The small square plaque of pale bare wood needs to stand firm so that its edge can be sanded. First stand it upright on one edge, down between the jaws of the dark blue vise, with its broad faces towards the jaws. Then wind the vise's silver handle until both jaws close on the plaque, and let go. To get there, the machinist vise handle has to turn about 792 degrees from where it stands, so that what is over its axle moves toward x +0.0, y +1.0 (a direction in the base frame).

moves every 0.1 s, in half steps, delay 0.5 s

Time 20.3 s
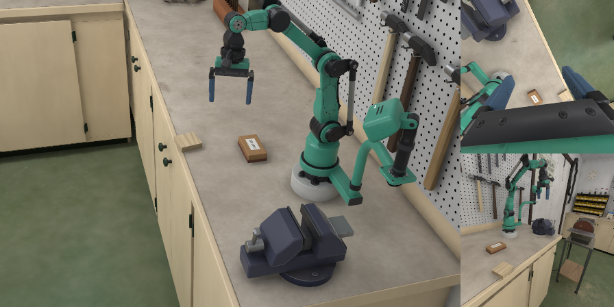C536 R507664533499599486400499505076

hold
R490506503502500502500
R475516508503498505500
R451534519507496507500
R427552532512492512500
R415564544518490515500
R411570554520490515500
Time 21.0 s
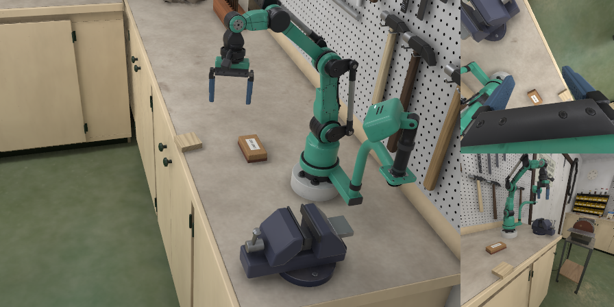C536 R506664533498599487400499505076

R418572563520490513500
R427574568522490513500
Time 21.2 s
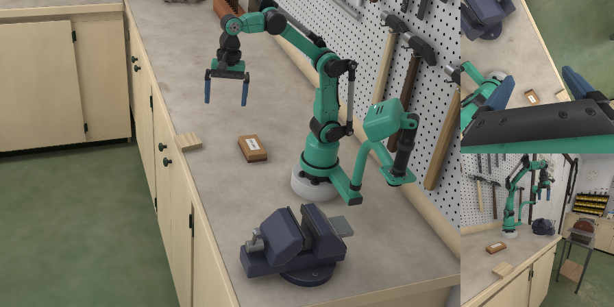C536 R501668535496599489400496503076

R437576574525488512500
R446576581527488510500
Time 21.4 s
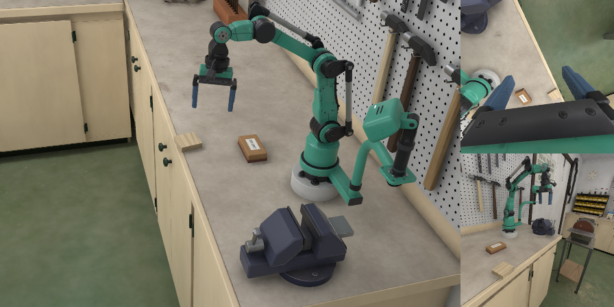C536 R492675539491599495400491499076

R457578587527488508500
R471580589527488506500
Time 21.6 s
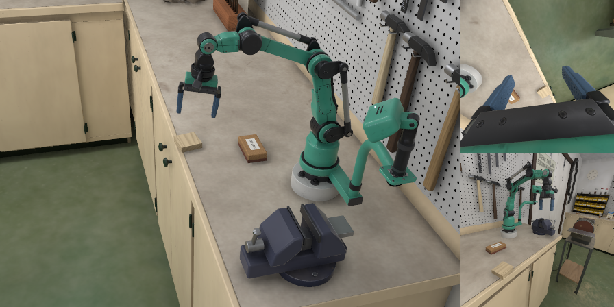C536 R483683546486599502401486494076

R485580591530488504500
R498578593530488502500
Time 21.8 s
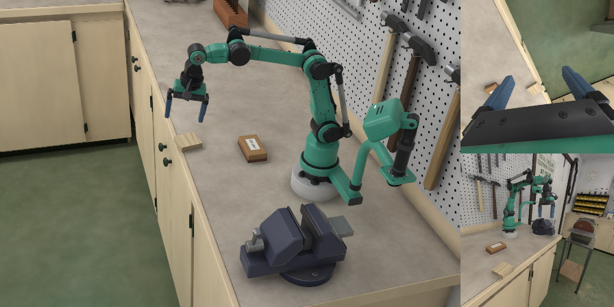C536 R475691554481598510402482488076

R513580593532488501500
R525580589533488497500
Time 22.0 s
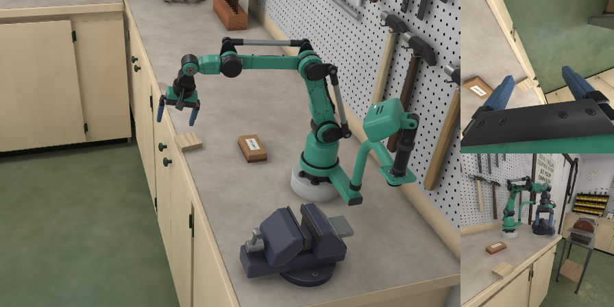C536 R470700563477595519404481482076

R536580584531488494500
R545576577529488492500
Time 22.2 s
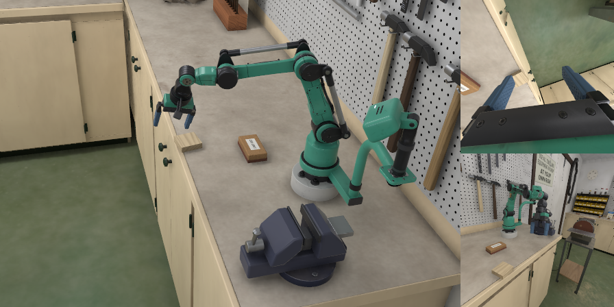C536 R468709573474592528405481475076

R545562563525490494500
R538546546519494495500
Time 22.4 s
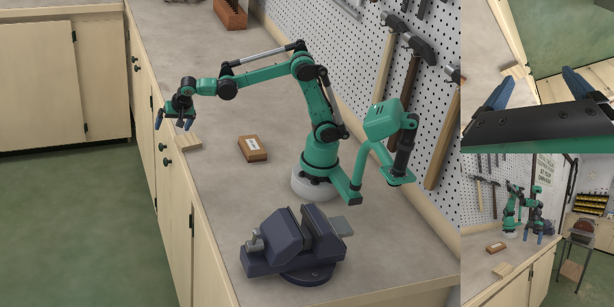C536 R469718584472588538406484469076

R524528526511498496500
R513512510505500497500
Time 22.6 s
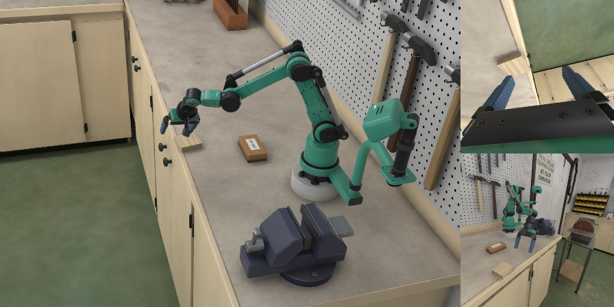C536 R473727593471584547408490462076

R502502500
hold
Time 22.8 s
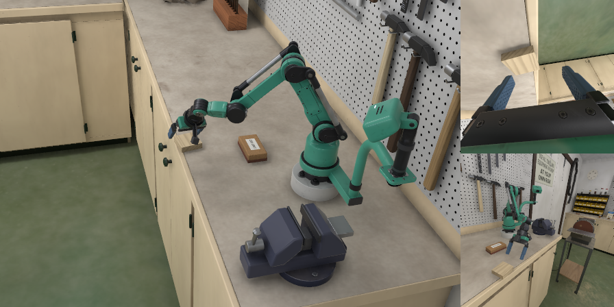C536 R478734601471579554409496458076

R500500500500500500500
R500500500
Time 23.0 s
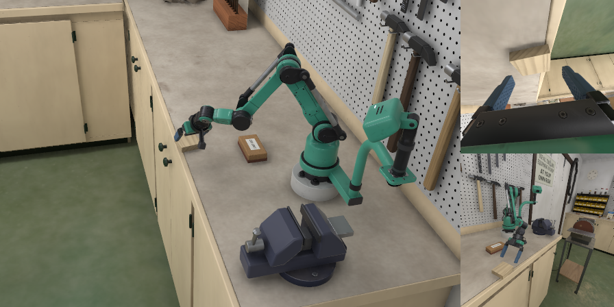C536 R481738604472577557410499457076

hold
R497508506
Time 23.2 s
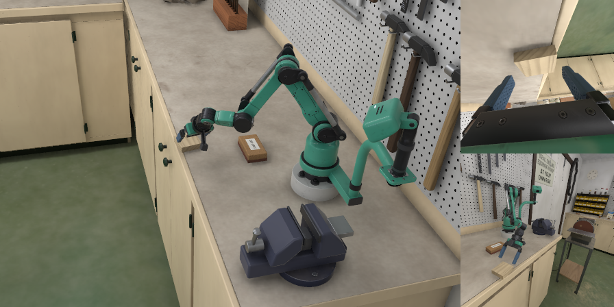C536 R481738604472577558410500457076

R492520513
R489528519
R489532523
R491530523
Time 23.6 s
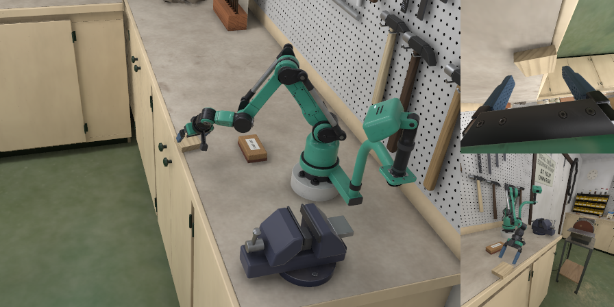C536 R481738604472577558410500457076

R493524519
R496514512
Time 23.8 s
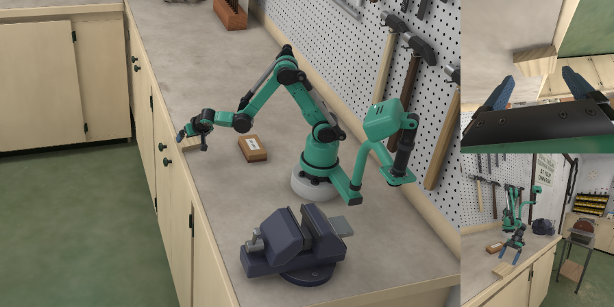C536 R480740606472577558410500457076

hold
hold
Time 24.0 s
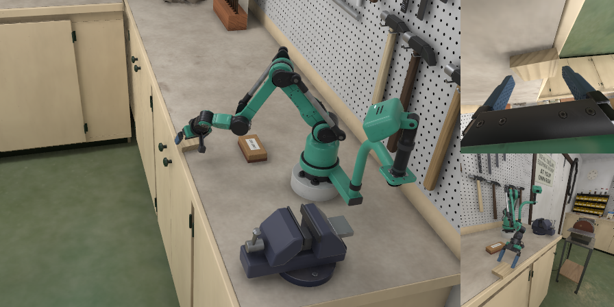C536 R479743608472577558410500457076

R500500500500500500460
R500500500500500500460
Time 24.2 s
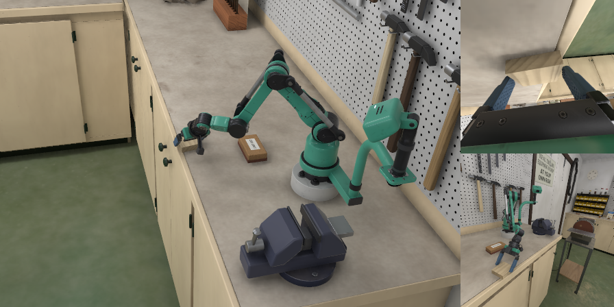C536 R478746610472577558410500457076

R500500500500500500460
hold
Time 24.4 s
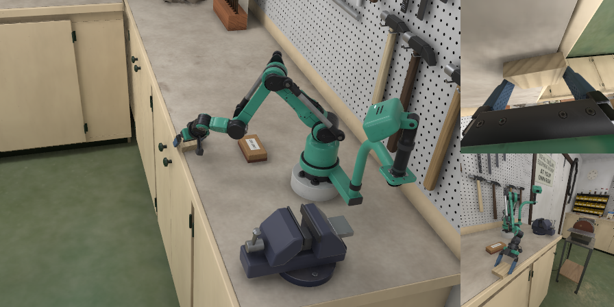C536 R478747611472577558410500457076

hold
R500500500500500500490
R500500500500500500490
R500500500500500500490
hold
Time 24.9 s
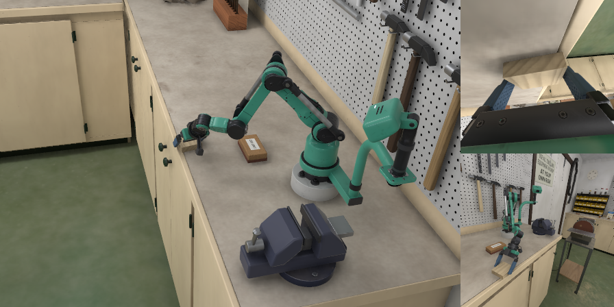C536 R478747611472577558410500457070

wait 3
R500490500
R502480498496502499500
R511474496480512497500
R522472491464522497500
R531474478444532494500
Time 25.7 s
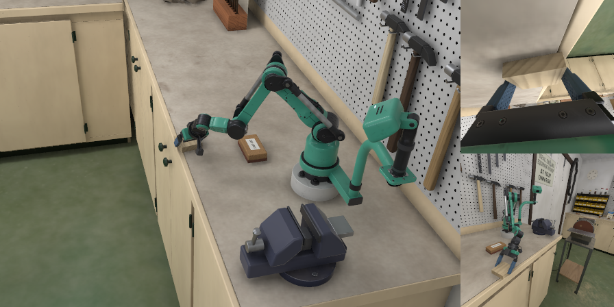C536 R478747611472577558410500457069

R536478465426540491500
R531482452421540490500
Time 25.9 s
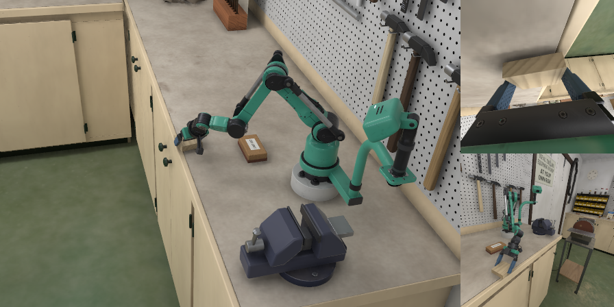C536 R478745611472577558410500457069

R527484443416536492500
R519486440410530493500
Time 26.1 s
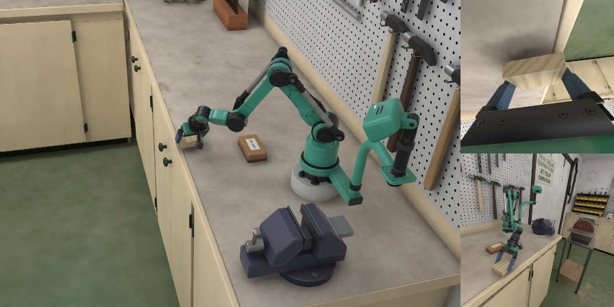C536 R480742610478585548406496465069

R512488443410524495500
R509492453411518499500
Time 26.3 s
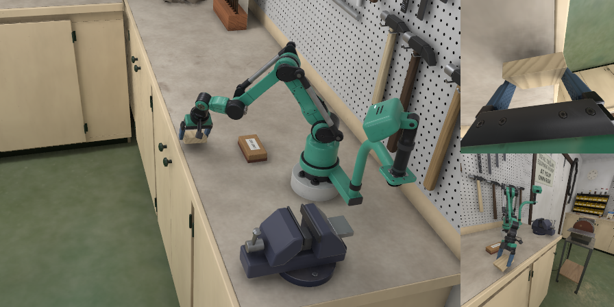C536 R484739606487596526402492482069

R509498465419512504500
R509508479439506505500
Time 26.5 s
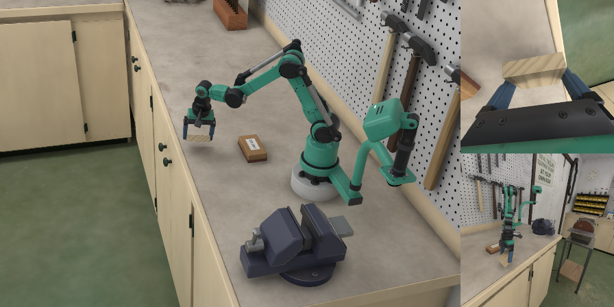C536 R487737600492600496400492498069

R506516489463502505500
R503514496483500504500
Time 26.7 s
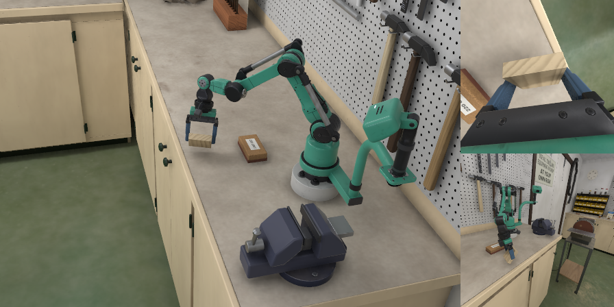C536 R489736593493593463401496510069

R502510500
hold
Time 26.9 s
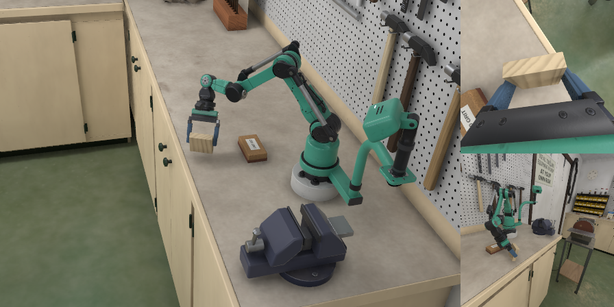C536 R490735589489577437401499515069

R500502500500500498500
hold
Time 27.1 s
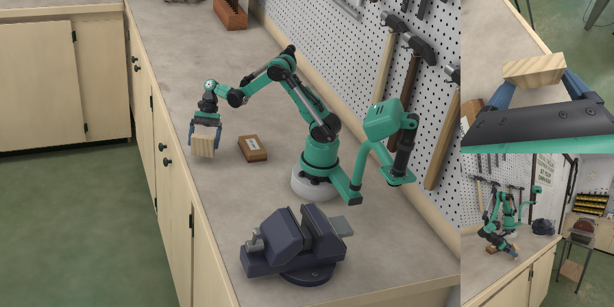C536 R491737588488566426401500516069

R498500500500500500500
hold
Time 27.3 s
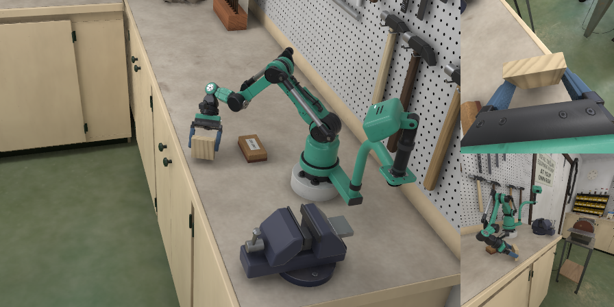C536 R491738588487564424401500516069

R500508500
R500514500
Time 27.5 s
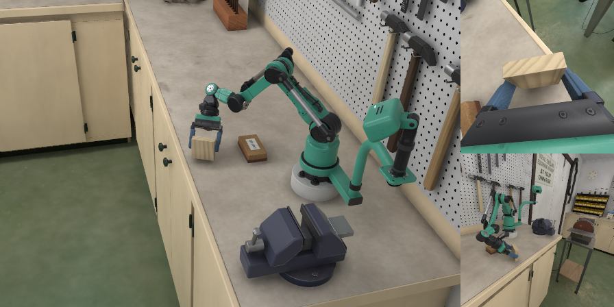C536 R491738588488564424401500516069

R500514500
R500510500500500500510
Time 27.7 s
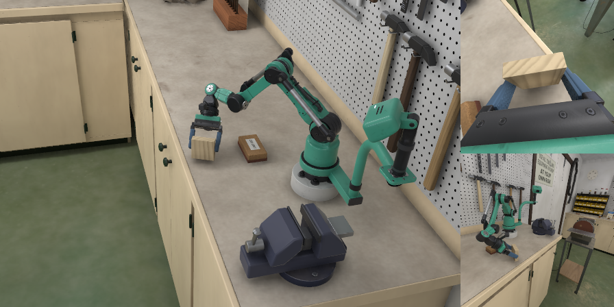C536 R491738588488564424401500516069

R500506500
hold
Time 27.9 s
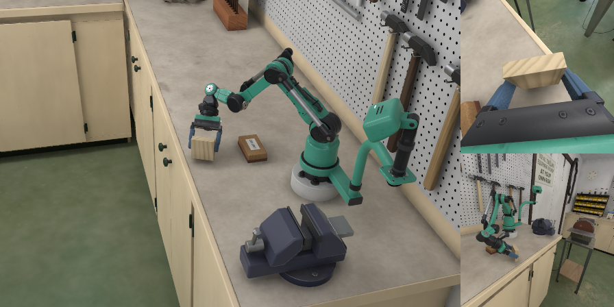C536 R491739588488564424401500516069

hold
hold
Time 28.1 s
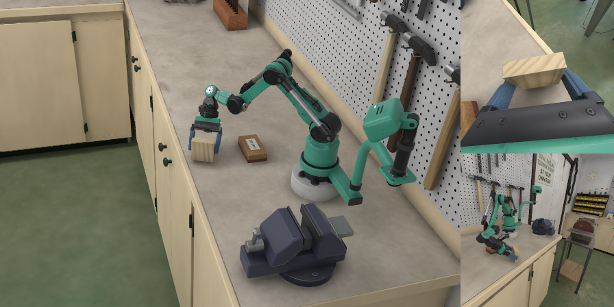C536 R491741588488564424401500516069

hold
R501488504
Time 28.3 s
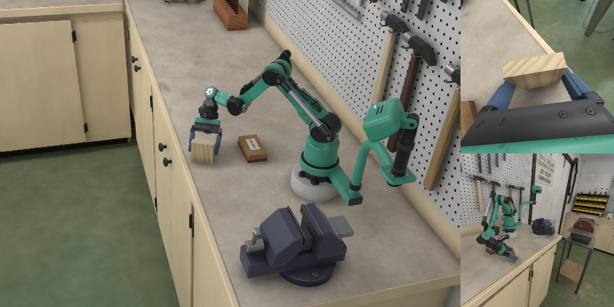C536 R491741588488564424401500516076

R501472508
R502454512
R502444514500502500500
R501450510503508494500
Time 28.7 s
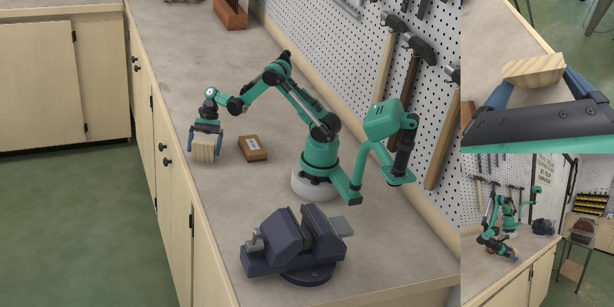C536 R491741588488564424401500516076

R498466502508520487500
R493482491518542476500
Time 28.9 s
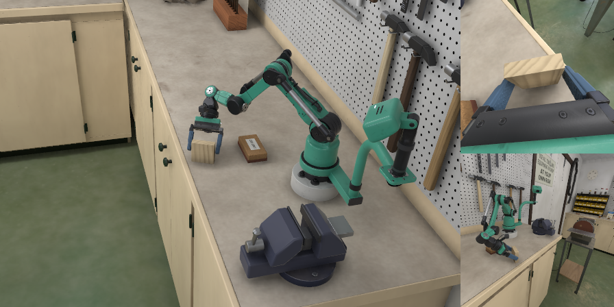C536 R491738589488564424401500516076

R490494486527564468470
R494498487529578470500
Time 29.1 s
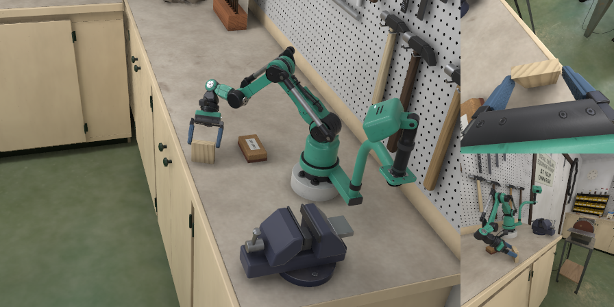C536 R491732590487564425401500517076

R500498488528584476500
R507500493522588487500
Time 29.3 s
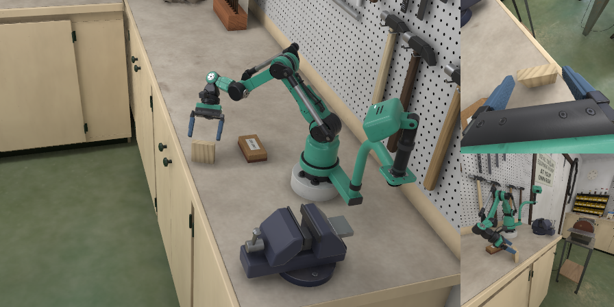C536 R491728591485567427403504523076

R512500498520592499500
R518500499516590513500
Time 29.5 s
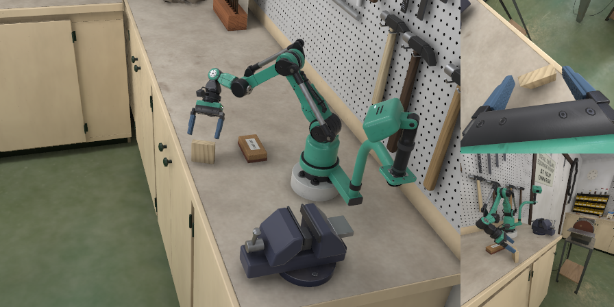C536 R490727589478576439412512546076

R524500500511586522500
R522498499504568527500
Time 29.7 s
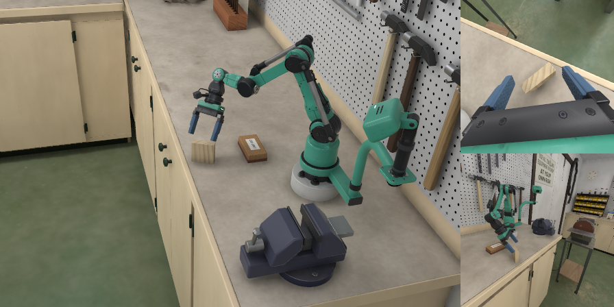C536 R490727588469584456432513572070

R518496499500548526500
R510498499500526516500
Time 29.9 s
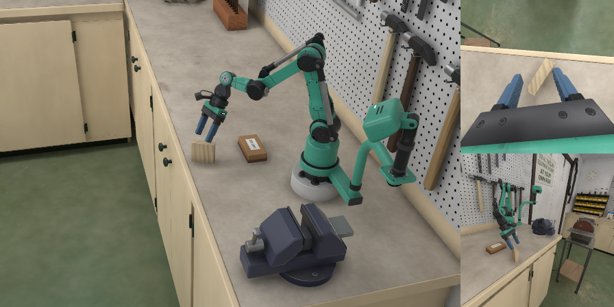C536 R491727588458588477462506592046

R504500499
hold
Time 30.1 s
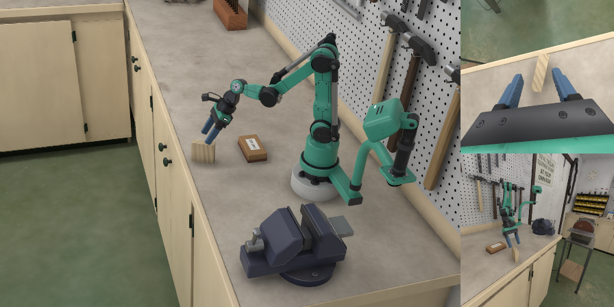C536 R494727587446584497493500600046

R500500500500500500500
hold
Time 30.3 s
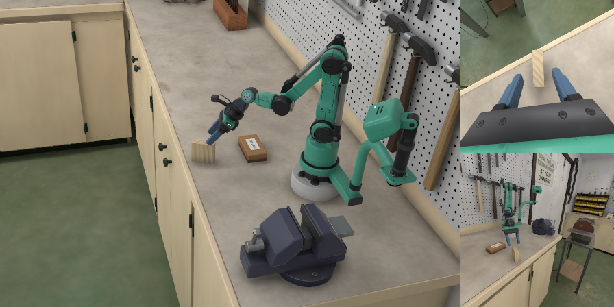C536 R496727587438578508512500599046

hold
R484520502500498500500
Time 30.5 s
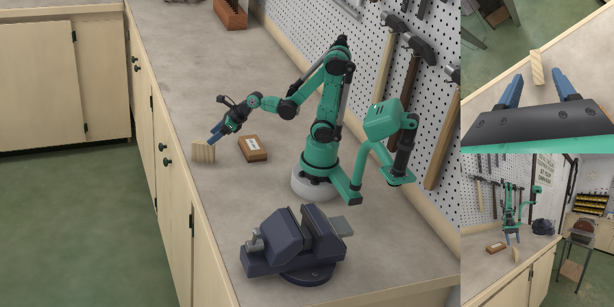C536 R496727587437577510516500599046

R469540506
R467542505500498500500
R473534504
R486516502
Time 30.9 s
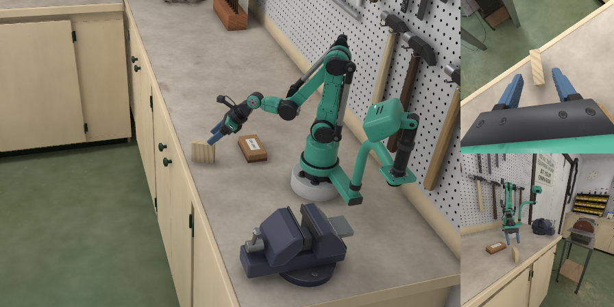C536 R496727587437577511516500599046

R496504501
hold
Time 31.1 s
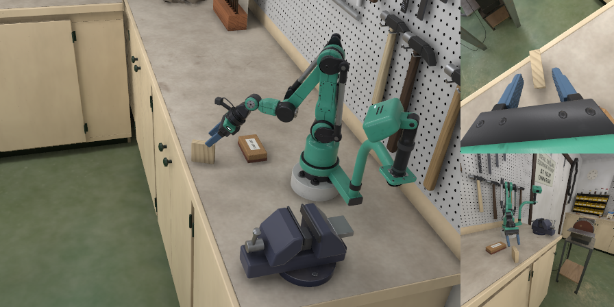C536 R493731588436576510516500599046

R500500500500500500460
R500500500500500500460
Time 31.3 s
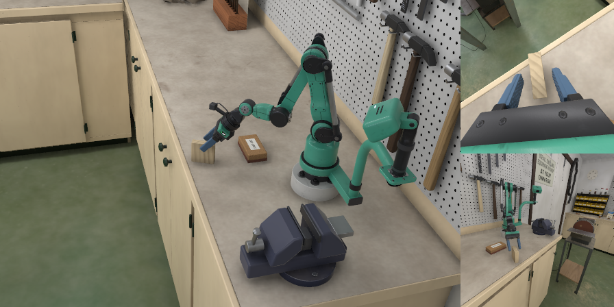C536 R490735588436576510515500599046

R500500500500500500460
R500500500500500500463
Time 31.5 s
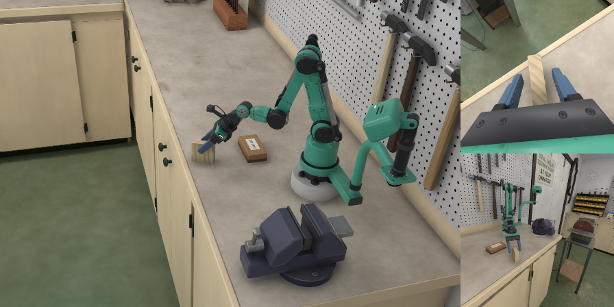C536 R489736588436577510515500599046

hold
hold
hold
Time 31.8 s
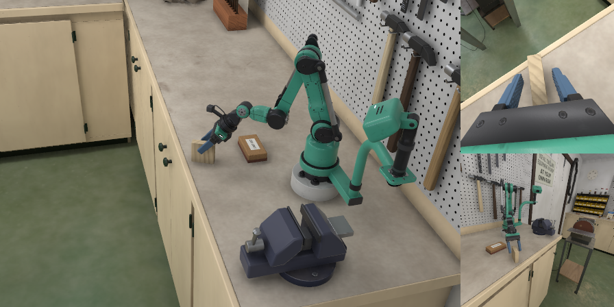C536 R489736588436577510515500599046

hold
hold
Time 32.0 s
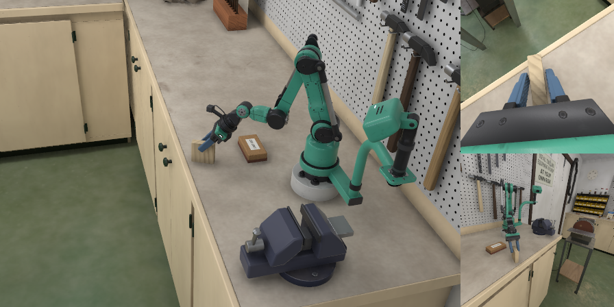C536 R489736588436577510515500599019

hold
R500490498
R497478493500496500500
R488466472500488500500
R482456447500478498500
R478454418500466498500
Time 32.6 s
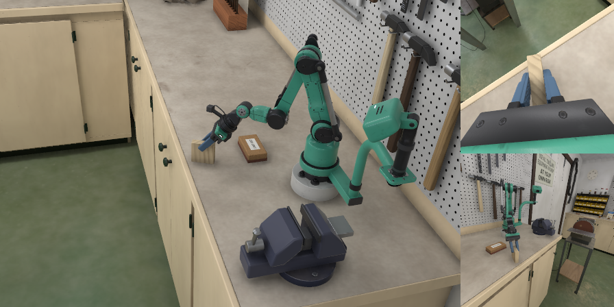C536 R489736588436577510515500599019

R475456397500456498500
R480458386498452498500
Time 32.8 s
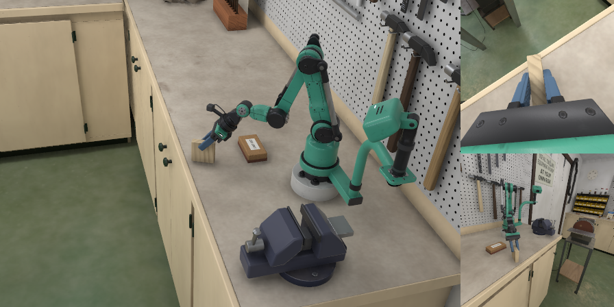C536 R489733588436577509514500599019

R489458381498452500500
R500458379500452500500
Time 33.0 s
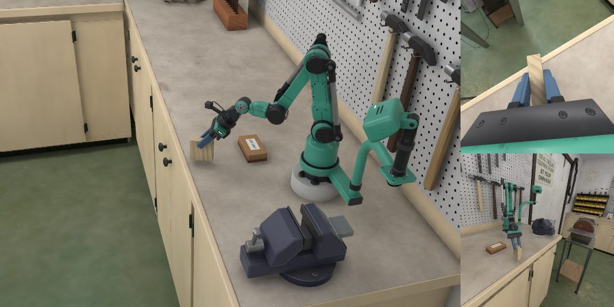C536 R487729582437577504506500600019

R509460382500452498500
R522460380498452498500
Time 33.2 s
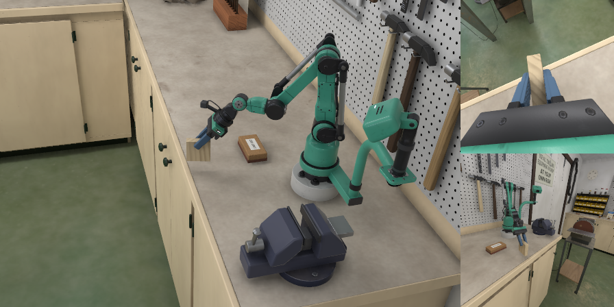C536 R485724571437578495490499600019

R529464385498452500500
R541464385500450500500
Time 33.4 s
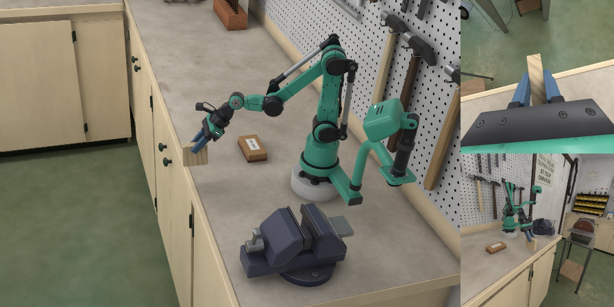C536 R483719558440578483472500596019

R551464388498450500500
R558466395498452500500
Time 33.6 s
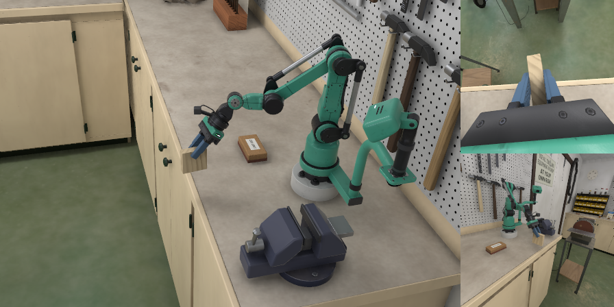C536 R485715545445579473455499590019

R567468399498452500500
R577468404498450500500
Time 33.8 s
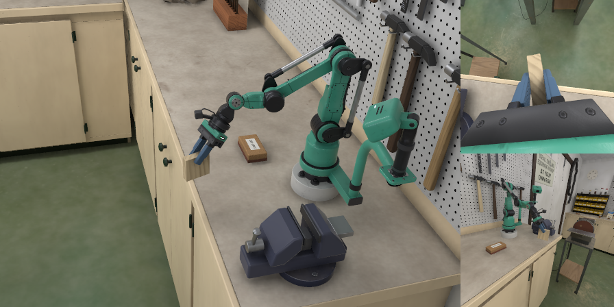C536 R488711533450579464441500580019

R584470413498450500500
R593470421498450500500
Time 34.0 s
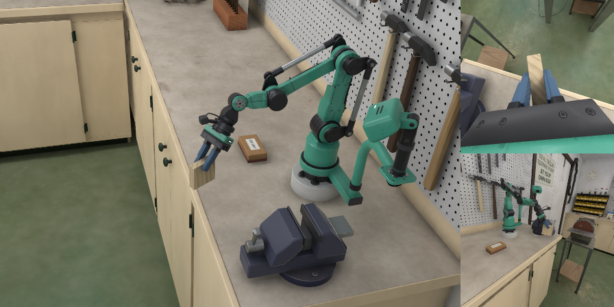C536 R494707520458579455427500568019

R600472428498450500500
R606474437498450500500
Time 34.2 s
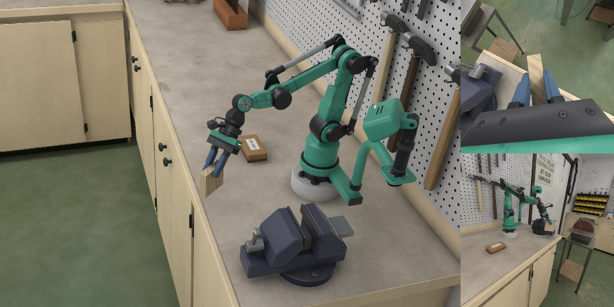C536 R501703509467579448416500554019

R613474446496450499500
R611476460496452499500
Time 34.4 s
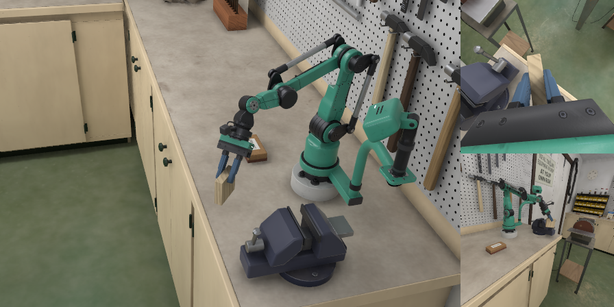C536 R510700500477579443407500537019

R608482469498454500500
R582496482498466500500
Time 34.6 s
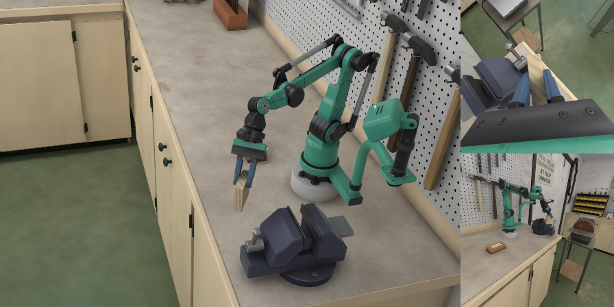C536 R521696492488578439402500519019

R552508491498478500500
R525510496498488500500
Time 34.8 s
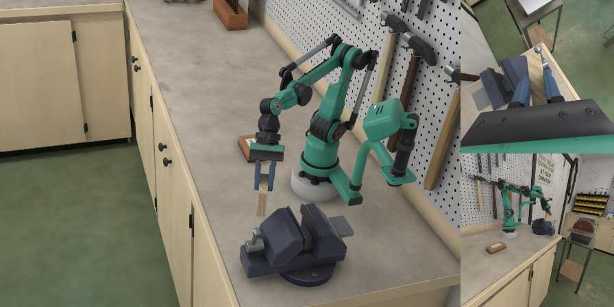C536 R533694486499578437400500501019

R508508499
hold
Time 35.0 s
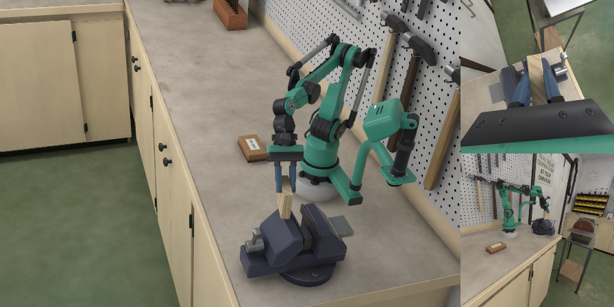C536 R545691483510577438401500483019

hold
hold
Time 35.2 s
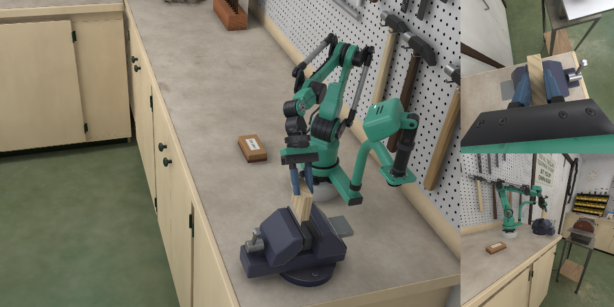C536 R551692482516577438403500475019

R500512500
R502526502500498500500
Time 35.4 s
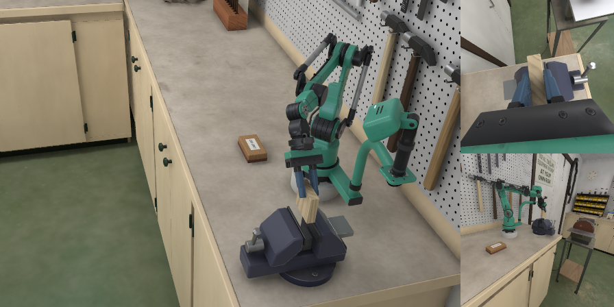C536 R553693482517577438404500473019

R502540502
R500548500
R500550500
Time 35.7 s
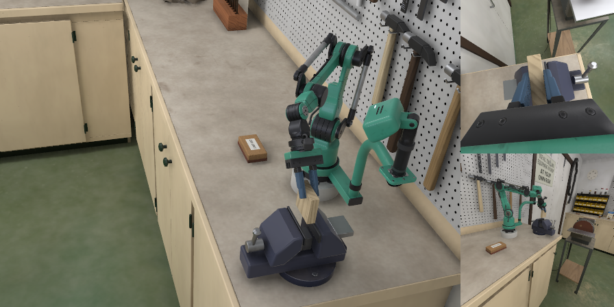C536 R552693482517577438404500473019

R500542500
R500530500
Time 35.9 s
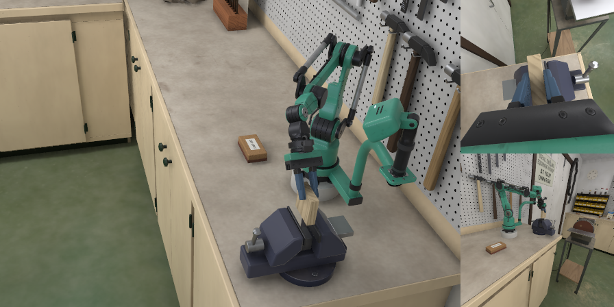C536 R553696482517577438404500473019

R500516500500500500513
R500506500
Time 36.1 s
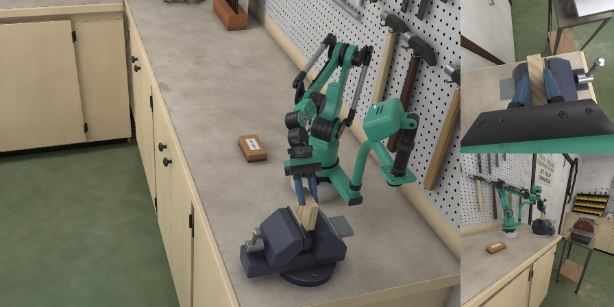C536 R553701482518576438404500472019

hold
hold
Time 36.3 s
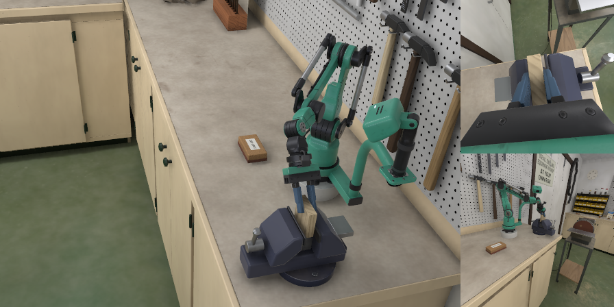C536 R553706482518576438404500472019

hold
hold
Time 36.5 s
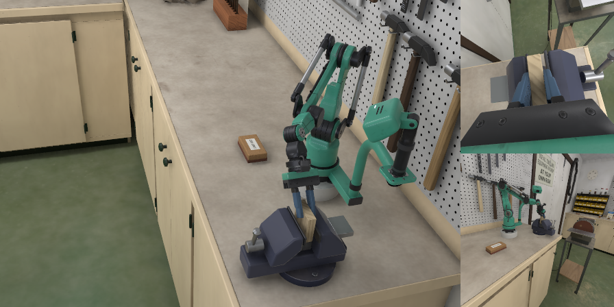C536 R553708482518576438404500472019

hold
hold
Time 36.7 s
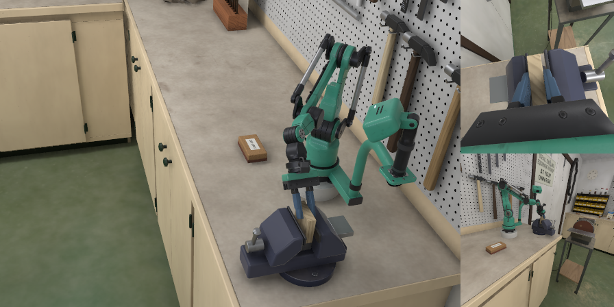C536 R553709482518576438404500472019

R497478504
R497456508
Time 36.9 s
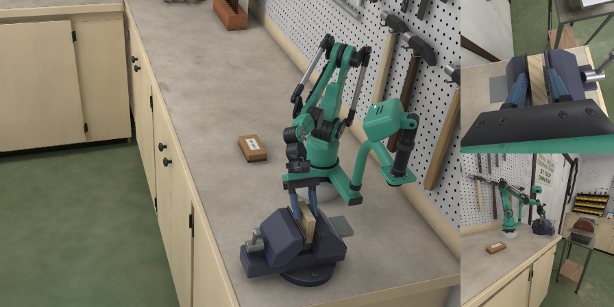C536 R553708482518576438404500472032

R492446513
R484446514500500500468
R457468506498500498500
R428496495
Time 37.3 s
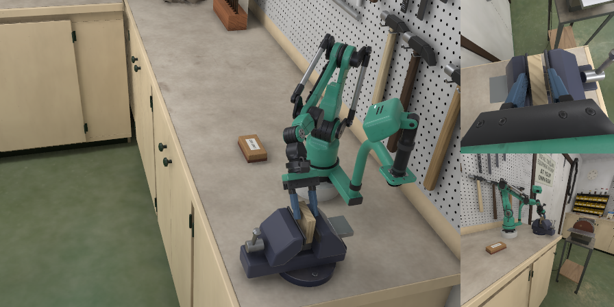C536 R553708482518576438404500472032

R412518491498500500500
R406534490
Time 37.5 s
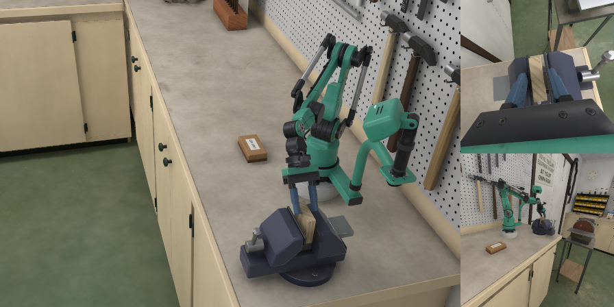C536 R552702484518577438404500472032

R414546491498500500500
R432552492498500500500
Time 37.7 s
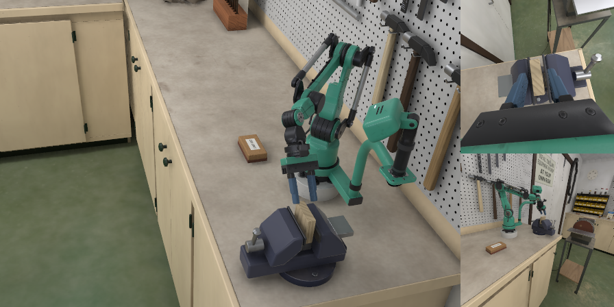C536 R549697485518576438404500472032

R458552482
R484546473
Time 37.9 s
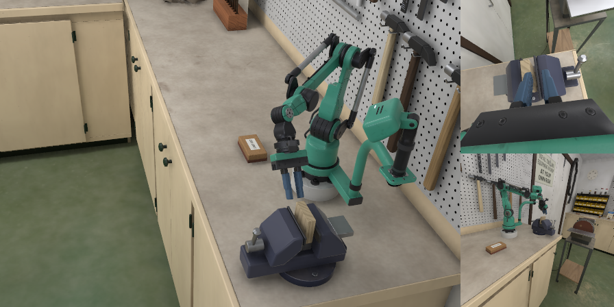C536 R540697484518576437404501472000

R495532479
R499514490
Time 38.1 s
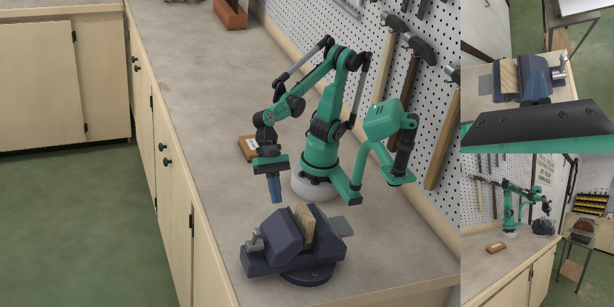C536 R530702483519575437404500472000

R501506496
hold
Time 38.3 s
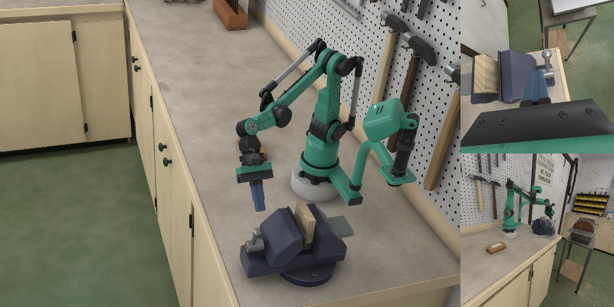C536 R524707482519575436404501472000

hold
hold
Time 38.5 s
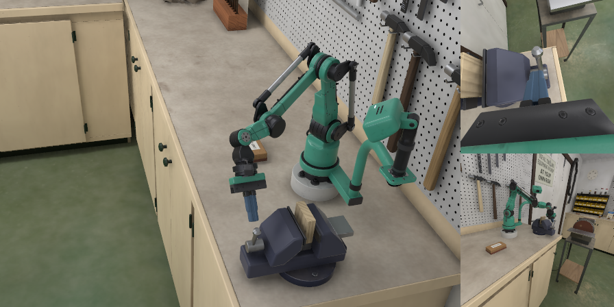C536 R523712479519575436404500472000

R502500488502500500500
R503500476504500503500
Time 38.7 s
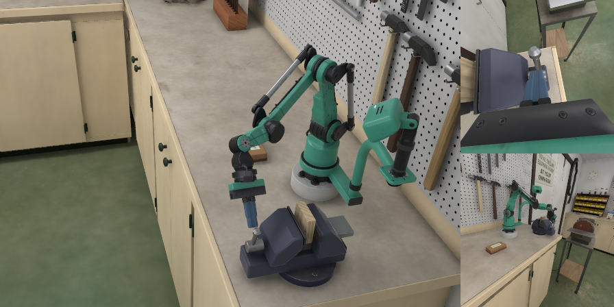C536 R523713478519575436404500472000

R506504475506500503500
R508508475506500501500
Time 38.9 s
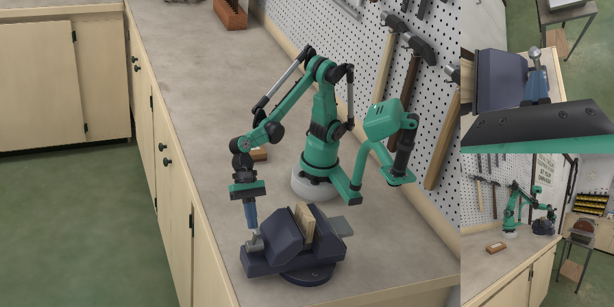C536 R523713478519575436404500472000

R509520465508500501500
R512532459514500504500
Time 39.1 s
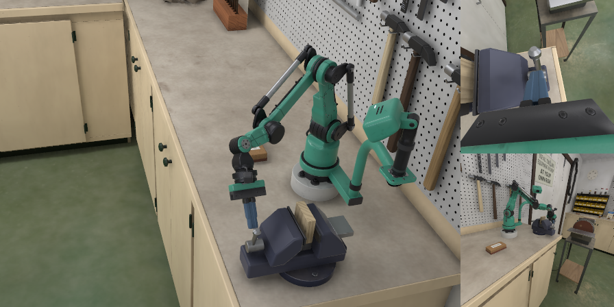C536 R523714477519575437404500472000

R511542463516500504500
R510544471516500504500
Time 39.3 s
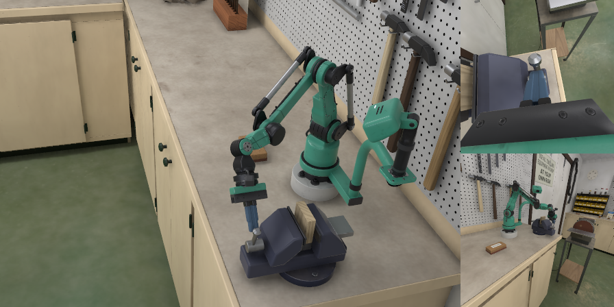C536 R523714474518577438404500472000

R507542481514500504500
R503528494508500503500
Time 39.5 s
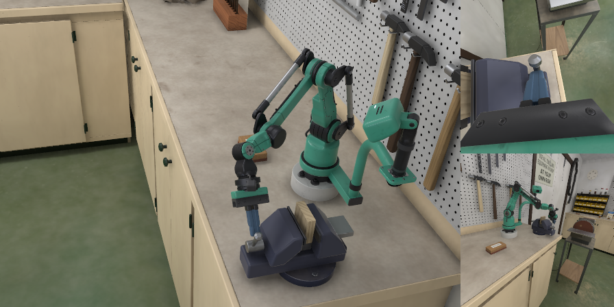C536 R524716471517579441404500472000

R493482523500500500500
R484438554490500497500
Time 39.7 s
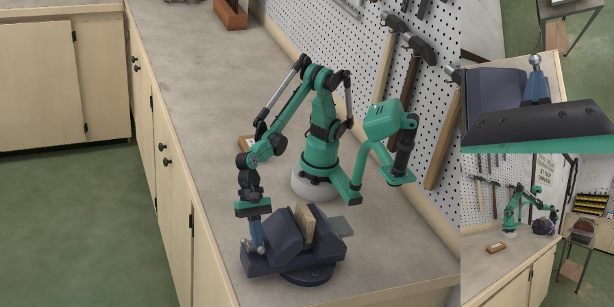C536 R526720466516582446404500472000

R477432586479500493500
R472446605469500491500
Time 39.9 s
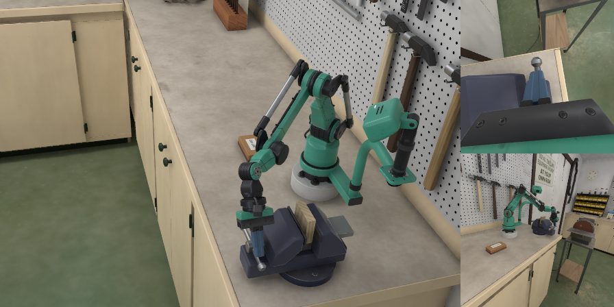C536 R526724464514585450404500472000

R469474615467500491500
R468506610469500491500
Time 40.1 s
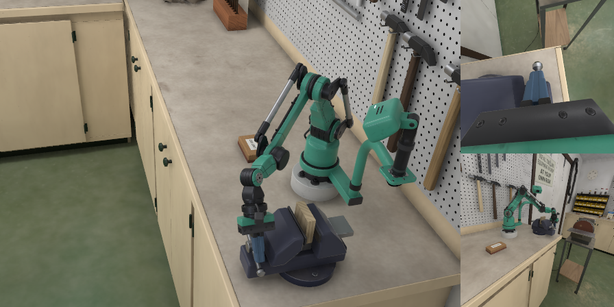C536 R526723466514586450404500472000

R476550581475500494500
R490582543481500495500
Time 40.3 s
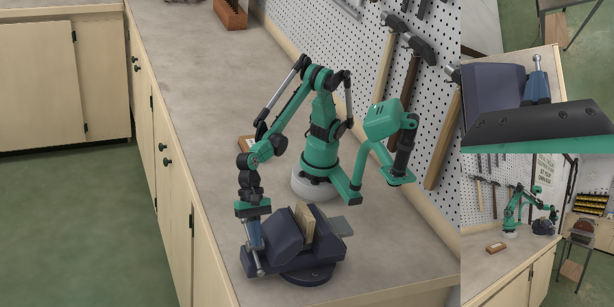C536 R523716475516581444404500472000

R503568494
R512534457502498500500
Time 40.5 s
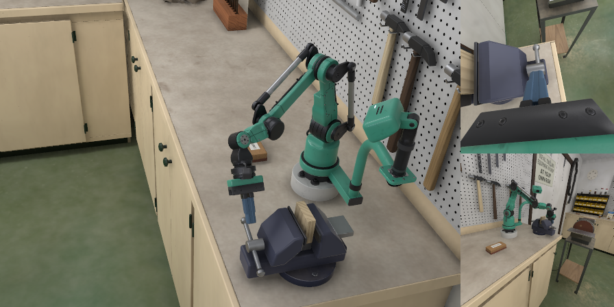C536 R520712488519573434404500472000

R513504453
R509484465506500501500
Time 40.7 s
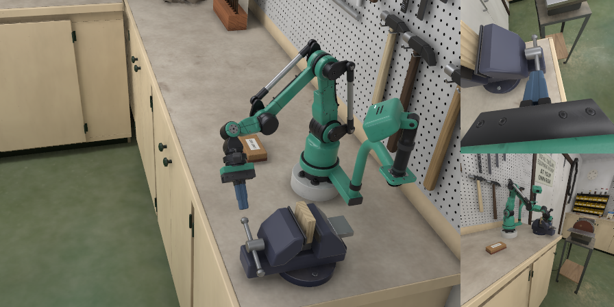C536 R517717497521565427404500473000

R508462473510502503500
R511448467514500504500
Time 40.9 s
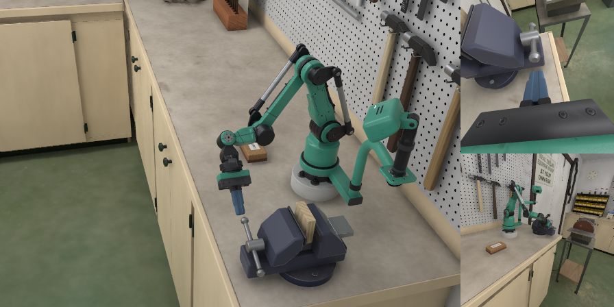C536 R517725497522562424404500473000

R515450450516500504500
R520460434518500505500
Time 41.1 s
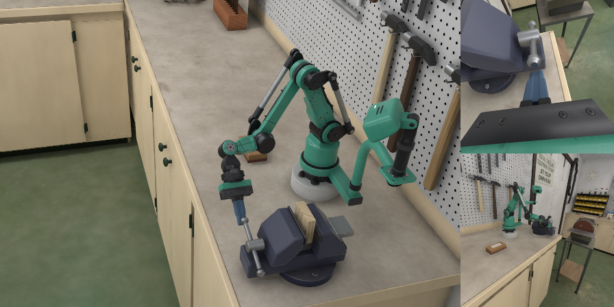C536 R518726492522563426404500472000

R523482425518500505500
R523506425516500504500
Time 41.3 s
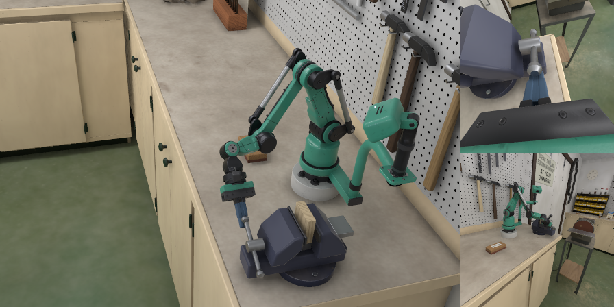C536 R519722489521566428404500472000

R519526438516500504500
R515540452518500505500
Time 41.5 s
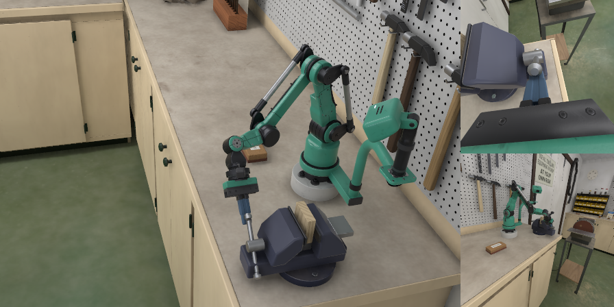C536 R521717484520571432404500472000

R509542469516500504500
R505542479512500504500
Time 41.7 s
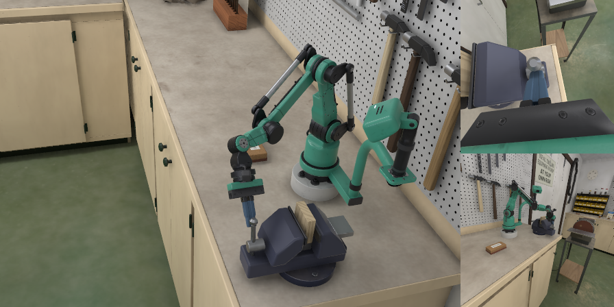C536 R523714476518576438404500472000

R504532488508500503500
R503522494506500501500
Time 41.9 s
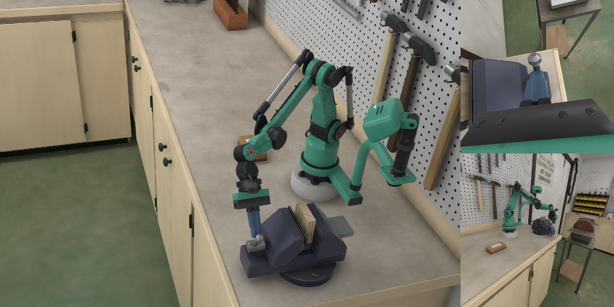C536 R526717469517580443404500472000

R500512498
hold
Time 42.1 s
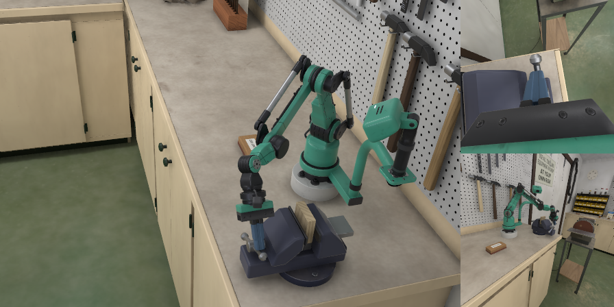C536 R527721466515584448404500472000

hold
R492466527494500499500
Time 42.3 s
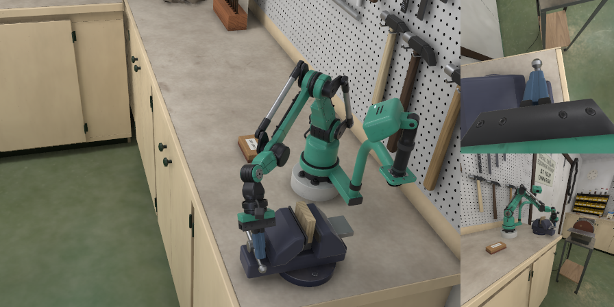C536 R527725464514586451404500472000

R483432558488500498500
R475432585479500495500
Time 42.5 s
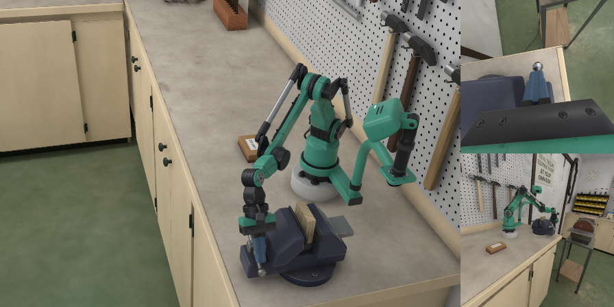C536 R527726464514587452404500472000

R470448605469500491500
R469476615467500491500
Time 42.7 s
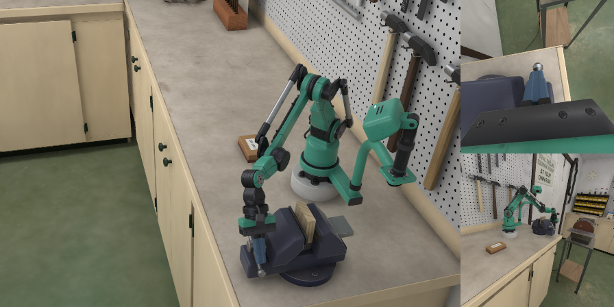C536 R527726464514586452404500472000

R470506611469500491500
R478550584475500492500
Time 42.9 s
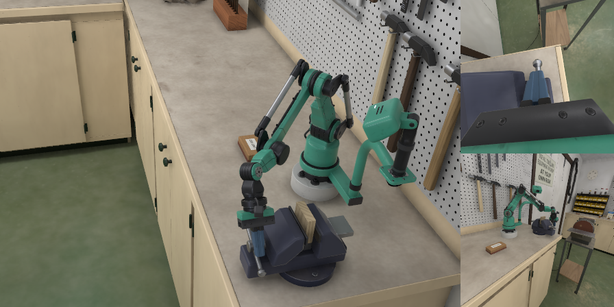C536 R525719470515584448404500472000

R488582541482500495500
R503570494
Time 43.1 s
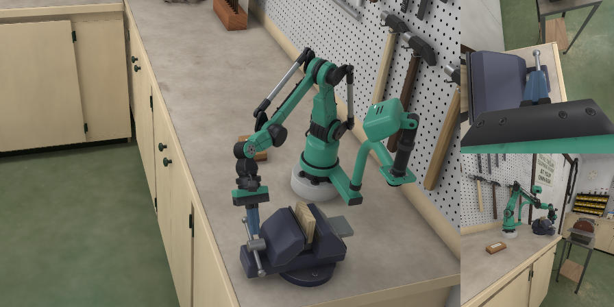C536 R522713481518577439404500472000

R512536457
R513504453504498501500
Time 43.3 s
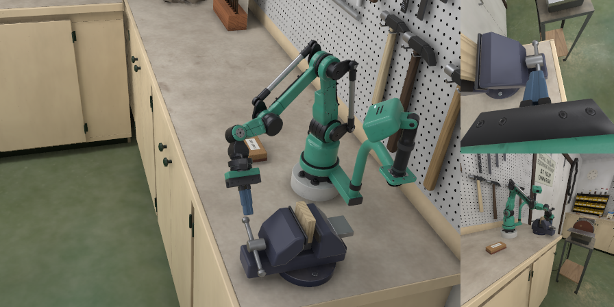C536 R518713494520569430404500473000

R509482467506500501500
R508462473512500502500
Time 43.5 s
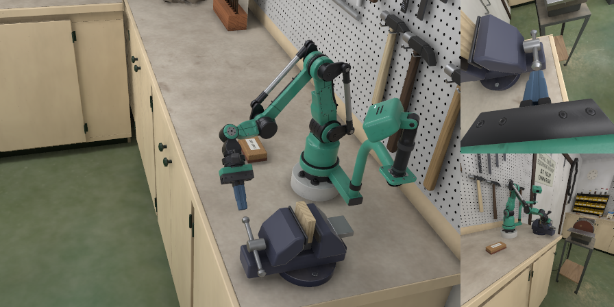C536 R517722499521563425404500473000

R511448467516500504500
R515448450516500504500
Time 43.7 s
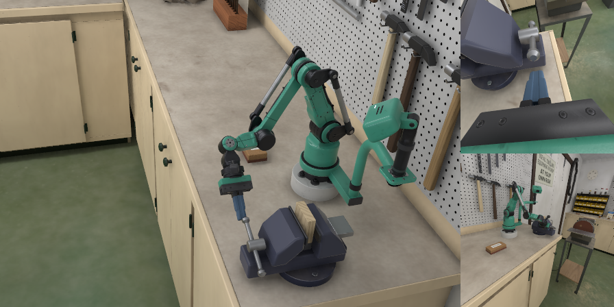C536 R518726494521562425404500473000

R520460434516500504500
R523484427518500505500
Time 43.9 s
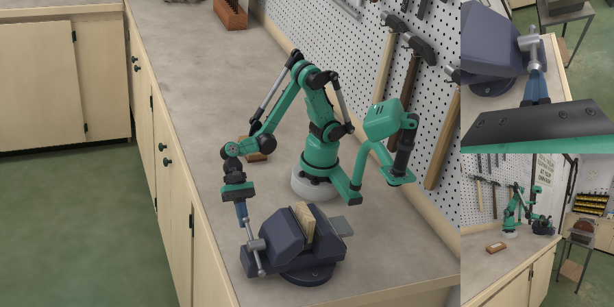C536 R519725491521564426404500472000

R523508425518500505500
R520528434518500505500
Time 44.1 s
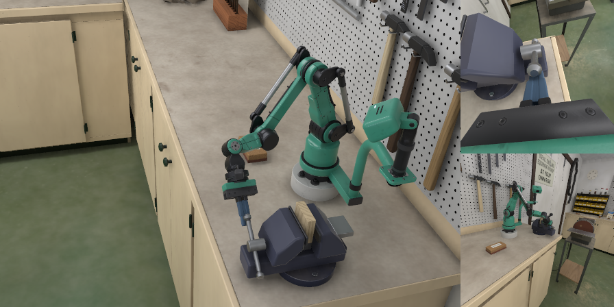C536 R520719487520569430404500472000

R515538452516500504500
R509542469514500504500
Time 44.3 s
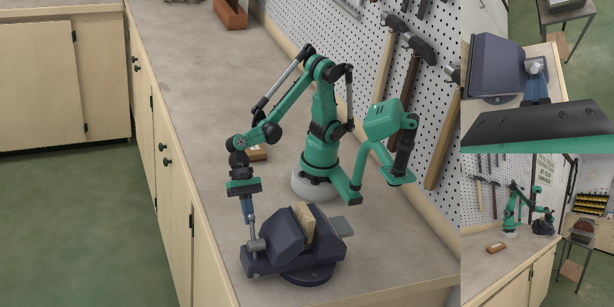C536 R522715481519573435404500472000

R507542477514500504500
R504534486510500503500
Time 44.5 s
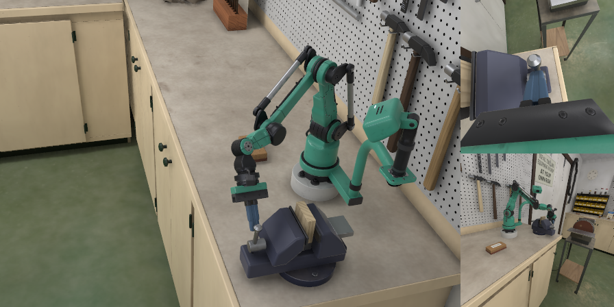C536 R525715473518578440404500472000

R500518500
R492478525496500499500
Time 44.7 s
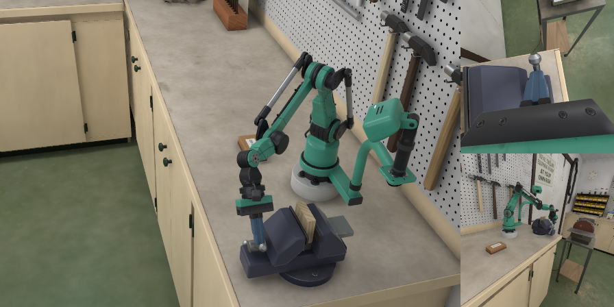C536 R527719467516582445404500472000

R484438554490500497500
R478432584479500493500
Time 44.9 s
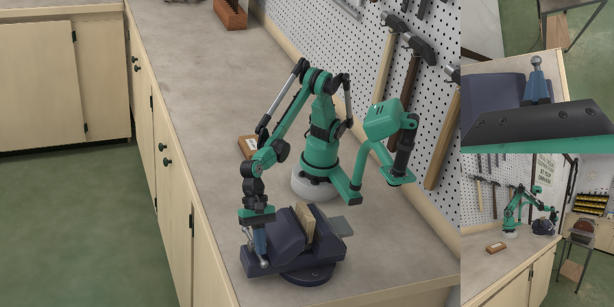C536 R527723465515584449404500472000

R472448605469500491500
R467474616467500491500
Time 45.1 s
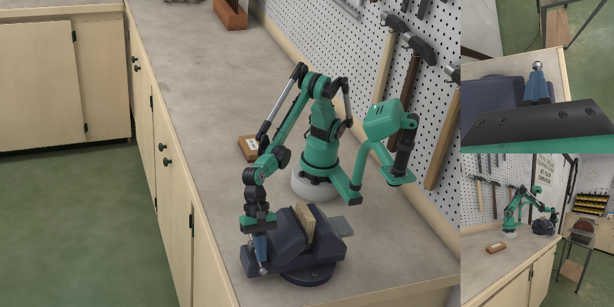C536 R528726464514586451404500472000

R467504612469500491500
R478550580475500494500
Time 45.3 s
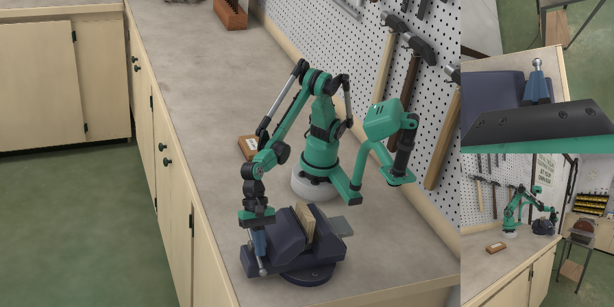C536 R526719470515584448404500472000

R490582541482500495500
R503570494
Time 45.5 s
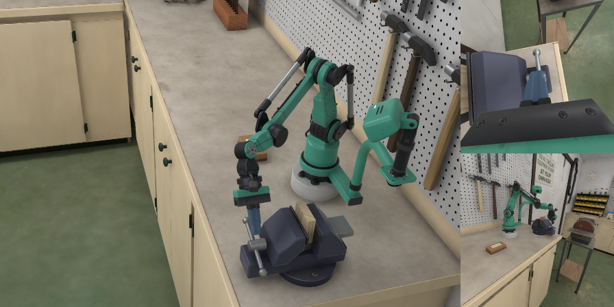C536 R523713481518577439404500472000

R512536457
R513504455504500501500
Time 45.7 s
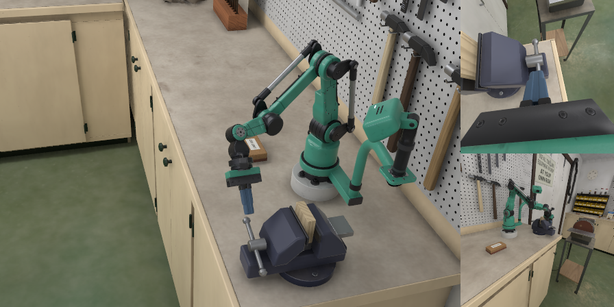C536 R519713494520569430404500472000

R509484465506500503500
R508462471510500503500
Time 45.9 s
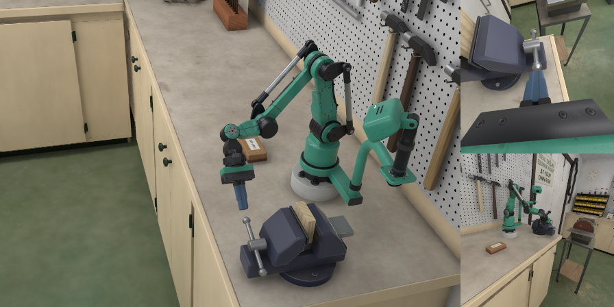C536 R518722499521563425404500473000

R511446465516500504500
R515448450518500505500
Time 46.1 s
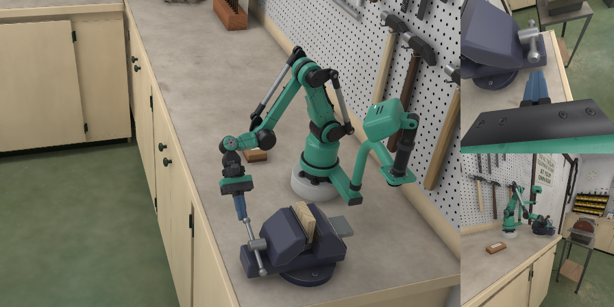C536 R519726494522562425404500472000

R520460434518500505500
R523484427516500504500
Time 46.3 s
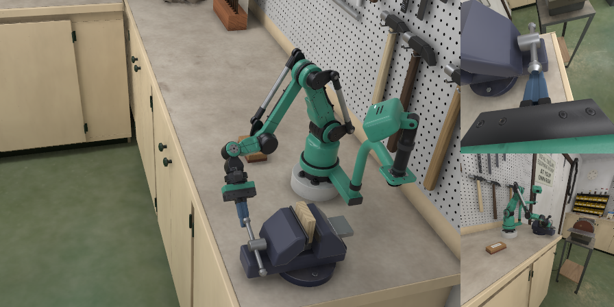C536 R520725491521564426404500472000

R524506423516500504500
R520528436518500505500
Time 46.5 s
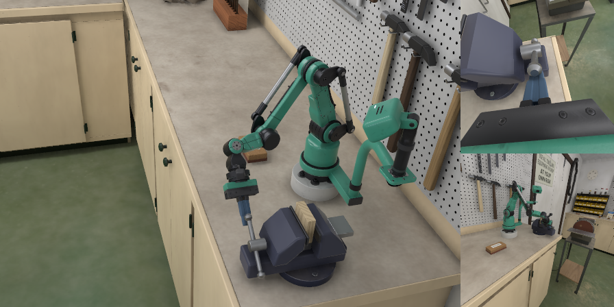C536 R521719488520569430404500472000

R515540452518500505500
R509542469516500504500
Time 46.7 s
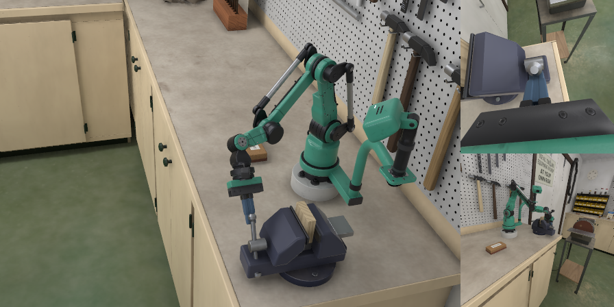C536 R523715481519574435404500472000

R505540479512500504500
R504532488508500503500
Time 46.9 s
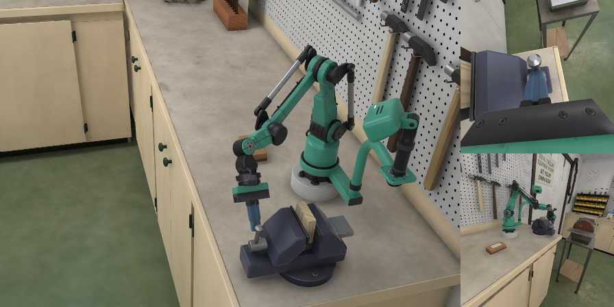C536 R526715473517578440404500472000

R501522496506500501500
R500512498
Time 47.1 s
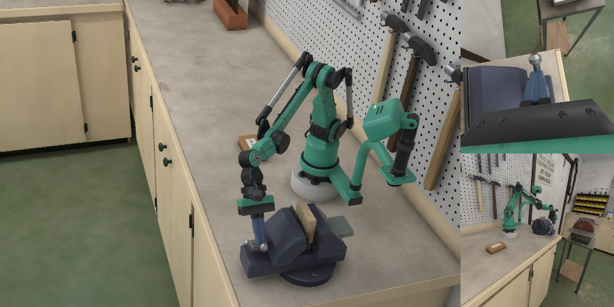C536 R527719467516582446404500472000

R500504500
hold
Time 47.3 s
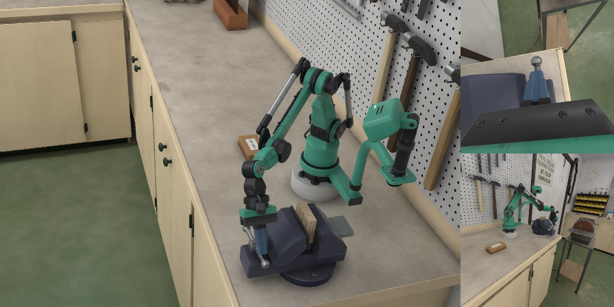C536 R528724465515585450404500472000

hold
R492464527494500499500
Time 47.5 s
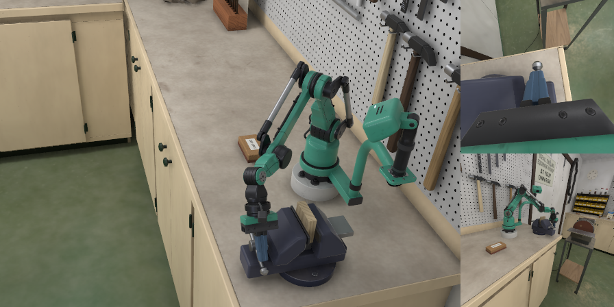C536 R528726464514586452404500472000

R483432558488500496500
R477430586479500493500
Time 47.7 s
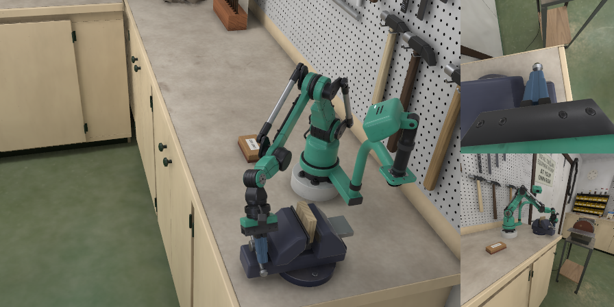C536 R528726464514587452404500472000

R472448605469500491500
R467474614467500491500
R468506610469500491500
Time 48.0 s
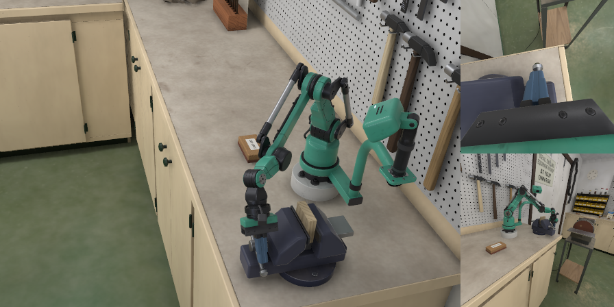C536 R528726465514586451404500472000

R478550582475500494500
R489582545481500495500
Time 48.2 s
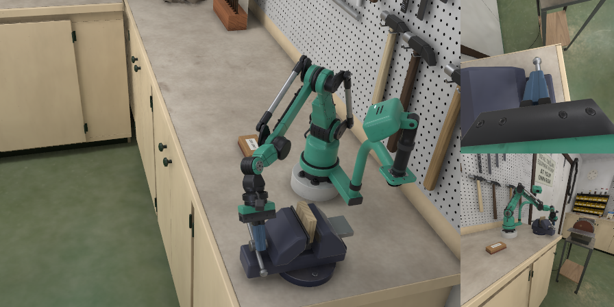C536 R526717473516583447404501472000

R503568492
R513536455502500500500
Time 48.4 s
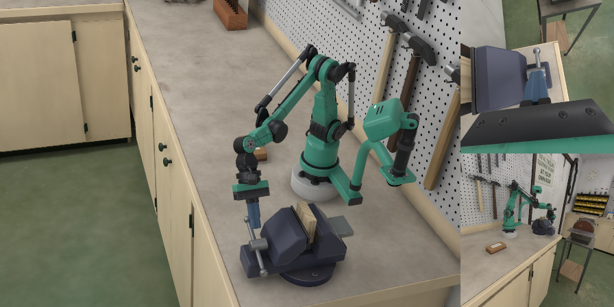C536 R522712485519575437404500472000

R513506453
R509482469506500501500
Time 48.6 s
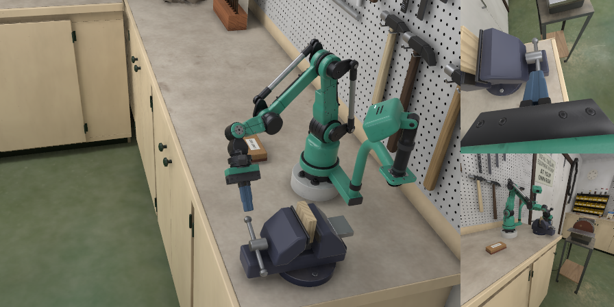C536 R519715496521567428404500473000

R508462475510500503500
R508450471514500504500
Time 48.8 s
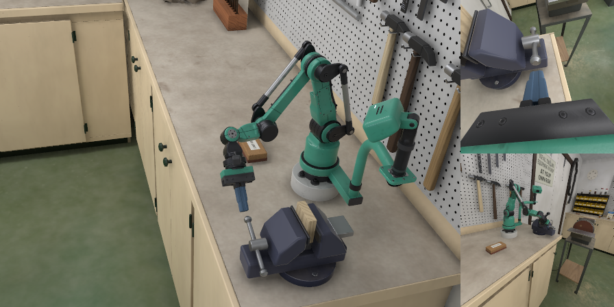C536 R518724499522562424404500473000

R512454459514500504500
R516458448514500504500
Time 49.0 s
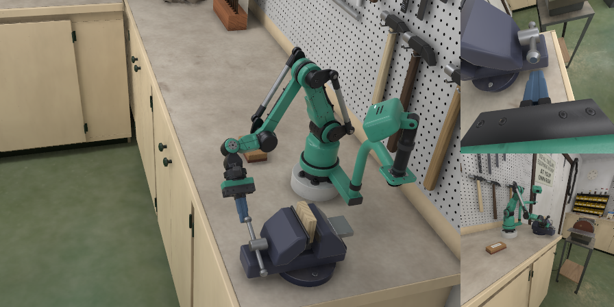C536 R520726493521563425404500472000

R516474446514500504500
R516488446512500504500
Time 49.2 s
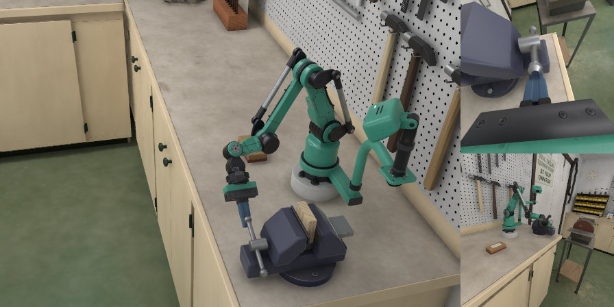C536 R521724491521565427404500472000

R512500459508500501500
R508504471506500501500
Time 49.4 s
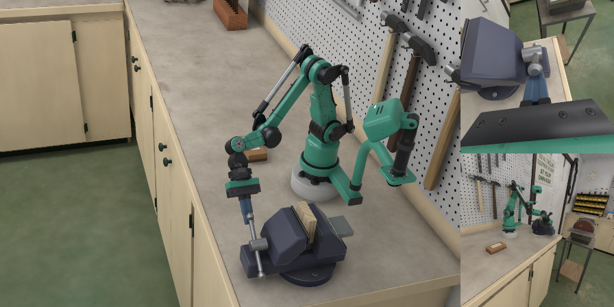C536 R522718487520569431404500472000

R504504484
hold
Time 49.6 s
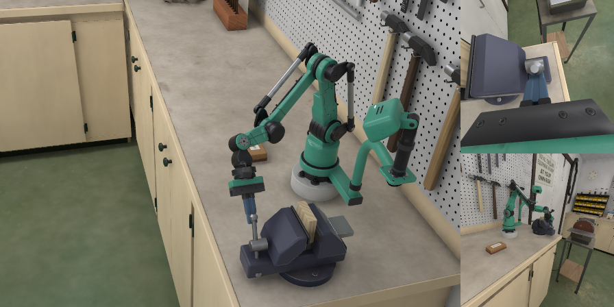C536 R523715483519572434404500472000

hold
hold
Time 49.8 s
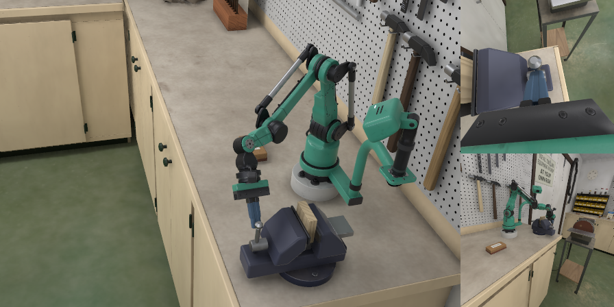C536 R525714476518576438404500472000

R500502498
R501504494502500500500
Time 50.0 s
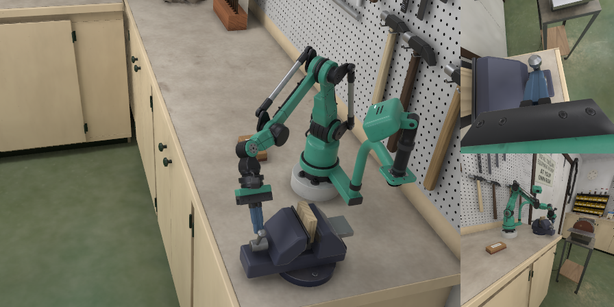C536 R526714473518578440404500472000

R501506490
R504508488502500500500
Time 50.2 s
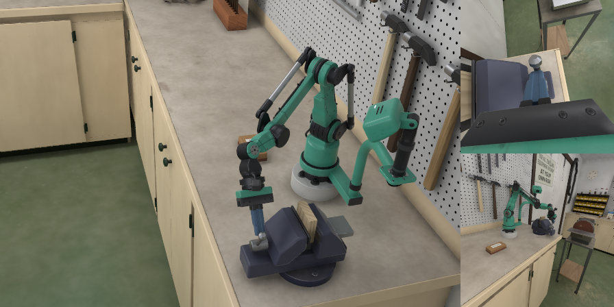C536 R526714473518578439404500472000

R504508488502500500500
R503506490502500500500
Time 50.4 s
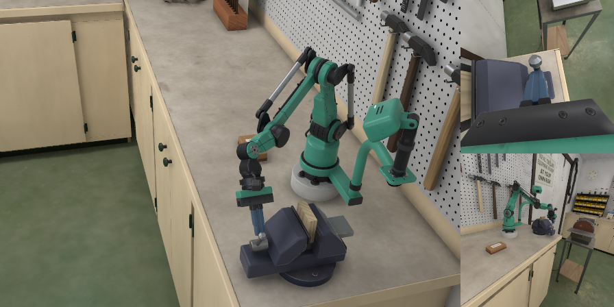C536 R526714473518578439404500472000

R503506490504500503500
R503508490
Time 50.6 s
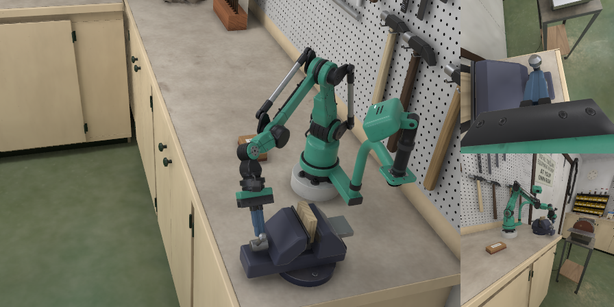C536 R526715472518578440404500472000

R503510490502500500500
R503510490502500500500
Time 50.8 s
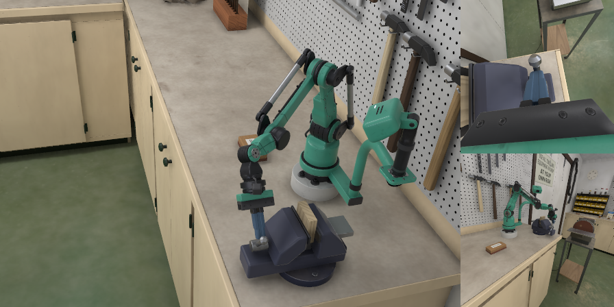C536 R527715471517579441404500472000

R504512488504500501500
R500498500500500500500
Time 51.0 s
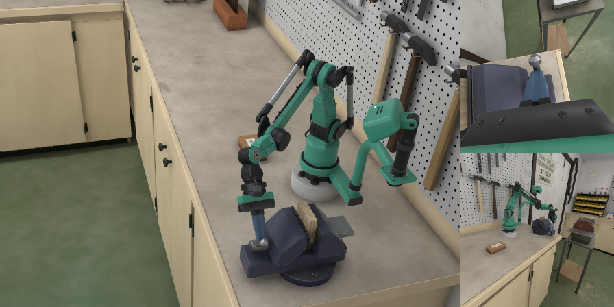C536 R527716470517580442404500472000

R500496502500500500500
hold
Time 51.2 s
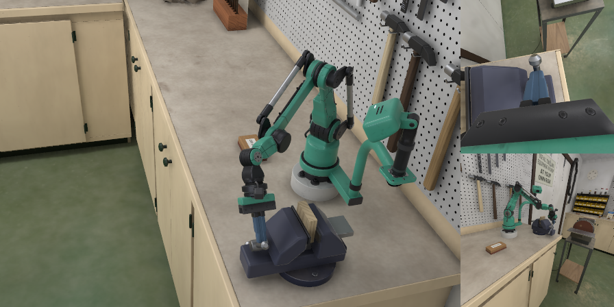C536 R527717469516580442404500473000

hold
hold
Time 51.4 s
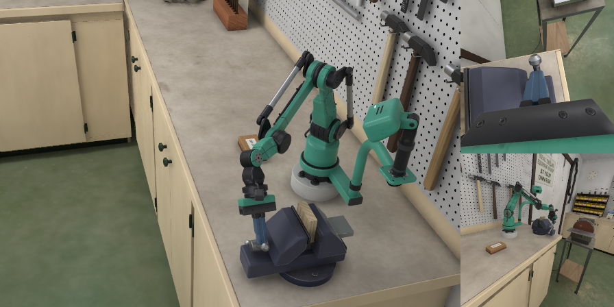C536 R527717469516581443404500473000

hold
R497488508
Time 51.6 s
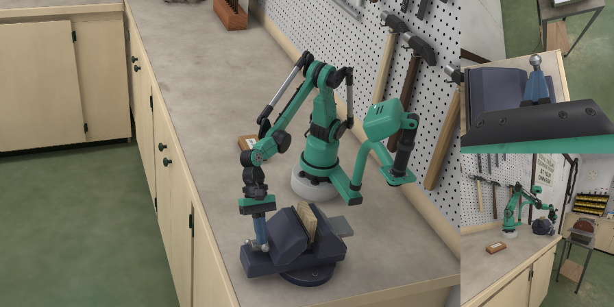C536 R527716469516580443404500473000

R493472517502498500540
R492448529502498500540
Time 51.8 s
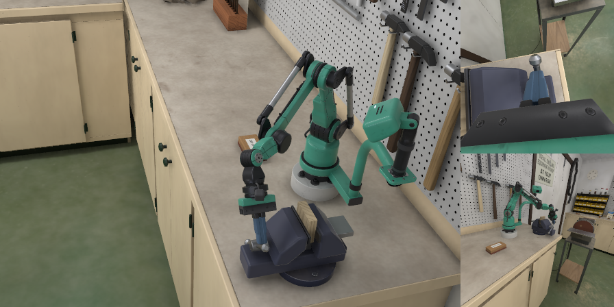C536 R527717469516581443404500473000

R488426541500500500540
R488418543500500500540
R491424537500500500540
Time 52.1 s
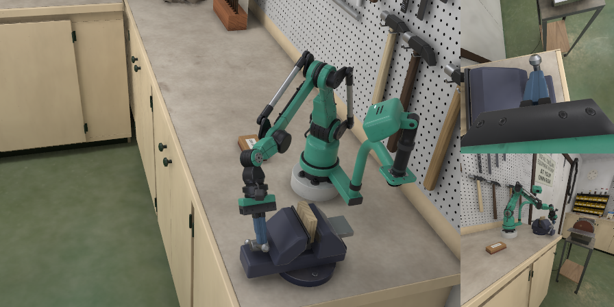C536 R527715470516581443404500473000

R496450526500500500528
R498478512
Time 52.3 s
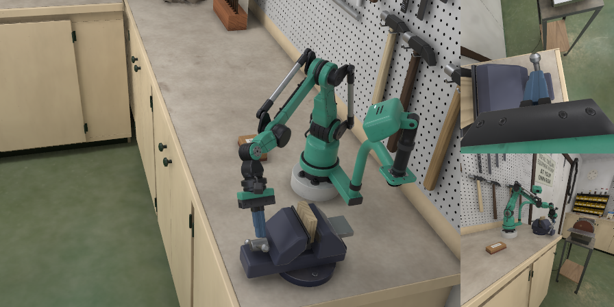C536 R526710473516581444404500472008

hold
R500498500
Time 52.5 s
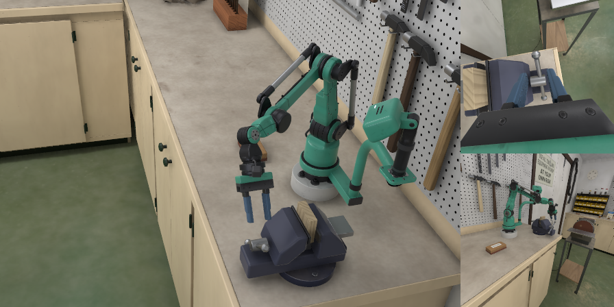C536 R525701478516581444404500472048

hold
hold
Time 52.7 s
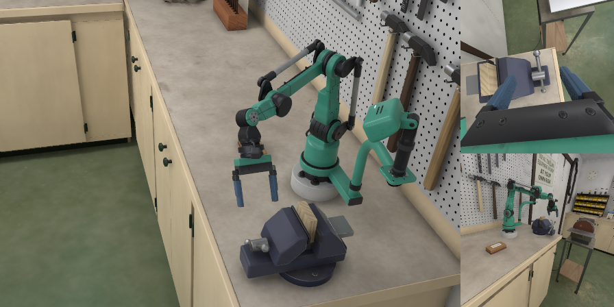C536 R524695481516581444404500472076

hold
hold
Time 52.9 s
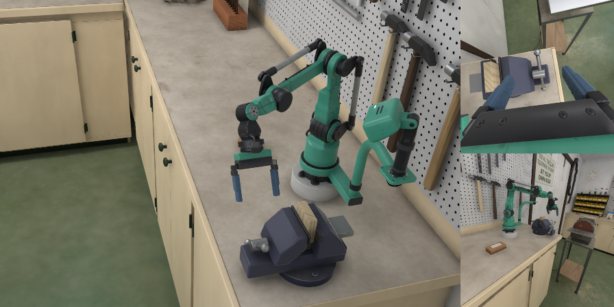C536 R524694481516581444404500472076

hold
hold
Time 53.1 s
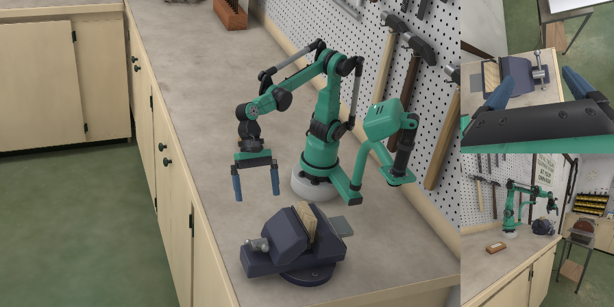C536 R524694481516581444404500472076

hold
hold
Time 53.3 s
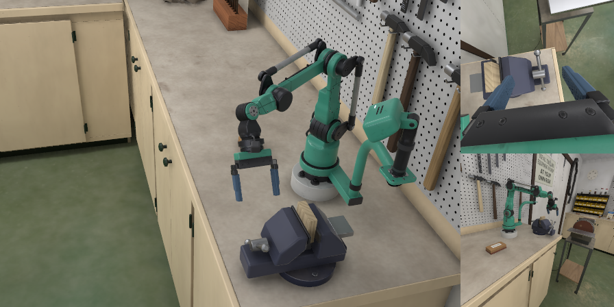C536 R524694481516581444404500472076

hold
hold
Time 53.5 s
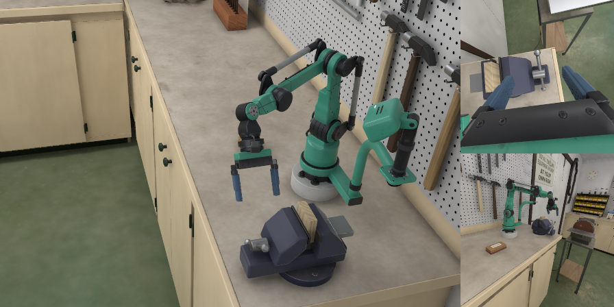C536 R524694481516581444404500472076

hold
hold
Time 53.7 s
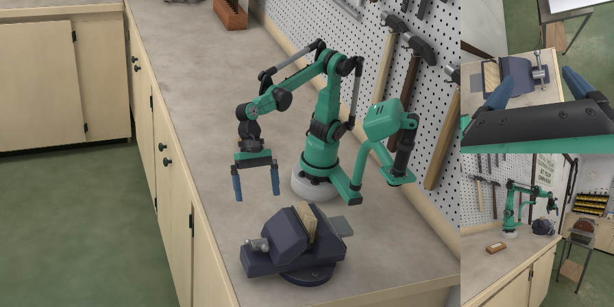C536 R524694481516581444404500472076

done
